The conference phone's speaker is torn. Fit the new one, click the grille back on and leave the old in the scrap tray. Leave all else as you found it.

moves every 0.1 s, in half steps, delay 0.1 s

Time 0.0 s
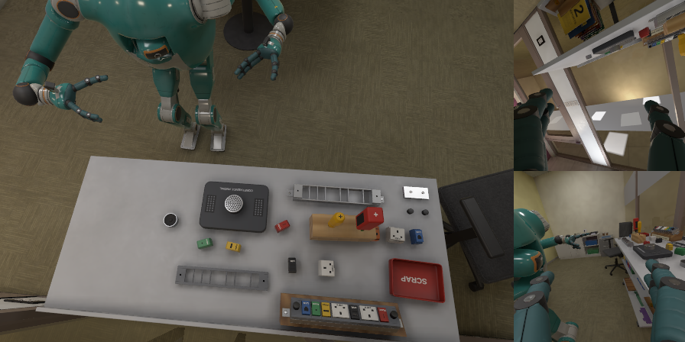C569 R366697395600508497497511401126t500425646i512574647m488574647e280722459 L494702420455507411581461456126t500575645i512426647m488426647e486700539

hold
B501501500
B503505499
B506511498
B509517497
B512521496
B515525495
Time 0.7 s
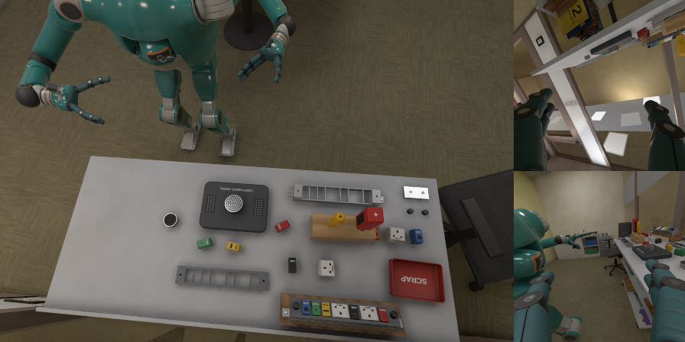C569 R369697393600507497496511401126t500425646i512574647m488574647e284722457 L497702417455507411581461456126t500575645i512426647m488426647e490700536

B517529494
B519532493
B520534493
B520535493
B520535493
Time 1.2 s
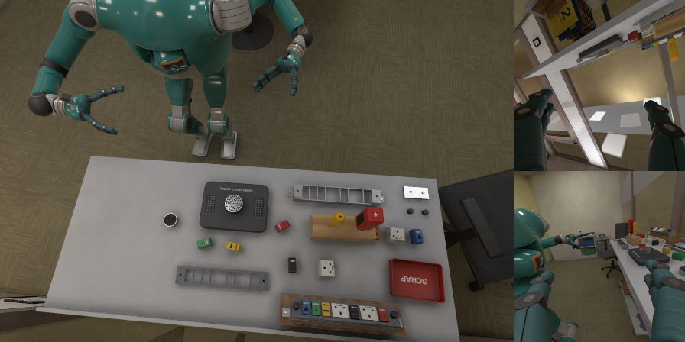C569 R382697382600508494494511401126t500425646i512574647m488574647e298722448 L511702404453507412580461454126t500575645i512426647m488426647e507700523

B520535493
B520534494
B519532494
B517529494
B515526495
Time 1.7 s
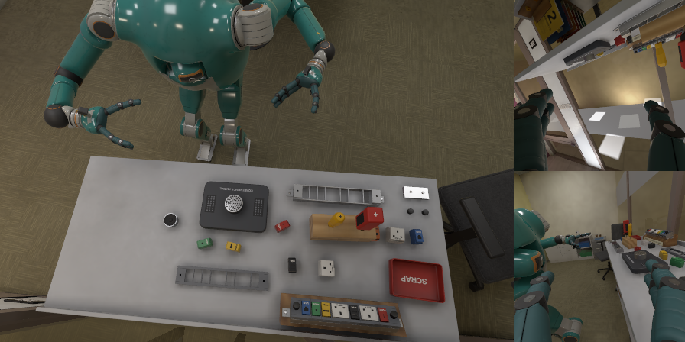C569 R398697370599508492491511401126t500425646i512574647m488574647e315722438 L527702388451507413579461452126t500575645i512426647m488426647e526700507

B513522496
B510518496
B507513497
B504507499
hold
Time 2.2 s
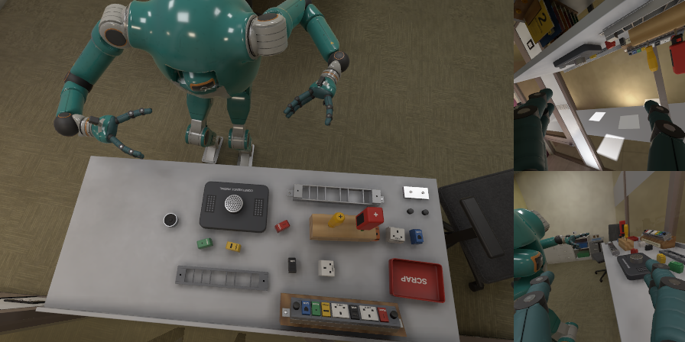C569 R407697362599508490490511401126t500425646i512574647m488574647e325722432 L536702378449507414578461451126t500575645i512426647m488426647e537700497

hold
hold
hold
hold
hold
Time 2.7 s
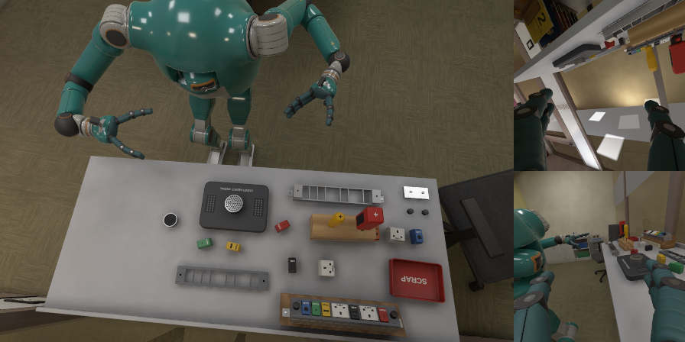C569 R407697362599507490490511401126t500425646i512574647m488574647e325722431 L536702378449507414578461451126t500575645i512426647m488426647e537700497

R501500498501500503500t500501500i500499500m500499500 L499500497493504495500t500498500i500502500m500502500
R503500497502500505500t500510500i500490500m500490500 L497498492488510488500t500490500i500510500m500510500
R508502491501500507500t500512500i500488500m500488500 L493496482483514484500t500488500i500512500m500512500
R514504482503500508500t500511500i500489500m500489500 L487494475478518480500t500489500i500511500m500511500
R521506476504502511500t500508499i500490499m500490499 L484494467477518477500t500492500i500511500m500511500
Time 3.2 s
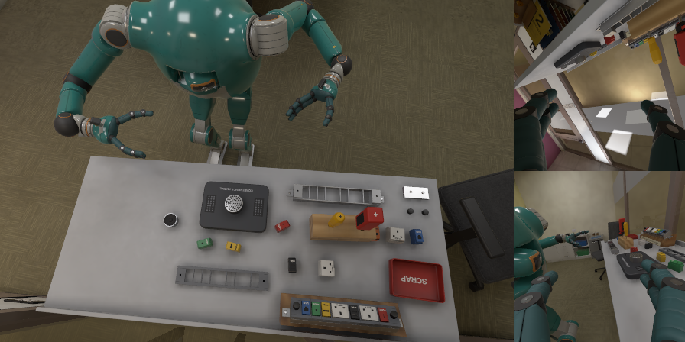C569 R408697361599511491489512401115t500433646i512565647m488565647e325721429 L535702376444504417571451450116t500567646i512434647m488434647e539704493

R526506474503502512500t500507500i500489500m500489500 L481494463477518477500t500493500i500511500m500511500
R529506473503502512500t500506500i500491500m500491500 L481494463477518477500t500494500i500511500m500511500
R530506471503504512500t500506500i500495500m500495500 L482494462478516475500t500494500i500511500m500511500
R530506471503504512500t500503500i500500499m500500499 L482494462480516476500t500494500i500511500m500511500
R532506472503504512500t500506501i500492500m500492500 L483496464480518476500t500493500i500504500m500504500
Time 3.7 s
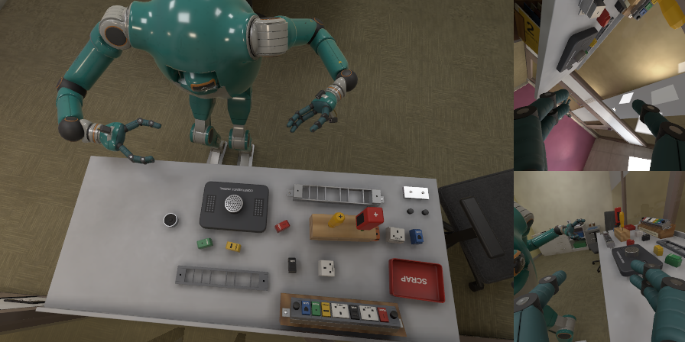C569 R415699354597522489486514402091t500444646i512552647m488552647e324716419 L530700366431501428548426453089t500556646i512450647m488450647e550714479

R532506472503504512500t500499500i500499500m500499500 L483496464478518475500t500492500i500505500m500505500
R531506474504506515500t500501500i500497500m500497500 L483496464478516475500t500491500i500504500m500504500
R530504476504506515500t500501499i500502500m500502500 L482498466478516475500t500502500i500501500m500501500
R530504476503506512500 L484498467480516476500t500493499i500509499m500509499
R530506476503504512500 L485498465480516476500t500500499i500501500m500501500
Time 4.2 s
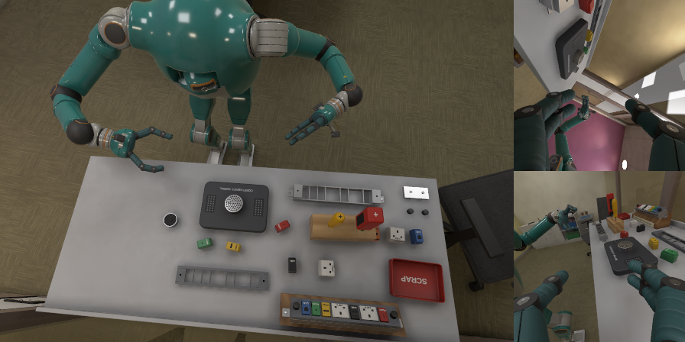C569 R423701346593535486480516403085t500447646i512549647m488549647e326710407 L525699357420505440522409464071t500546646i512458647m488458647e560719462

R529504478503504514500t500501500 L484498467479516473500t500496500
R529504478503506514500 L484498467479516473500t500497500
R528504480503506514500 L486500468480516476500t500497500
R528506480503506512500 L486500468480518476500
R529506478503506512500 L486500468478518475500
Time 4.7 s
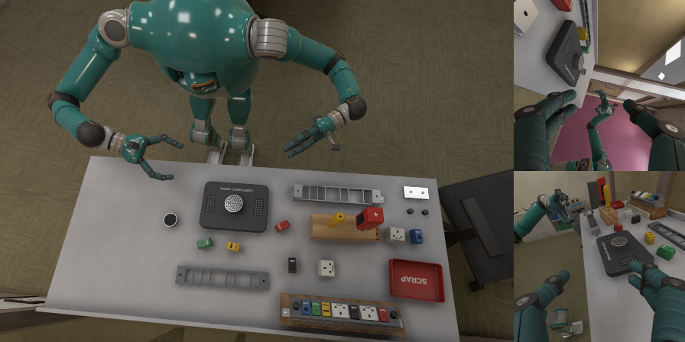C569 R431703340587547483473515405084t500448646i512550647m488550647e330705395 L520699348414513451495402482066t500543646i512459647m488459647e568720445

R528504480504504515500 L485500469478516475500
R528504480504504515500 L485500469479516473500
R530504480503506514500 L485502469479516473500
R529504482503506512500 L486502468478516475500
R529506482503506512500 L486502468480516476500
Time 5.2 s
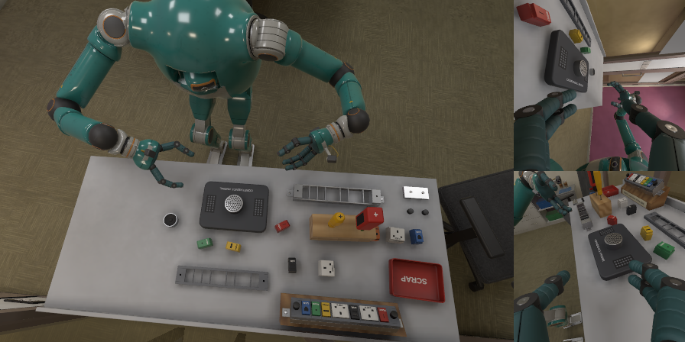C569 R439704334579558481467515407084t500449646i512550647m488550647e337699384 L516700339411526462469405506066t500542645i512459647m488459647e573717428

R528506480503506514500 L485502469481516474500
R530504480503506514500 L485502469479516473500
R531504483503506512500 L485502469478516475500
R531506483503506512500 L485504469478516475500
R532504481503506514500 L486504468478516475500
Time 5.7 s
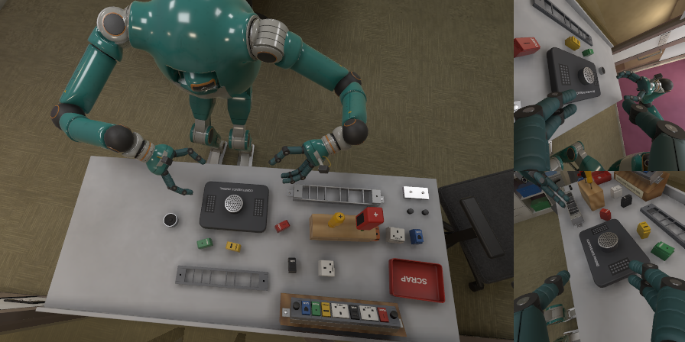C569 R447706328570568479460513409084t500449646i512550647m488550647e347694375 L512701331414540470451418531066t500542645i512459647m488459647e575711414

R531504483503506514500 L486504468478514475500
R532506481503506514500 L485506469479514473500
R532508481503506512500 L485506469479516473500
R534506482503506512500 L486506468478516475500
R536508483501504513500 L484508467480516476500
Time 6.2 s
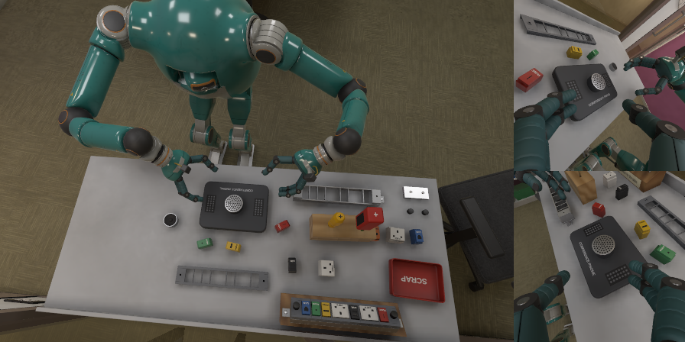C569 R456708323559577478454511412084t500449646i512550647m488550647e359688367 L508703322421555473440441554066t500542645i512459647m488459647e576704401

R536508483501506513500 L484508467479516473500
R536508483503506512500 L484508467479516473500
R536508483503506512500 L485510465478516475500
R538510482501506513500 L485512465478516475500
R538512484501506513500 L483514464478514475500
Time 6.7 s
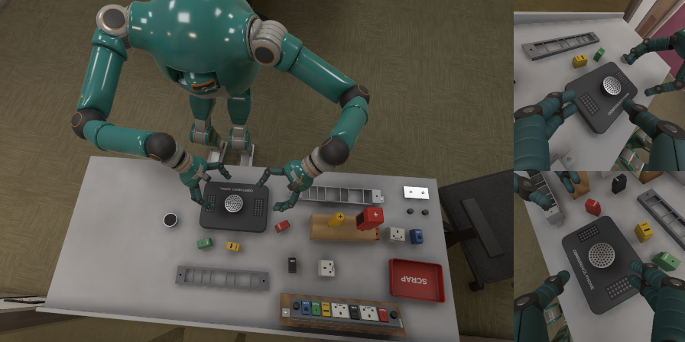C569 R465711318548585478448507415084t500449646i512550647m488550647e373683361 L504705312431567472440469574066t500542645i512459647m488459647e574697390

R534512486502506512500 L484516462478514475500
R529514489500506509500 L484516462478516475500
R521512492499506508500 L484518462479516473500
R515512496499506506500 L484522462479514473500
R510508498500504504500 L485524465480512476500
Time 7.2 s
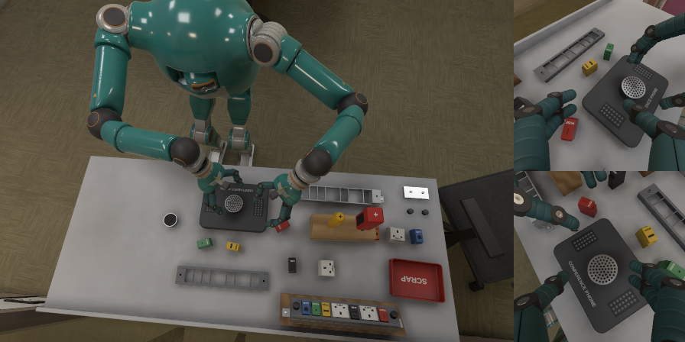C569 R474714314537589476443502418084t500449646i512550647m488550647e387679359 L500710302445576467448500586066t500542645i512459647m488459647e570694379

R503506497500502504500 L488524473481510479500
R501504498 L493516486487508486500
L497508497492504492500
L500504500
L500502500498500499500
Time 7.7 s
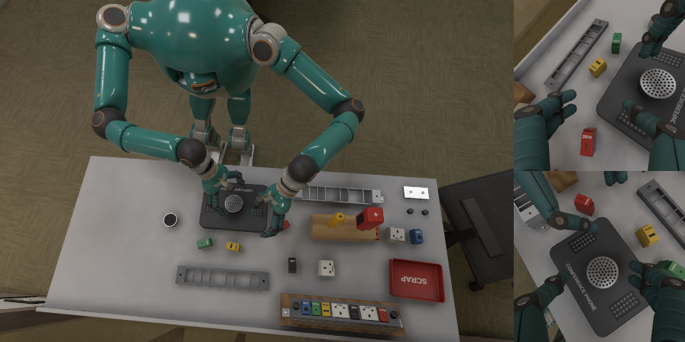C569 R475716314534591475441500419084t500449646i512550647m488550647e389678359 L497715296454580460458520588066t500542645i512459647m488459647e567693375

L500502500
hold
hold
hold
R499512497t500505500i500495500m500495500e496500500 L488514502
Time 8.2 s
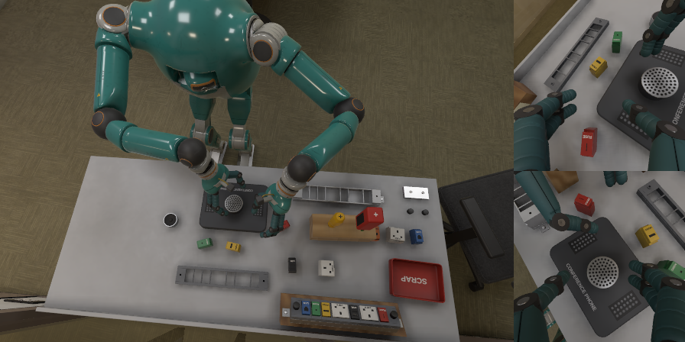C569 R475716314534591475441500419084t500449646i512550647m488550647e389678359 L498716296455579459458521588066t500542645i512459647m488459647e567694376

R498526495500498500500 L478530501502498501500
R497536492i500495500m500495500 L478540501502496501500e486530498
R498538495500498500500t500503500i500495500m500495500 L483540499500496500500
R499534497i500495500m500495500 L491538500
R500526500t500497500i500495500m500495500 L497530501
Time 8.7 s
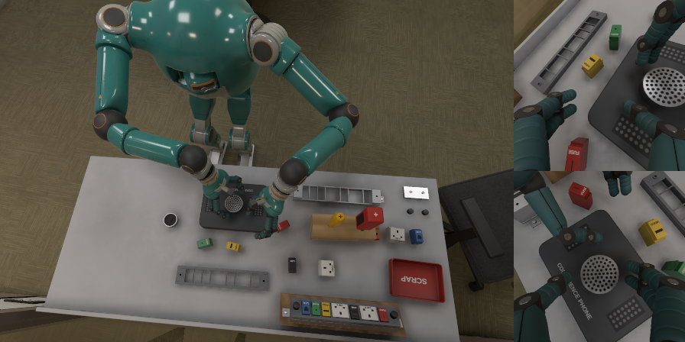C569 R474724312535591476442500418073t500454646i512544647m488544647e389681360 L493724296455580459456521588066t500542645i512459647m488459647e564699375

Ri500495500m500495500 L500526500
Ri500495500m500495500 L502530501
R501502498i500495500m500495500 L503532499
Ri500495500m500495500 L503530497t500503502
Ri500495500m500495500 Lt500504502
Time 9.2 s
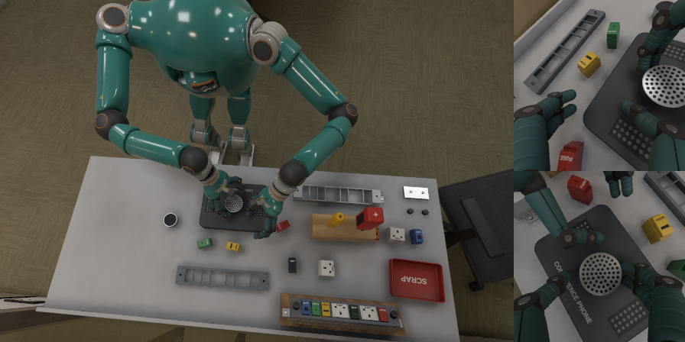C569 R474726313535591476442500418070t500451646i512538647m488537647e389683360 L492726296453579459456519588063t500539644i512459647m488459647e564701376

Ri500501500m500495500
R502500496t500505500i500497500m500497500 Lt500505502
Rt500518499i500488498m500489498
Rt500532495i500477495m500478495 Lt500506502
Rt500539489i500470491m500471491
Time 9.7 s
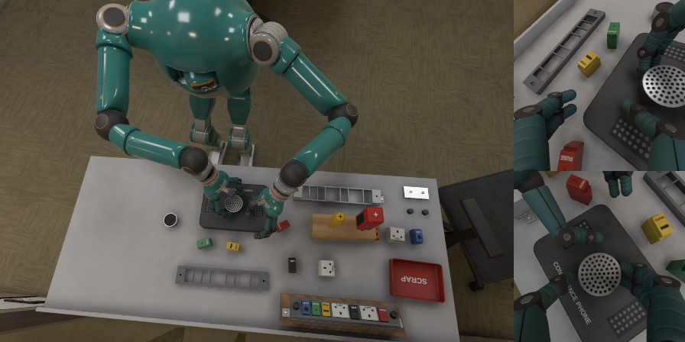C569 R474726313534591475442500418056t500460645i512534647m488533647e389683360 L492726296453579460456518588064t500540645i512459647m488459647e564701376

Rt500531490m500473491 Lt500506502
R502494501t500536487i500466489m500466489 Lt500506502
R503488499 Lt500507502
R503480499
R503480499 Lt500507501
R503478499
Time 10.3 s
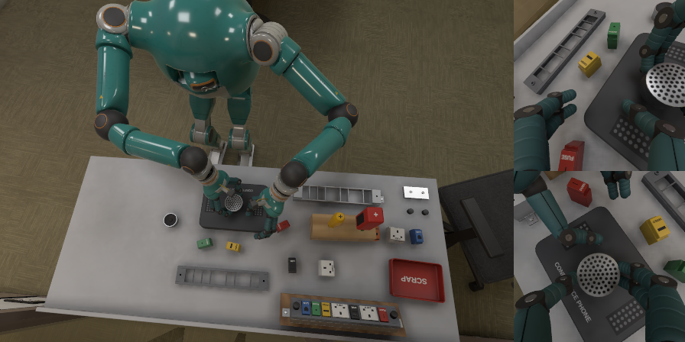C569 R474724313534591476442500418050t500464645i512531646m488530646e389682360 L493726296453579460456518588064t500540646i512459647m488459647e564701376

R499476497 Lt500508501
R499472497
R502472496 Lt500508501
R500484496
hold
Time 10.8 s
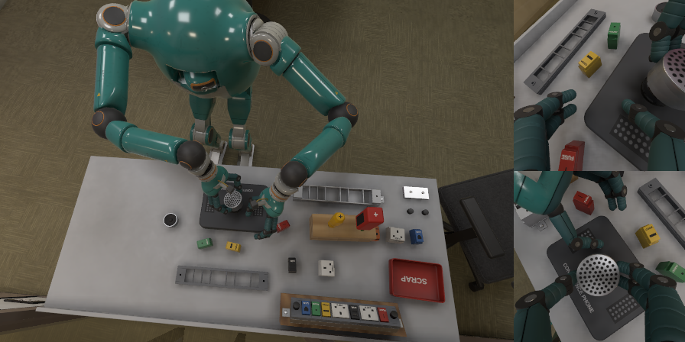C569 R474717313535591475442500418049t500464645i512530646m488530646e389679359 L493726296453579460456518588065t500541646i512459647m488459647e564701376

hold
Lt500509501
Lt500509500
hold
hold
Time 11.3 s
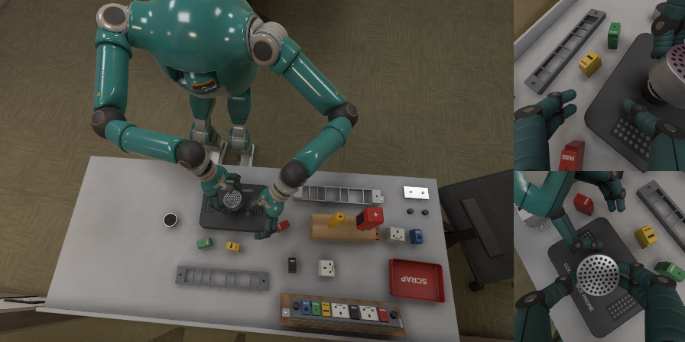C569 R474716313535591476442500418049t500464645i512530646m488530646e389678359 L493726296453579460456519588065t500541646i512459647m488459647e564701376

R501502494
hold
Lt500509501
R501502498
hold
R490494498 L500518500
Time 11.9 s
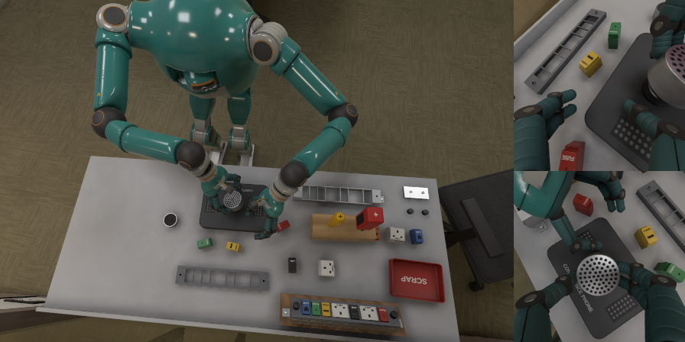C569 R474716312535591476442500418049t500464645i512530646m488530646e389678359 L493726296453579460456519588066t500542645i512459647m488459647e564701376

R470480498 L500498500
R444476500499504497500e444490500 L495476507500496496500
R416480503499508497500 L485454515503490499500t500505501
R400490505499510497500 L474454524509482500500t500496500
R398498504497510497500 L464474532517474501500t500493500
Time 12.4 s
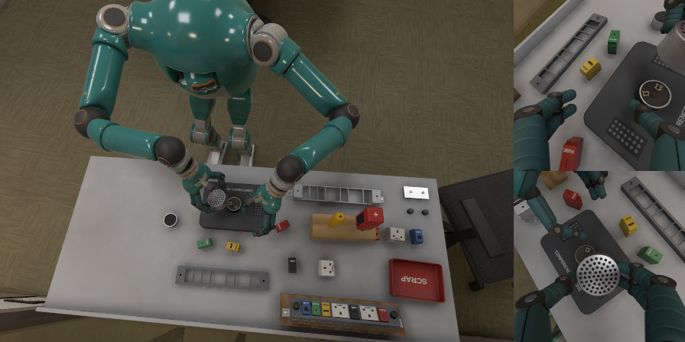C569 R460711313535590473439500421049t500464645i512530646m488530646e378677360 L491720298457580459451517586074t500550646i512459647m488459647e564698374

R399504502497512497500 L459488539522470501500t500493500
R399506502497514497500e410510533 L458494543523470497500t500495500
R398506504497512497500e412506538 L458498543521472496500
R398506504497512497500e416508544 L459502543521474496500
R396506503497512497500e420508548 L467508536517478496500
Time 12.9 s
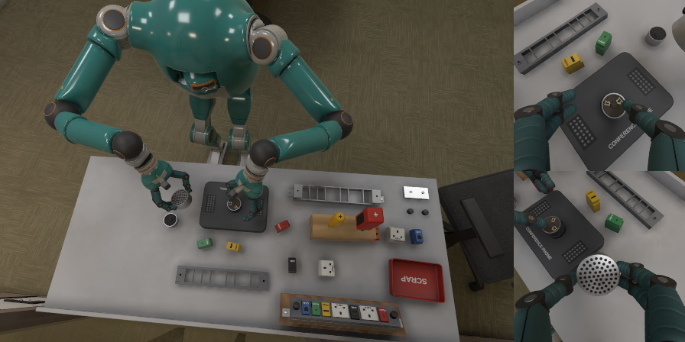C569 R431712314534588466430500428049t500464645i512530646m488530646e352681368 L480717309469588465430503571066t500542646i512459647m488459647e558696366

R399506502497512497500e425504553 L481510520510488498500
R401508503497514497500 L492510508505494498500
R398506504497514497500 L499506502503498499500
R398506504496512498500
R401504503496512498500
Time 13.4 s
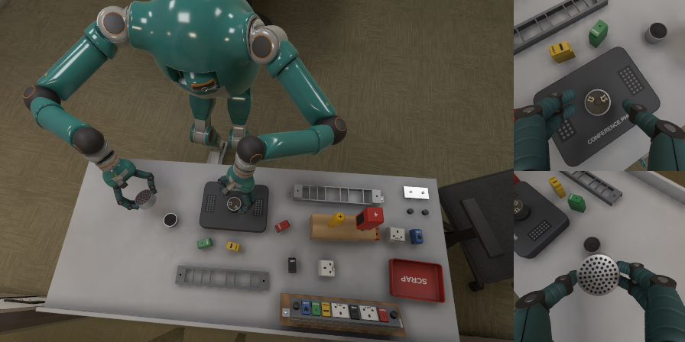C569 R403714315533585459422500438049t500464645i512530646m488530646e331682383 L476719313474591469423500564066t500542646i512459647m488459647e553696362

R411506503499510497500
R434504502499508497500
R461502500498506499500
R484502502
hold
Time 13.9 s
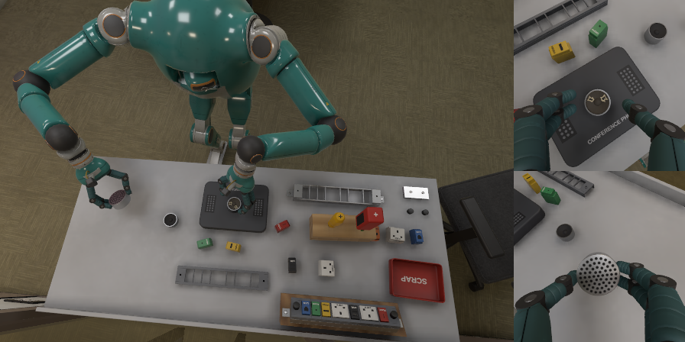C569 R385714315531584455417500444049t500464645i512530646m488530646e320681397 L476719313473591469424500564066t500542646i512459647m488459647e553696362

hold
hold
hold
hold
hold
R501500503
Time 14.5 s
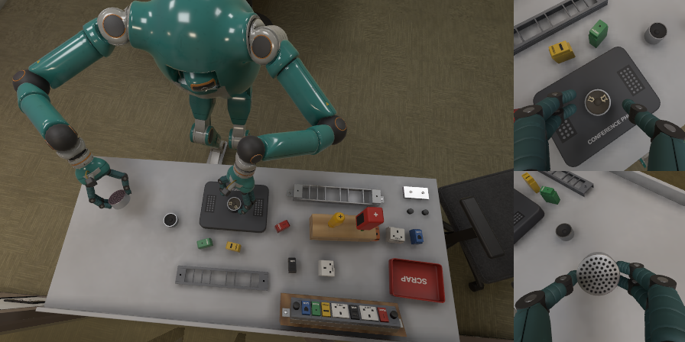C569 R385714315530584455417500444049t500464645i512530646m488529646e320681397 L476719313474591469424500564066t500542646i512459647m488459647e553696362

hold
hold
hold
L500516500t500495500i500505500m500505500
L501528498
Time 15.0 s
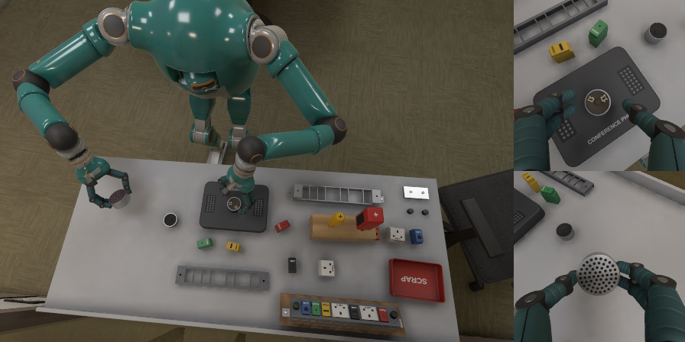C569 R385714316530584455417500444049t500464645i512530646m488529646e320681397 L476719313474591469424500565066t500542646i512459647m488459647e553696362

L502532496
L501528498501498498500t500495500i500505500m500505500e499516506
Re497492501 L502518501t500495500i500505500m500505500e497514503
L500506500500500500500t500494500i500505500m500505500
L500500500t500494500i500506500m500506500
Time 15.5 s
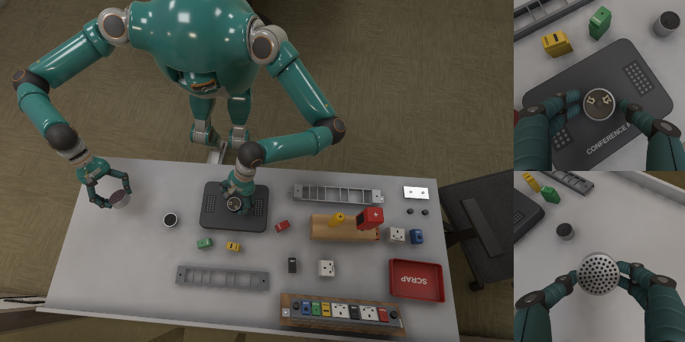C569 R385715316531584455417500444049t500464645i512530646m488529646e320680397 L477726313475592469423500564053t500535646i512466647m488466647e553700364

Lt500494500i500506500m500506500
R498500499 Lt500493500i500506500m500506500
Lt500499499i500506499m500506499
Li500506500m500501500
Lt500490497i500506498m500507498
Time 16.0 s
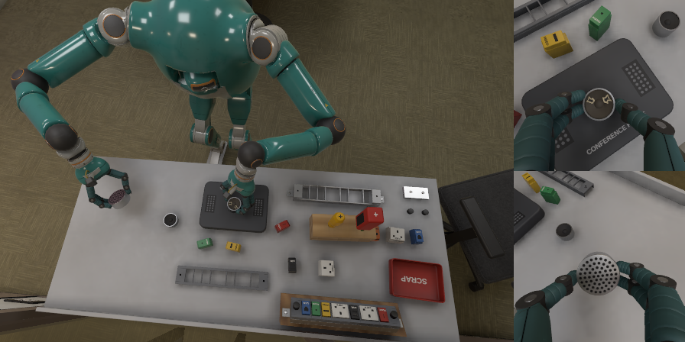C569 R385714316531584455417500444049t500464645i512531646m488529646e319680397 L477726313474591469423500564041t500529646i512472647m488471647e553700364

Lt500480494i500511497m500512497
L500494500t500474491i500516495m500518495
L500486500
L502468496499500502500t500477492i500517495
L503450493497500503500
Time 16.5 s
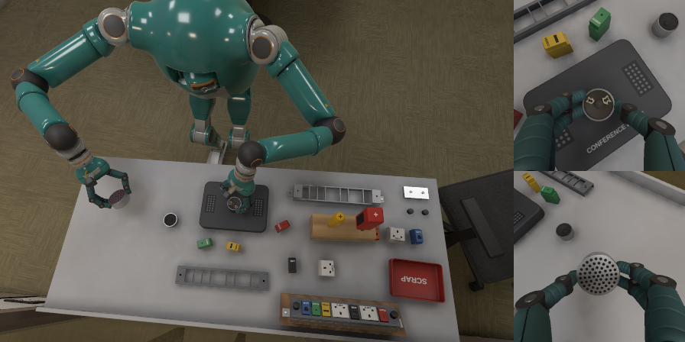C569 R385714316530584455417500444049t500464645i512531646m488529646e319680397 L477725313474591469423500564037t500527645i512474647m488473647e553700363

L507428483494500504500
L508412475491500505500
L511404470491500507500
L513404469492500508500
L515404470493500506500e491460481
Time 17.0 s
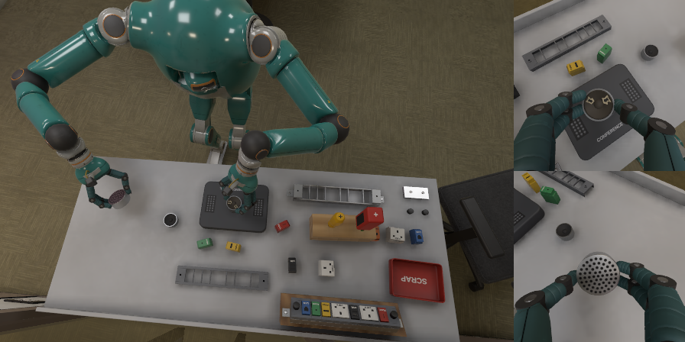C569 R385714316530584455417500444049t500464645i512531647m488529646e319680397 L478704307470588463423501564037t500527645i512474647m488473647e553690360

L515406470493500506500e488460482
L516408472493500506500e492454483
L518410473494500504500e502436490
L516430479e502444494
L512452483499500502500
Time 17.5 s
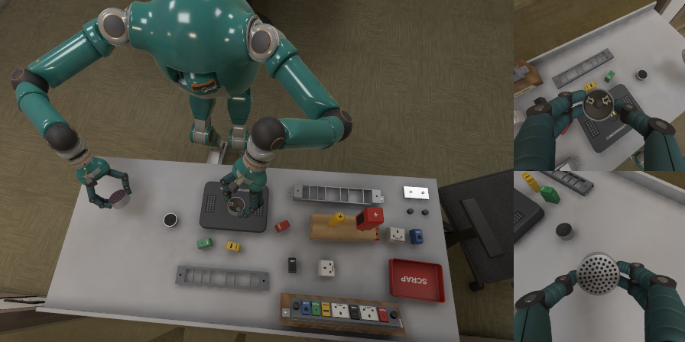C569 R385715316530584455417500444049t500464645i512531647m488529646e319680397 L483678299466584459423500564037t500527645i512474647m488473647e551677355

L506480492
hold
L500498500
hold
hold
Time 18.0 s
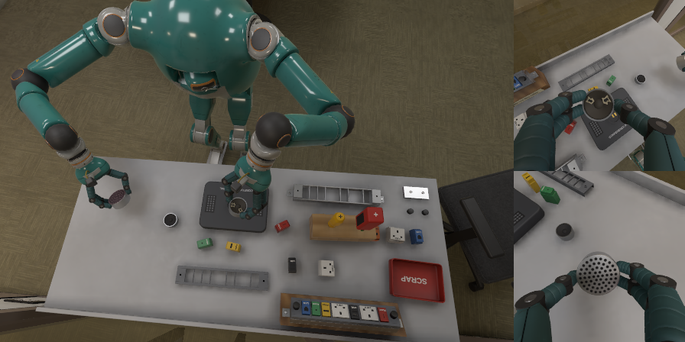C569 R385714316530584455417500444049t500464645i512531647m488529646e319680397 L484672297465584459423500564037t500527645i512474647m488473647e551672354

B500502500
B499507500
B498513500
B498518500
B498522500
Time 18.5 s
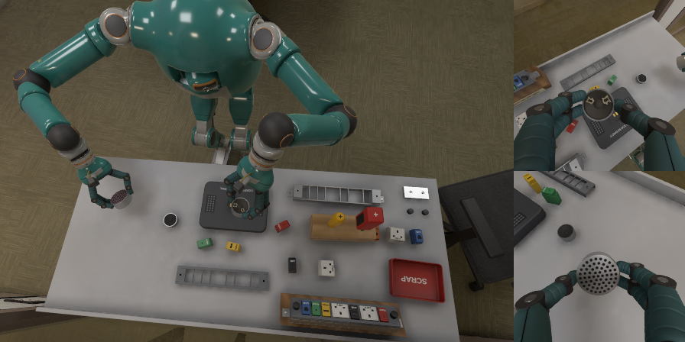C569 R387714316531584455417500444049t500464645i512531647m488529646e322680397 L487672297465584458423500564037t500527645i512474647m488473647e554672354

B498526500
B497529500
B497532500
B497534500
B497535500
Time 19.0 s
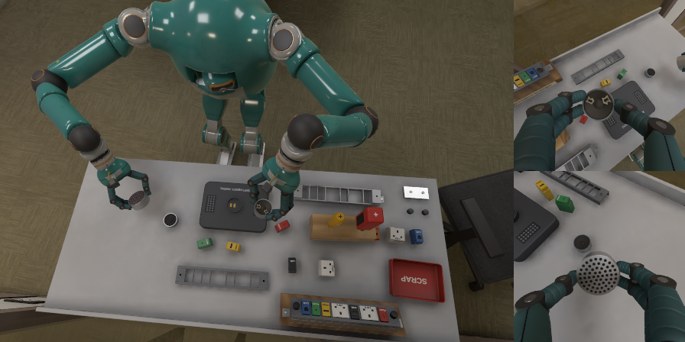C569 R402714314531584455417500444049t500464645i512531647m488529646e337680396 L502672296465584458423500564037t500527645i512474647m488473647e568672353

B496536500
B496536500
B497534500
L500500500 B497533500
B497531500
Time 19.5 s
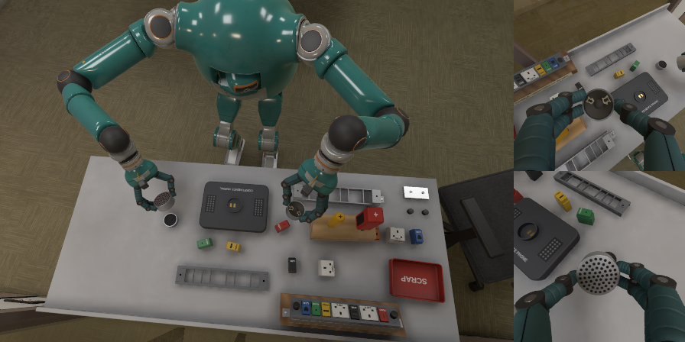C569 R422714313530584455417500444049t500464645i512531647m488529646e357680395 L522672295465584458423500564037t500527645i512474647m488473647e588672352

B497527500
Lt500478493i500518494m500517495 B498523500
B498520500
B499515500
B499510500
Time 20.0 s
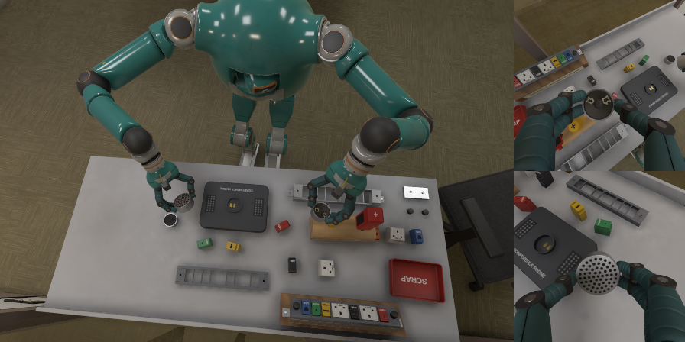C569 R437714312530584455417500444049t500464645i512531647m488529646e371680393 L536672293465584458423500564037t500527645i512474647m488473646e603672351

B499505500
hold
hold
R500500500
hold
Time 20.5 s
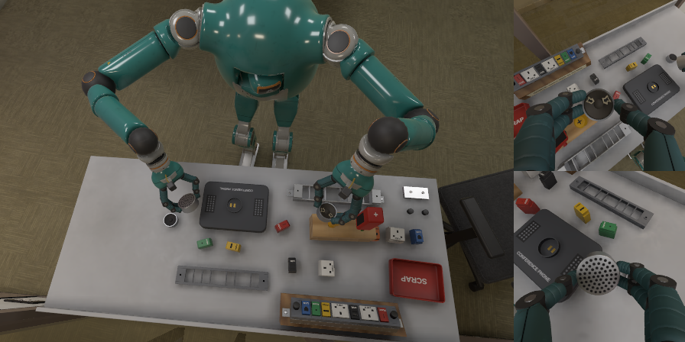C569 R439714312530584455417500444049t500464645i512531647m488529646e374680393 L539672293465584458423500564037t500527645i512474647m488473646e606672351

hold
hold
L503500497
L517498481499494502500
L533498464496490505500
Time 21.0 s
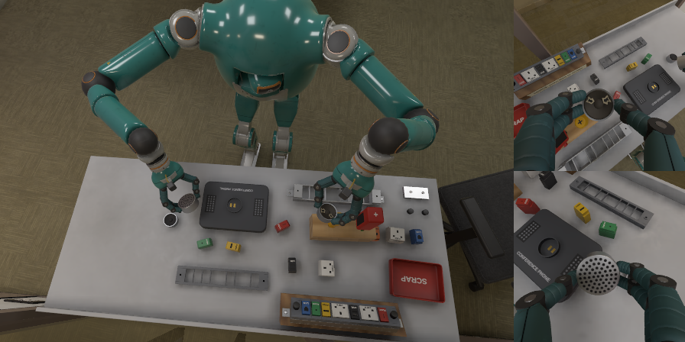C569 R440714312530584455417500444049t500464645i512531647m488529646e374680393 L540672292465584458423500564037t500527645i512474647m488473646e606672351

L553508447497484503500
L569522436499480502500
L575534432502478501500
L575538437502476501500
L577542442502474501500
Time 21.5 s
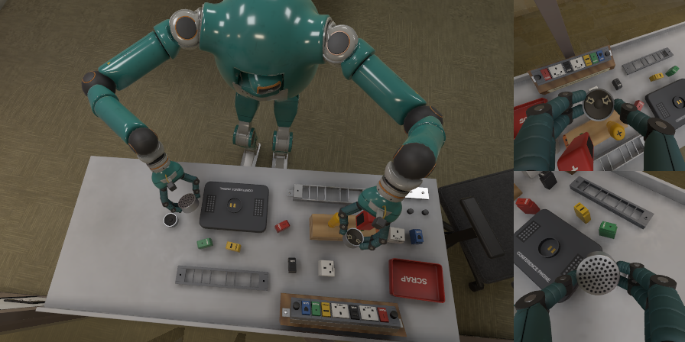C569 R440714312530584455417500444049t500464645i512531647m488529646e374680393 L557677276471583452413498550037t500527645i512474647m488473646e609673353

L579544447504472500500
L581550450504472500500
L580552452504472500500
L581552459505470498500e496514498
L581556463505470498500
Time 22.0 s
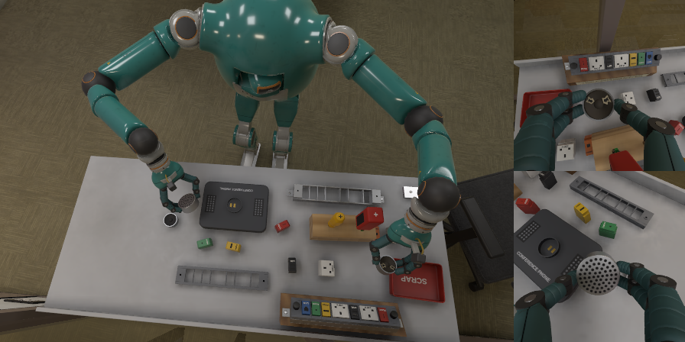C569 R440714312530584455417500444049t500464645i512531647m488529646e374680393 L579691262483585450403496525037t500527645i512474647m488473646e610675355

L580560467505472498500
L580562471505472498500
L578566475507474499500
Ri500467488m500469489 L576572481508476497500
L569576486508476497500
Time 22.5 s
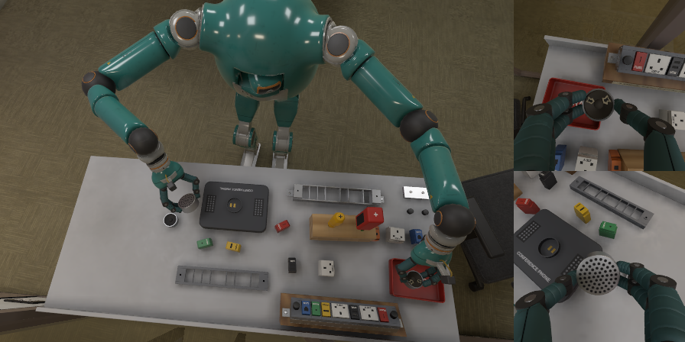C569 R440714312530584455417500444049t500464645i512531647m488529646e374680393 L602708254497588454400497499037t500527645i512474647m488473646e608678353

L562580492508478497500
L544580495506484496500
L522572499506488496500
L509554500
L503534499
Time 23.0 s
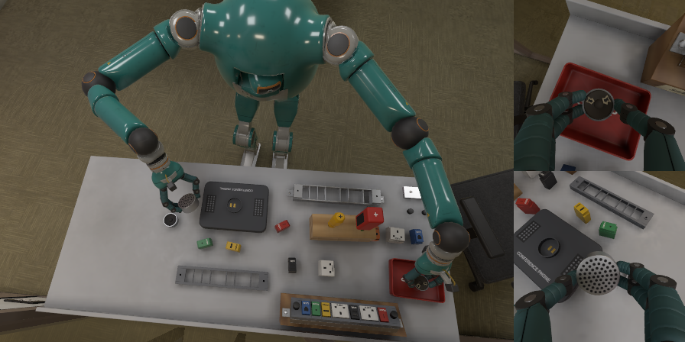C569 R440714312530584455417500444049t500464645i512531647m488529646e374680393 L614729253507591460401500483037t500527645i512474647m488473646e604682351

L500518500
hold
hold
Lt500484496i500514496m500513497
Lt500494499i500505499m500505499
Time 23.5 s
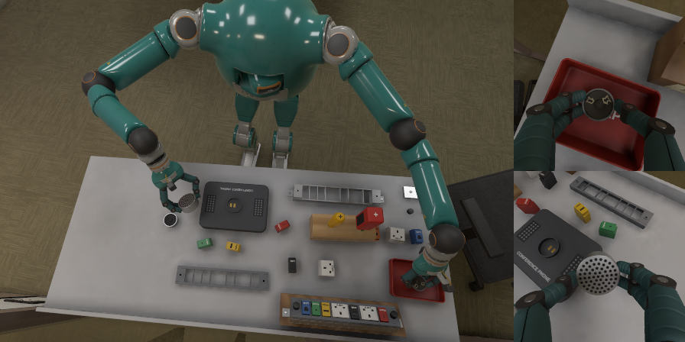C569 R440714312530584455417500444049t500464645i512531647m488529646e374680393 L614732253507591460401500483037t500527645i512474647m488473646e603684350

L499500502t500501500i500499500m500499500
L500492500t500502500i500498500m500498500
L500474500t500503500i500497500m500497500
L496454498t500503500i500496500m500496500
L483436495494500499500t500511500i500488500m500488500
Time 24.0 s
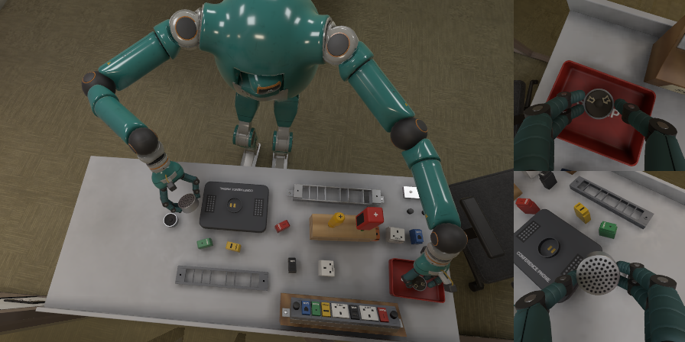C569 R440714312530584455417500444049t500464645i512531647m488529646e374680393 L614729253507591460401500483043t500531646i512471647m488470647e603683350

L466424492489502500500t500511500i500488500e509488504
L446422488487502499500i500491500
L431426483486502498500
L425428483486502496500
L428432486488500497500
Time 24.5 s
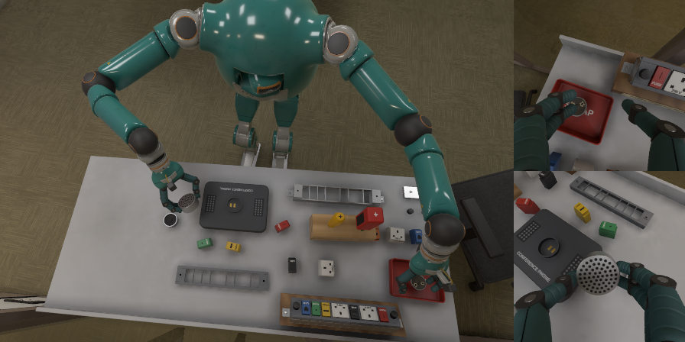C569 R440714312530584455417500444049t500464645i512531647m488529646e374680393 L601708249508586450401500485065t500541646i512460647m488459647e604679350

L440450492494498499500
L459468495
L477486497500498500500
hold
L500500500
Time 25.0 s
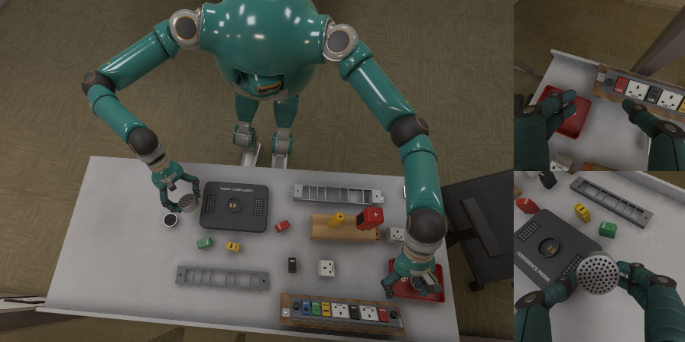C569 R440714312531584455417500444049t500464645i512531647m488529646e374680393 L589698247510584446401501483065t500542646i512460647m488459647e600675347

hold
hold
B500497500
B501492500
B501487500
B502483500
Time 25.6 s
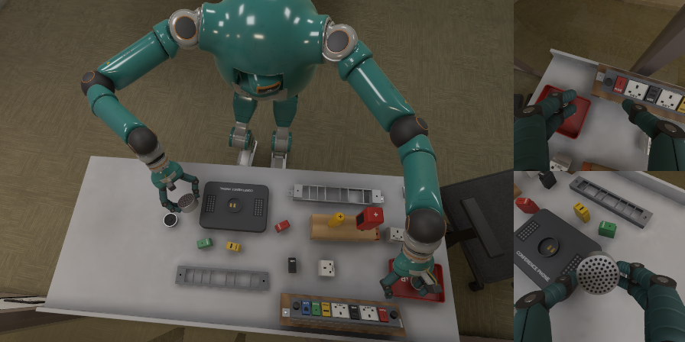C569 R439714312530584455417500444049t500464645i512531647m488529646e373680393 L588698247509584446401500483065t500542646i512460647m488459647e598675347

B502478499
B502474499
B503470500
B503468500
B503466500
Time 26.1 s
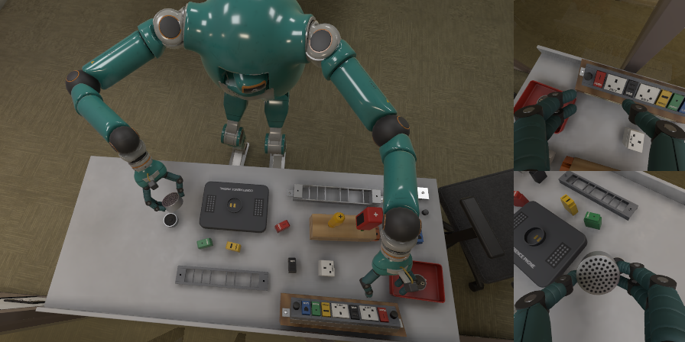C569 R425714313530584455417500444049t500464645i512531647m488529646e360680395 L574698248509584446401500483065t500542646i512460647m488459647e585675348

B503465499
B504464499
B504465499
B503466500
B503468500
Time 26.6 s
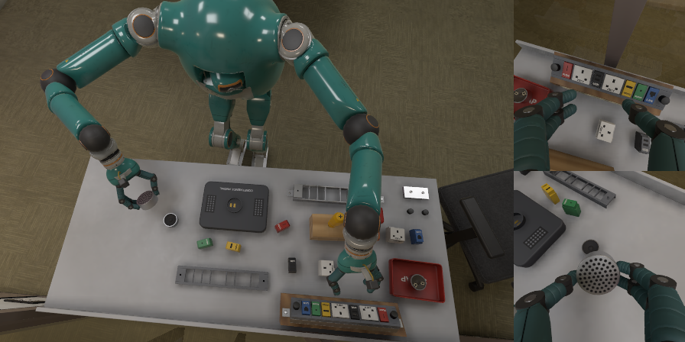C569 R405714315530584455417500444049t500464645i512531647m488529646e340680396 L554698249509584446401500483065t500542646i512460647m488459647e565675349

B503470500
B502473499
B502477499
B502482500
B501487500
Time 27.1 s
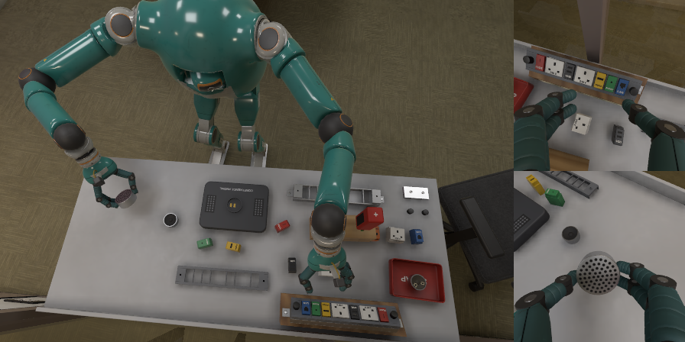C569 R389714316530584455417500444049t500464645i512531647m488529646e324680398 L537698251509584446401501484065t500542646i512460647m488459647e549675350

B501491500
hold
hold
hold
hold
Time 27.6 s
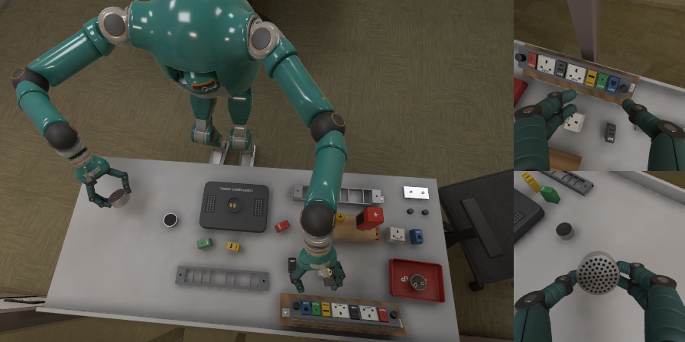C569 R385714316530584455417500444049t500464645i512531647m488529646e320680398 L534698251509584446401501483065t500542646i512460647m488459647e545675350

hold
hold
hold
hold
L479498508497506501500
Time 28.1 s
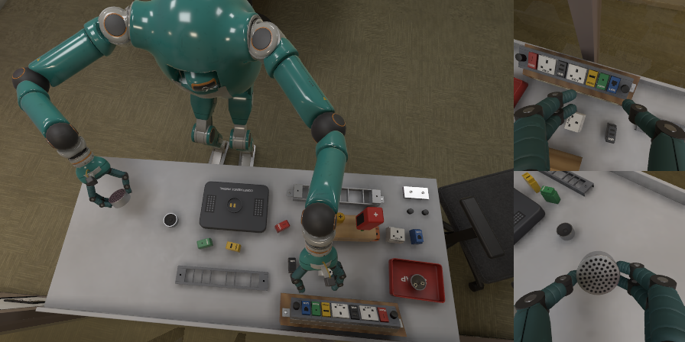C569 R385714316530584455417500444049t500464645i512531647m488529646e320680398 L534698251509584446401500483065t500542646i512460647m488459647e545675350

L453498519495510502500
L428504530496514500500
L411512535497516501500
L403518539499518502500
L404518541502518501500
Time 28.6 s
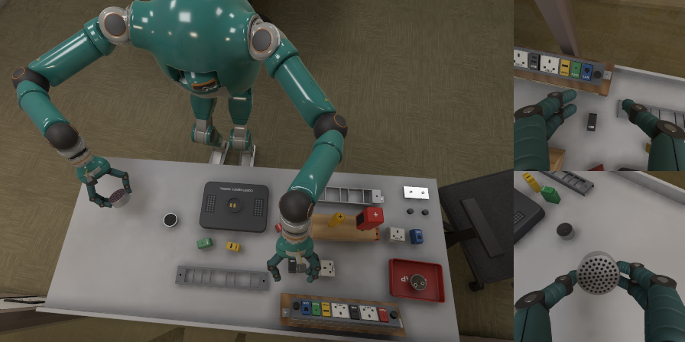C569 R385714316530584455417500444049t500464645i512531647m488529646e320680398 L516699258502582443400499495065t500542646i512460647m488459647e547679352

L403518543503520499500e483524495
L404520541503520499500
L406522542504520500500
L406520542504522500500
L403520543504522500500
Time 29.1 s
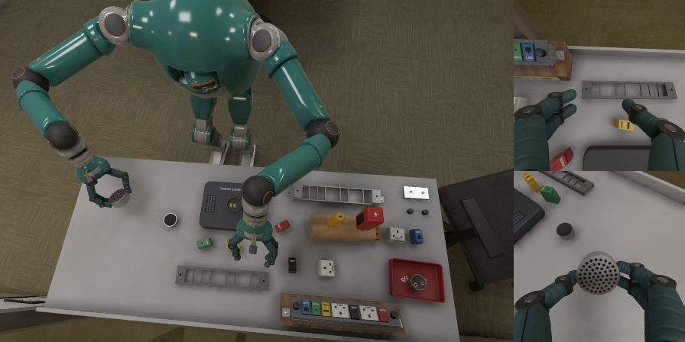C569 R385714316530584455417500444049t500464645i512531647m488529646e320680398 L489705270492583445401500514065t500542646i512460647m488459647e543685351

L405520544505522498500
L407520543505522498500
L407522543505520498500e454520486
Rt500536488i500466487 L407522545505520498500e449520487
L407522545505520498500e449516487
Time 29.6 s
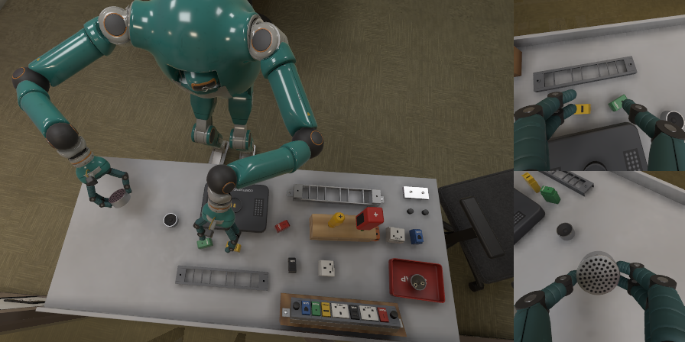C569 R385714316530584455417500444049t500464645i512531647m488529646e320680398 L463711282483586452406501534065t500542646i512460647m488459647e533689347

L408524545505520498500
L408526547507520499500
L408528545508518497500
L411532544508516497500
L421538542508516497500
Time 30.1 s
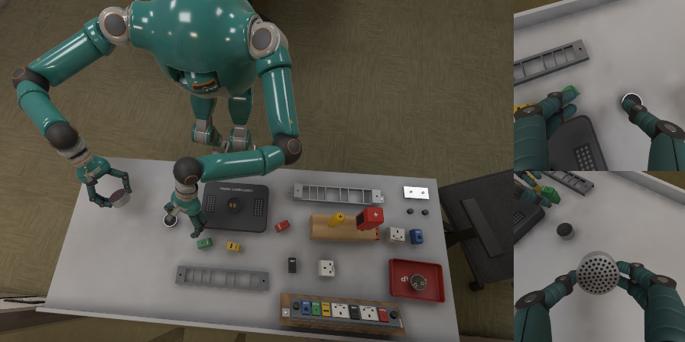C569 R385714316530584455417500444049t500464645i512530646m488529646e320680398 L437718295478589460414501550065t500542646i512460647m488459647e517692344

L435540535508514497500
L457534523506510496500
L481524509505506498500
L496512500503504499500e492510503
hold
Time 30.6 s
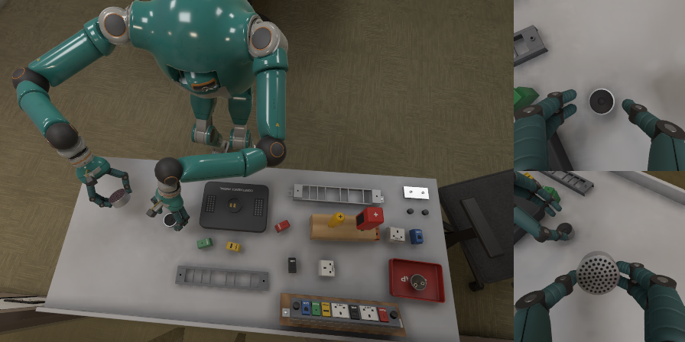C569 R385714316530584455417500444049t500464645i512530646m488529646e320680398 L425727301477592468419500558065t500542646i512460647m488459647e506695344

hold
L502500501
hold
hold
hold
L496512500t500496500i500504500m500504500
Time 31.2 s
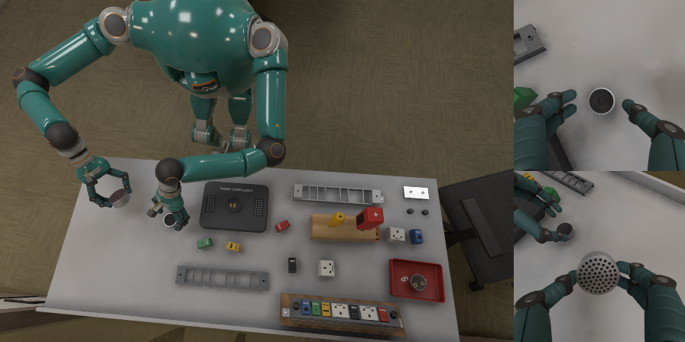C569 R385714316530584455417500444049t500464645i512530646m488529646e320680398 L425727302477592468419500559065t500542646i512460647m488459647e506696344

L494526499t500495500i500505500m500505500
L496530500m500505500
L497526501t500495500i500505500m500505500
L499516502t500495500i500505500m500505500
Lt500495500i500505500m500505500
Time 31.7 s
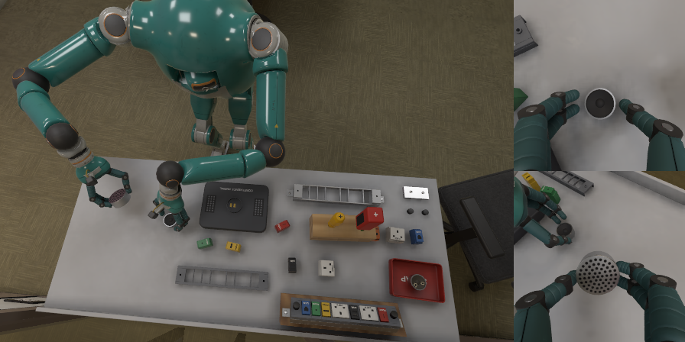C569 R385714316530584455417500444049t500464645i512530646m488529646e320680398 L424733302477592468419500559056t500537646i512464647m488464647e505698345

L500500500t500494500i500505500m500505500
Lt500494500i500505500m500505500
Lt500494500i500506500m500505500
Lt500494500i500506500m500505500
Lt500499500i500501500m500505500
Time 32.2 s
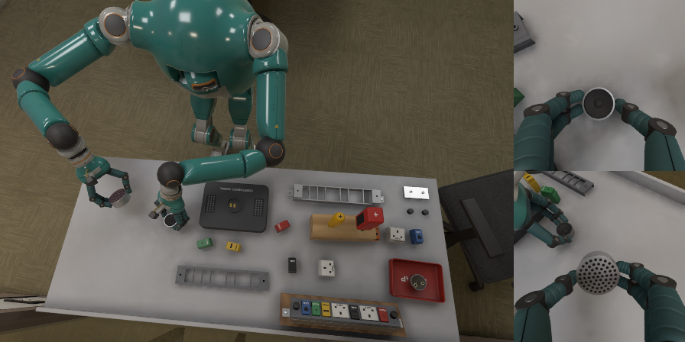C569 R385714316530584455417500444049t500464645i512530646m488529646e320680398 L424733302477592468419500559041t500529646i512471647m488471647e505699345

Lt500494498i500504499m500503499
Lt500486496i500510497m500509498
L500494500t500478492i500516495m500514496
L500484500t500477491i500518494m500517495
L504464500497500503500t500477492i500519495m500518495
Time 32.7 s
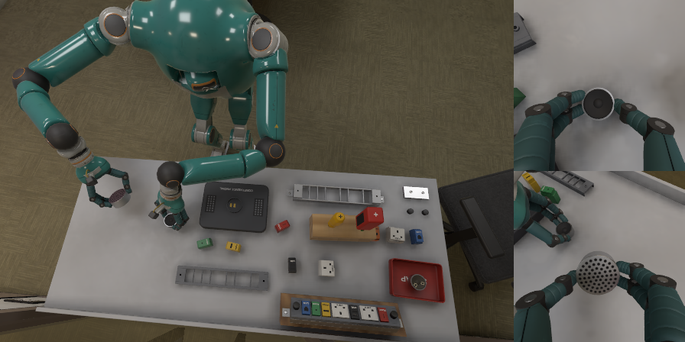C569 R385714316530584455417500444049t500464645i512530646m488529646e320680398 L424733302477592468419500559037t500526645i512472647m488472647e505699345

L516448503495502507500t500478492
L547442507492504508500
L578444512491504507500
L598458516494504504500e595500517
L603474518497504501500
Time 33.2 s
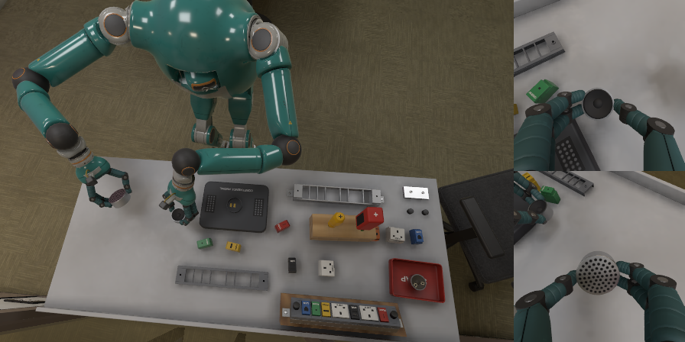C569 R385714316530584455417500444049t500464645i512530646m488529646e320680398 L436719304471588463421500561037t500526645i512472647m488473647e517695345

L604486521500504500500
L606492522501504498500
L605498524504504495500
L601504524508504492500
L584516521511502490500
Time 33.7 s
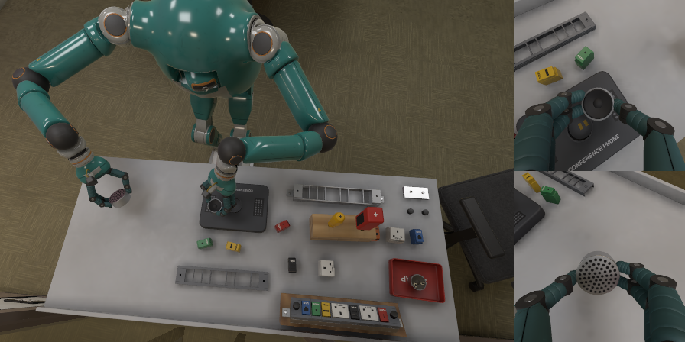C569 R385714316530584455417500444049t500464645i512530646m488529646e320680398 L465716310471589465423500564037t500526645i512473647m488473647e544694354

L565526517512500488500
L535526509508498491500
L510518502
L501510498
hold
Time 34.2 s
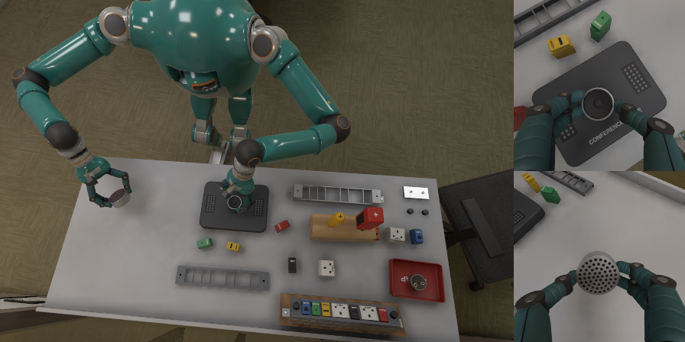C569 R385714316530584455417500444049t500464645i512530646m488529646e320680398 L477722313477593471423501564037t500526645i512473647m488473647e554692361

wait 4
L500500500
hold
hold
L495506502
L492512503
L494516504
L497516501
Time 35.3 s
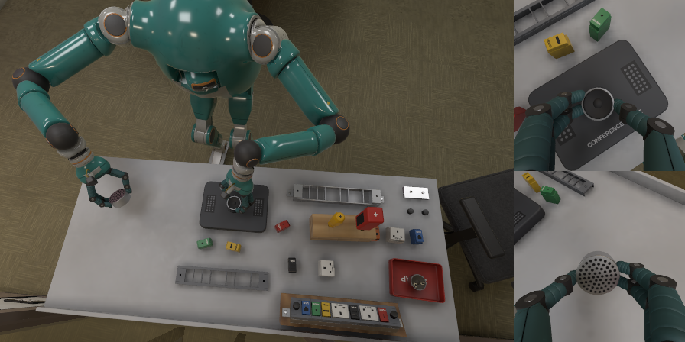C569 R385714316530584455417500444049t500464645i512530646m488529646e320680398 L476723313478593471423501564037t500526645i512472647m488473647e553693361

L500514500
L500510500
hold
L499506502
hold
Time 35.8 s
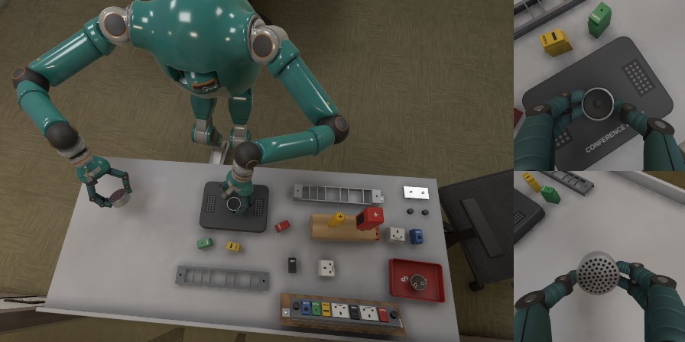C569 R385714316530584455417500444049t500464645i512530646m488529646e320680398 L476726313478593470423502564037t500526645i512472647m488473646e554694361

hold
R525498498503498503500 L499504502t500484495i500515496m500514496
R554496497506494507500 L499502502t500494499i500505499m500505499e497508501
R580496496509490510500 L500500500t500501500i500499500m500499500
R596496494512488512500 L500492500t500502500i500498500m500498500
R605494493513488514500 L500470500t500503500i500497500m500497500
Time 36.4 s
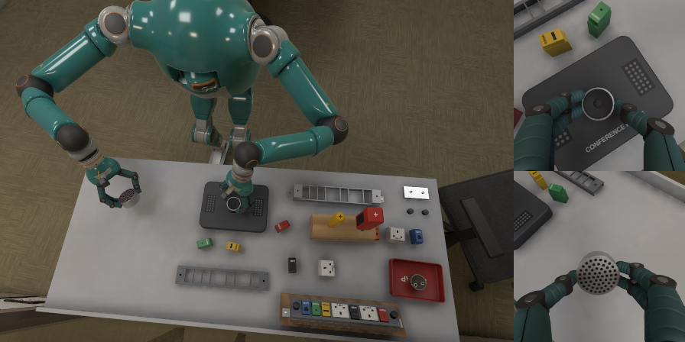C569 R395714316528587459420498441049t500464645i512530646m488529646e327680389 L476726313478593471423502564039t500527646i512472647m488472646e553695361

R605494495513488514500 L506448501499498502500t500503500i500496500m500496500
R605494495512488514500 L530436502497490503500t500512500i500489500m500488500
R605494495512488514500e599476438 L555432504495482502500t500520500i500482500m500481500
R605492495512488514500e604472445 L577440507494476504500t500522500i500480500m500480500
R603494494512488512500e609476455 L591452507493472506500
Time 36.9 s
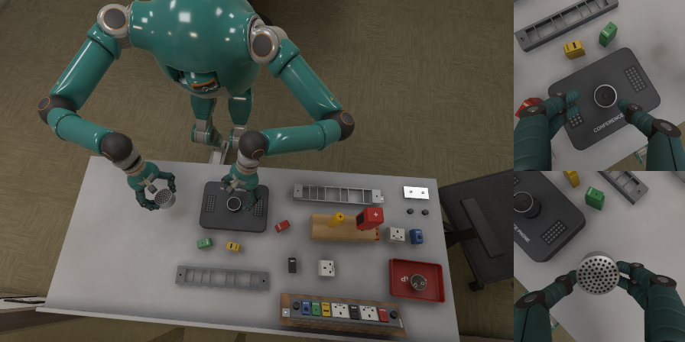C569 R424713314520594474428496431049t500464645i512530646m488529646e352676368 L483712313479592467418502558060t500539646i512462647m488461647e557687362

R605496495512488512500e616474463 L595458506491468505500i500492499
R605494495512488514500 L595458506491468505500
R605496495512488514500 L595460506491468505500e553462573
R603494494512488514500 L591460507491470505500e542474568
R591498496510490511500 L572470505495478502500e527486549
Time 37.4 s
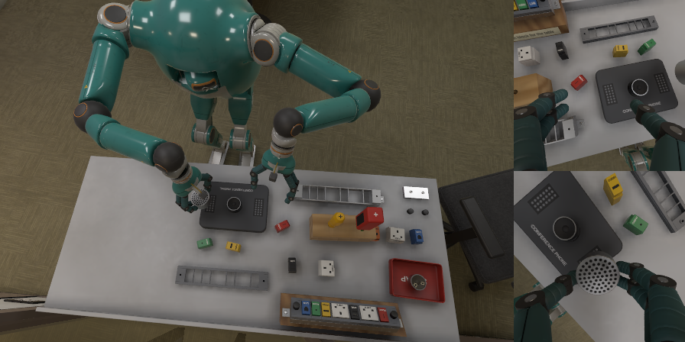C569 R453711313510599488437497423049t500464645i512530646m488529646e386669359 L509699315486588454405501531089t500554646i512447647m488447647e575676380

R580504496509492510500 L549480504496484500500e515494531
R568512494508494508500 L530486502497488501500e511502520
R549534497506494507500 L515494500e505502509
R529544497
R512530497
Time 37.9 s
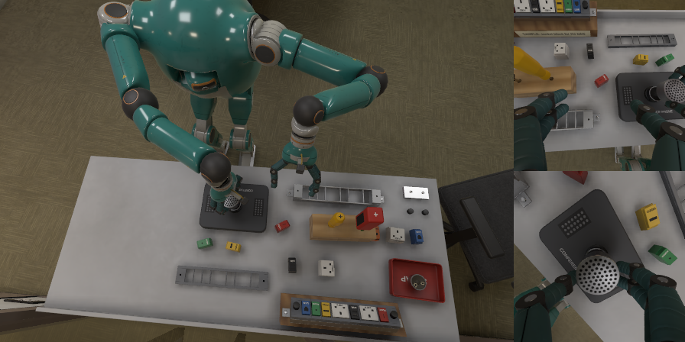C569 R474714312501600497444498417049t500464645i512530646m488529646e420663365 L522694316491586450402500517090t500554646i512447646m488447647e579674389

R501516498500500500500
R499506497
hold
R500502500
hold
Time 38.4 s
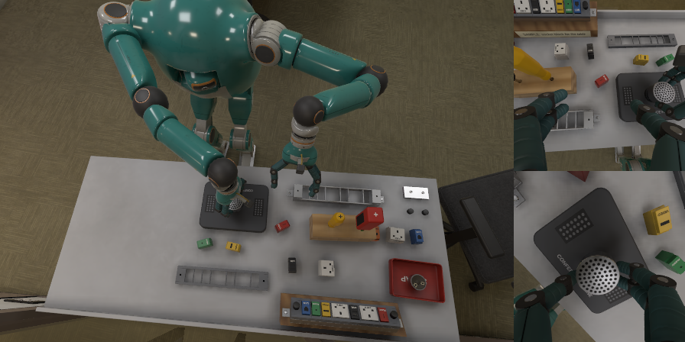C569 R475719312501600497444498417049t500464645i512530646m488529646e423665367 L521694316491586450402500517090t500554646i512447646m488447647e579674389

hold
hold
hold
R498508499
R494516498
R496520498
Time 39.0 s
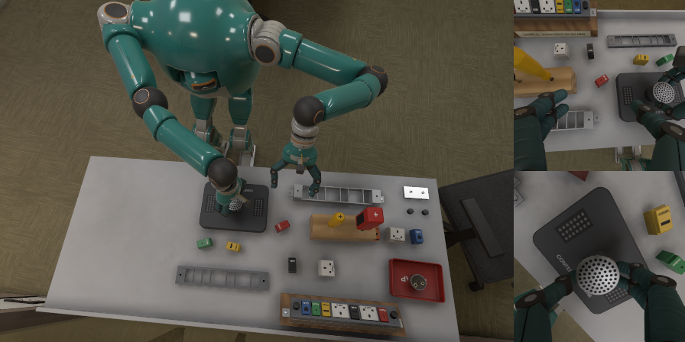C569 R475720312501600497444498417049t500464645i512530646m488529646e423665367 L521694316491586450402500517090t500554646i512447646m488447647e579674389

R498518499
R500516500
R500512500
R500512500
R500510500
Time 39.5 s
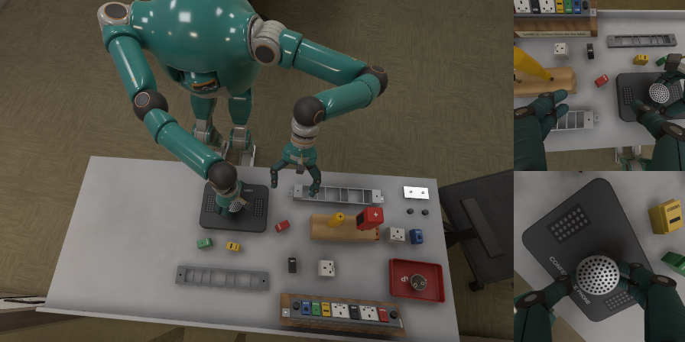C569 R474725311501600497444498417049t500464645i512530646m488529646e422668366 L521694316491586450402500517090t500554646i512447646m488447647e579674389

R500506500
hold
hold
R500510500
R500520500
R500526500 L500502500
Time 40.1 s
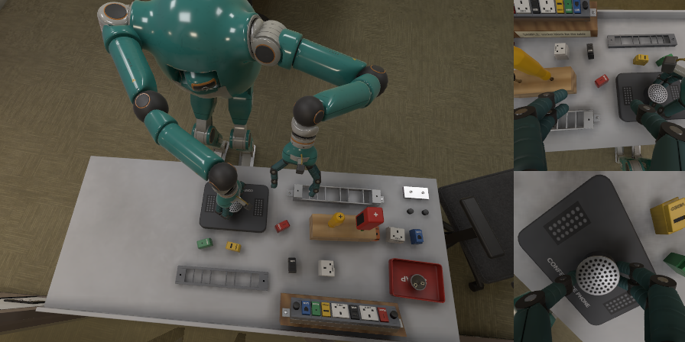C569 R474726311501600497444498417049t500464645i512530646m488529646e422669367 L521694316491586450402500517090t500554646i512447646m488447647e579674389

R500532500t500537486i500469489
R500536500
hold
R500524500
R500514500
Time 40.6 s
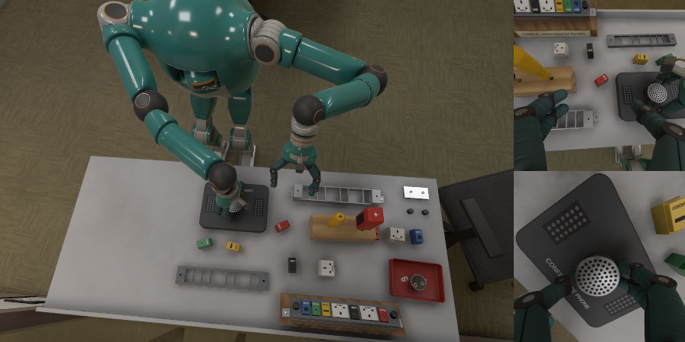C569 R474727311501600496444498417049t500463644i512530645m488528646e422670367 L521694316491586450402500517090t500554646i512447646m488447647e579674389

R500504500
R500498500
R500496500
hold
R500496500
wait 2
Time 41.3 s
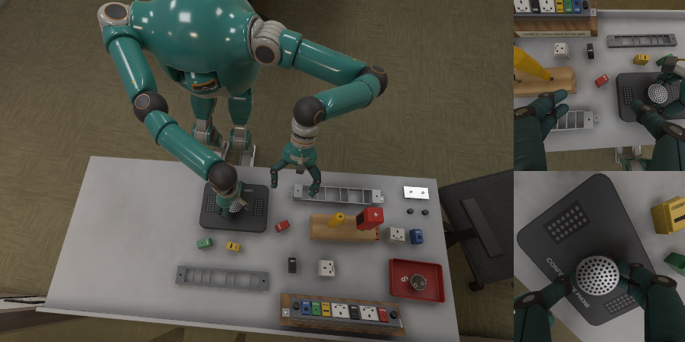C569 R474726311501600497444498417049t500463644i512530646m488528646e422669366 L521694316491586450402500517090t500554646i512447646m488447647e579674389

R500498500t500520496i500484496m500484496
R500500500t500501500i500499500m500499500
Rt500499500i500501500m500501500
Rt500498500i500503500m500503500
R502498501t500497500i500503500m500503500
R500492500t500493500i500510500m500512500
R500472500t500484500i500519500m500523499
R497452501499500497500t500483501i500521501m500523500
R490448509494502493500t500489501i500516500m500516500
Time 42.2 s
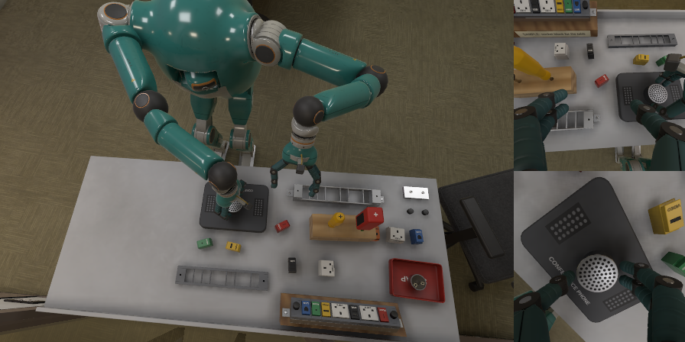C569 R474723311501600497444498417069t500454645i512540646m488540647e422668366 L521694316491586450402500517090t500554646i512447646m488447647e579674389

R482452516491504490500i500508500m500507500e415492470
R475456518491504485500e412496473
R470462524488504482500e400506479
R465470531485506478500
R459474535484506476500
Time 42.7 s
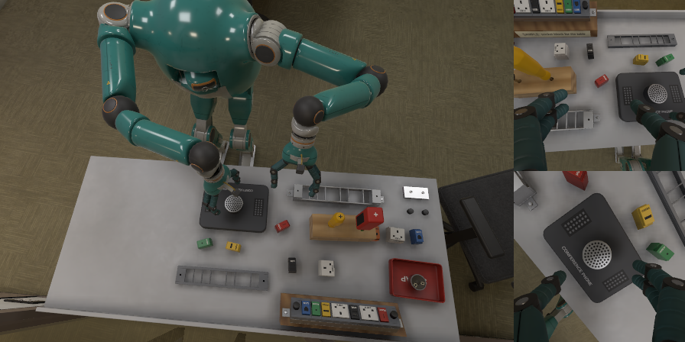C569 R469710315512599488441497419096t500443646i512555647m488556647e400666360 L521694316491586450402500517090t500554646i512447646m488447647e579674389

R456476537481506472500
R455476539480506472500
R457478540481506472500
R463482534484506476500
R472486525488504482500
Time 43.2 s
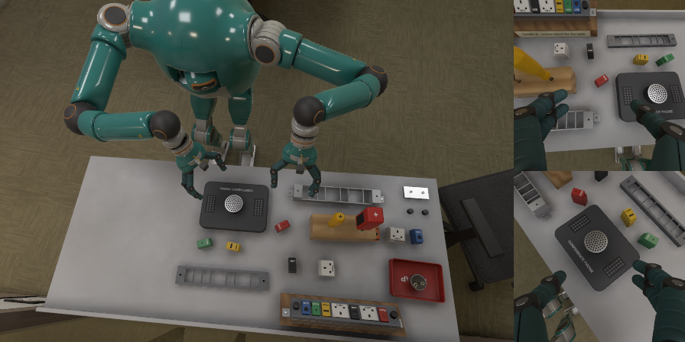C569 R458703325534589469435498424096t500443646i512555647m488556647e370675362 L521694316491586450402500518090t500554646i512447646m488447647e579674389

R485490515494502489500
R495498507
hold
hold
R500500500
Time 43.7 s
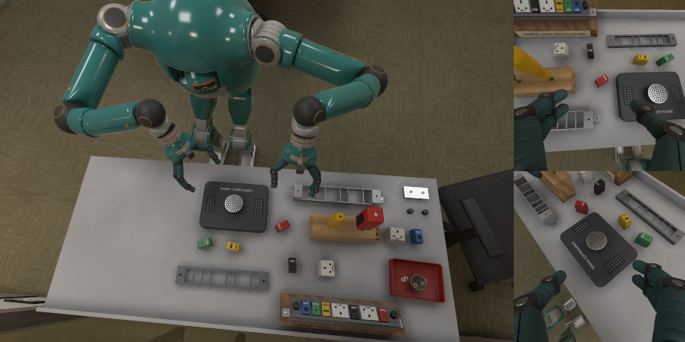C569 R454701329542583463433500426096t500443646i512555647m488556647e361678365 L521694316491586450402500517090t500554646i512447646m488447647e579674389

hold
hold
hold
hold
hold
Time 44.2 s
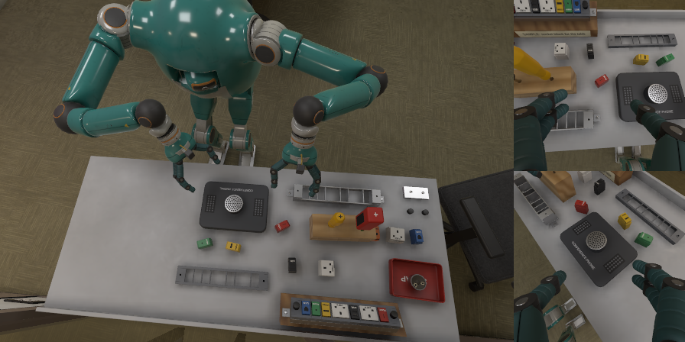C569 R454701329541583463433500426096t500443646i512555647m488556647e362678365 L521694316491586450402500517090t500554646i512447646m488447647e579674389

hold
hold
hold
hold
hold
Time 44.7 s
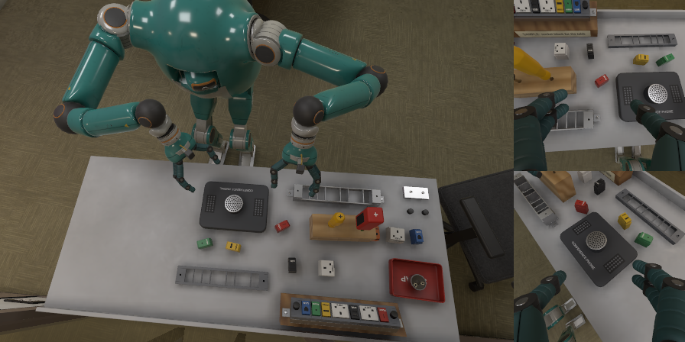C569 R454701329541583463433500426096t500443646i512555647m488556647e362678365 L521694316491586450402500517090t500554646i512447646m488447647e579674389

done
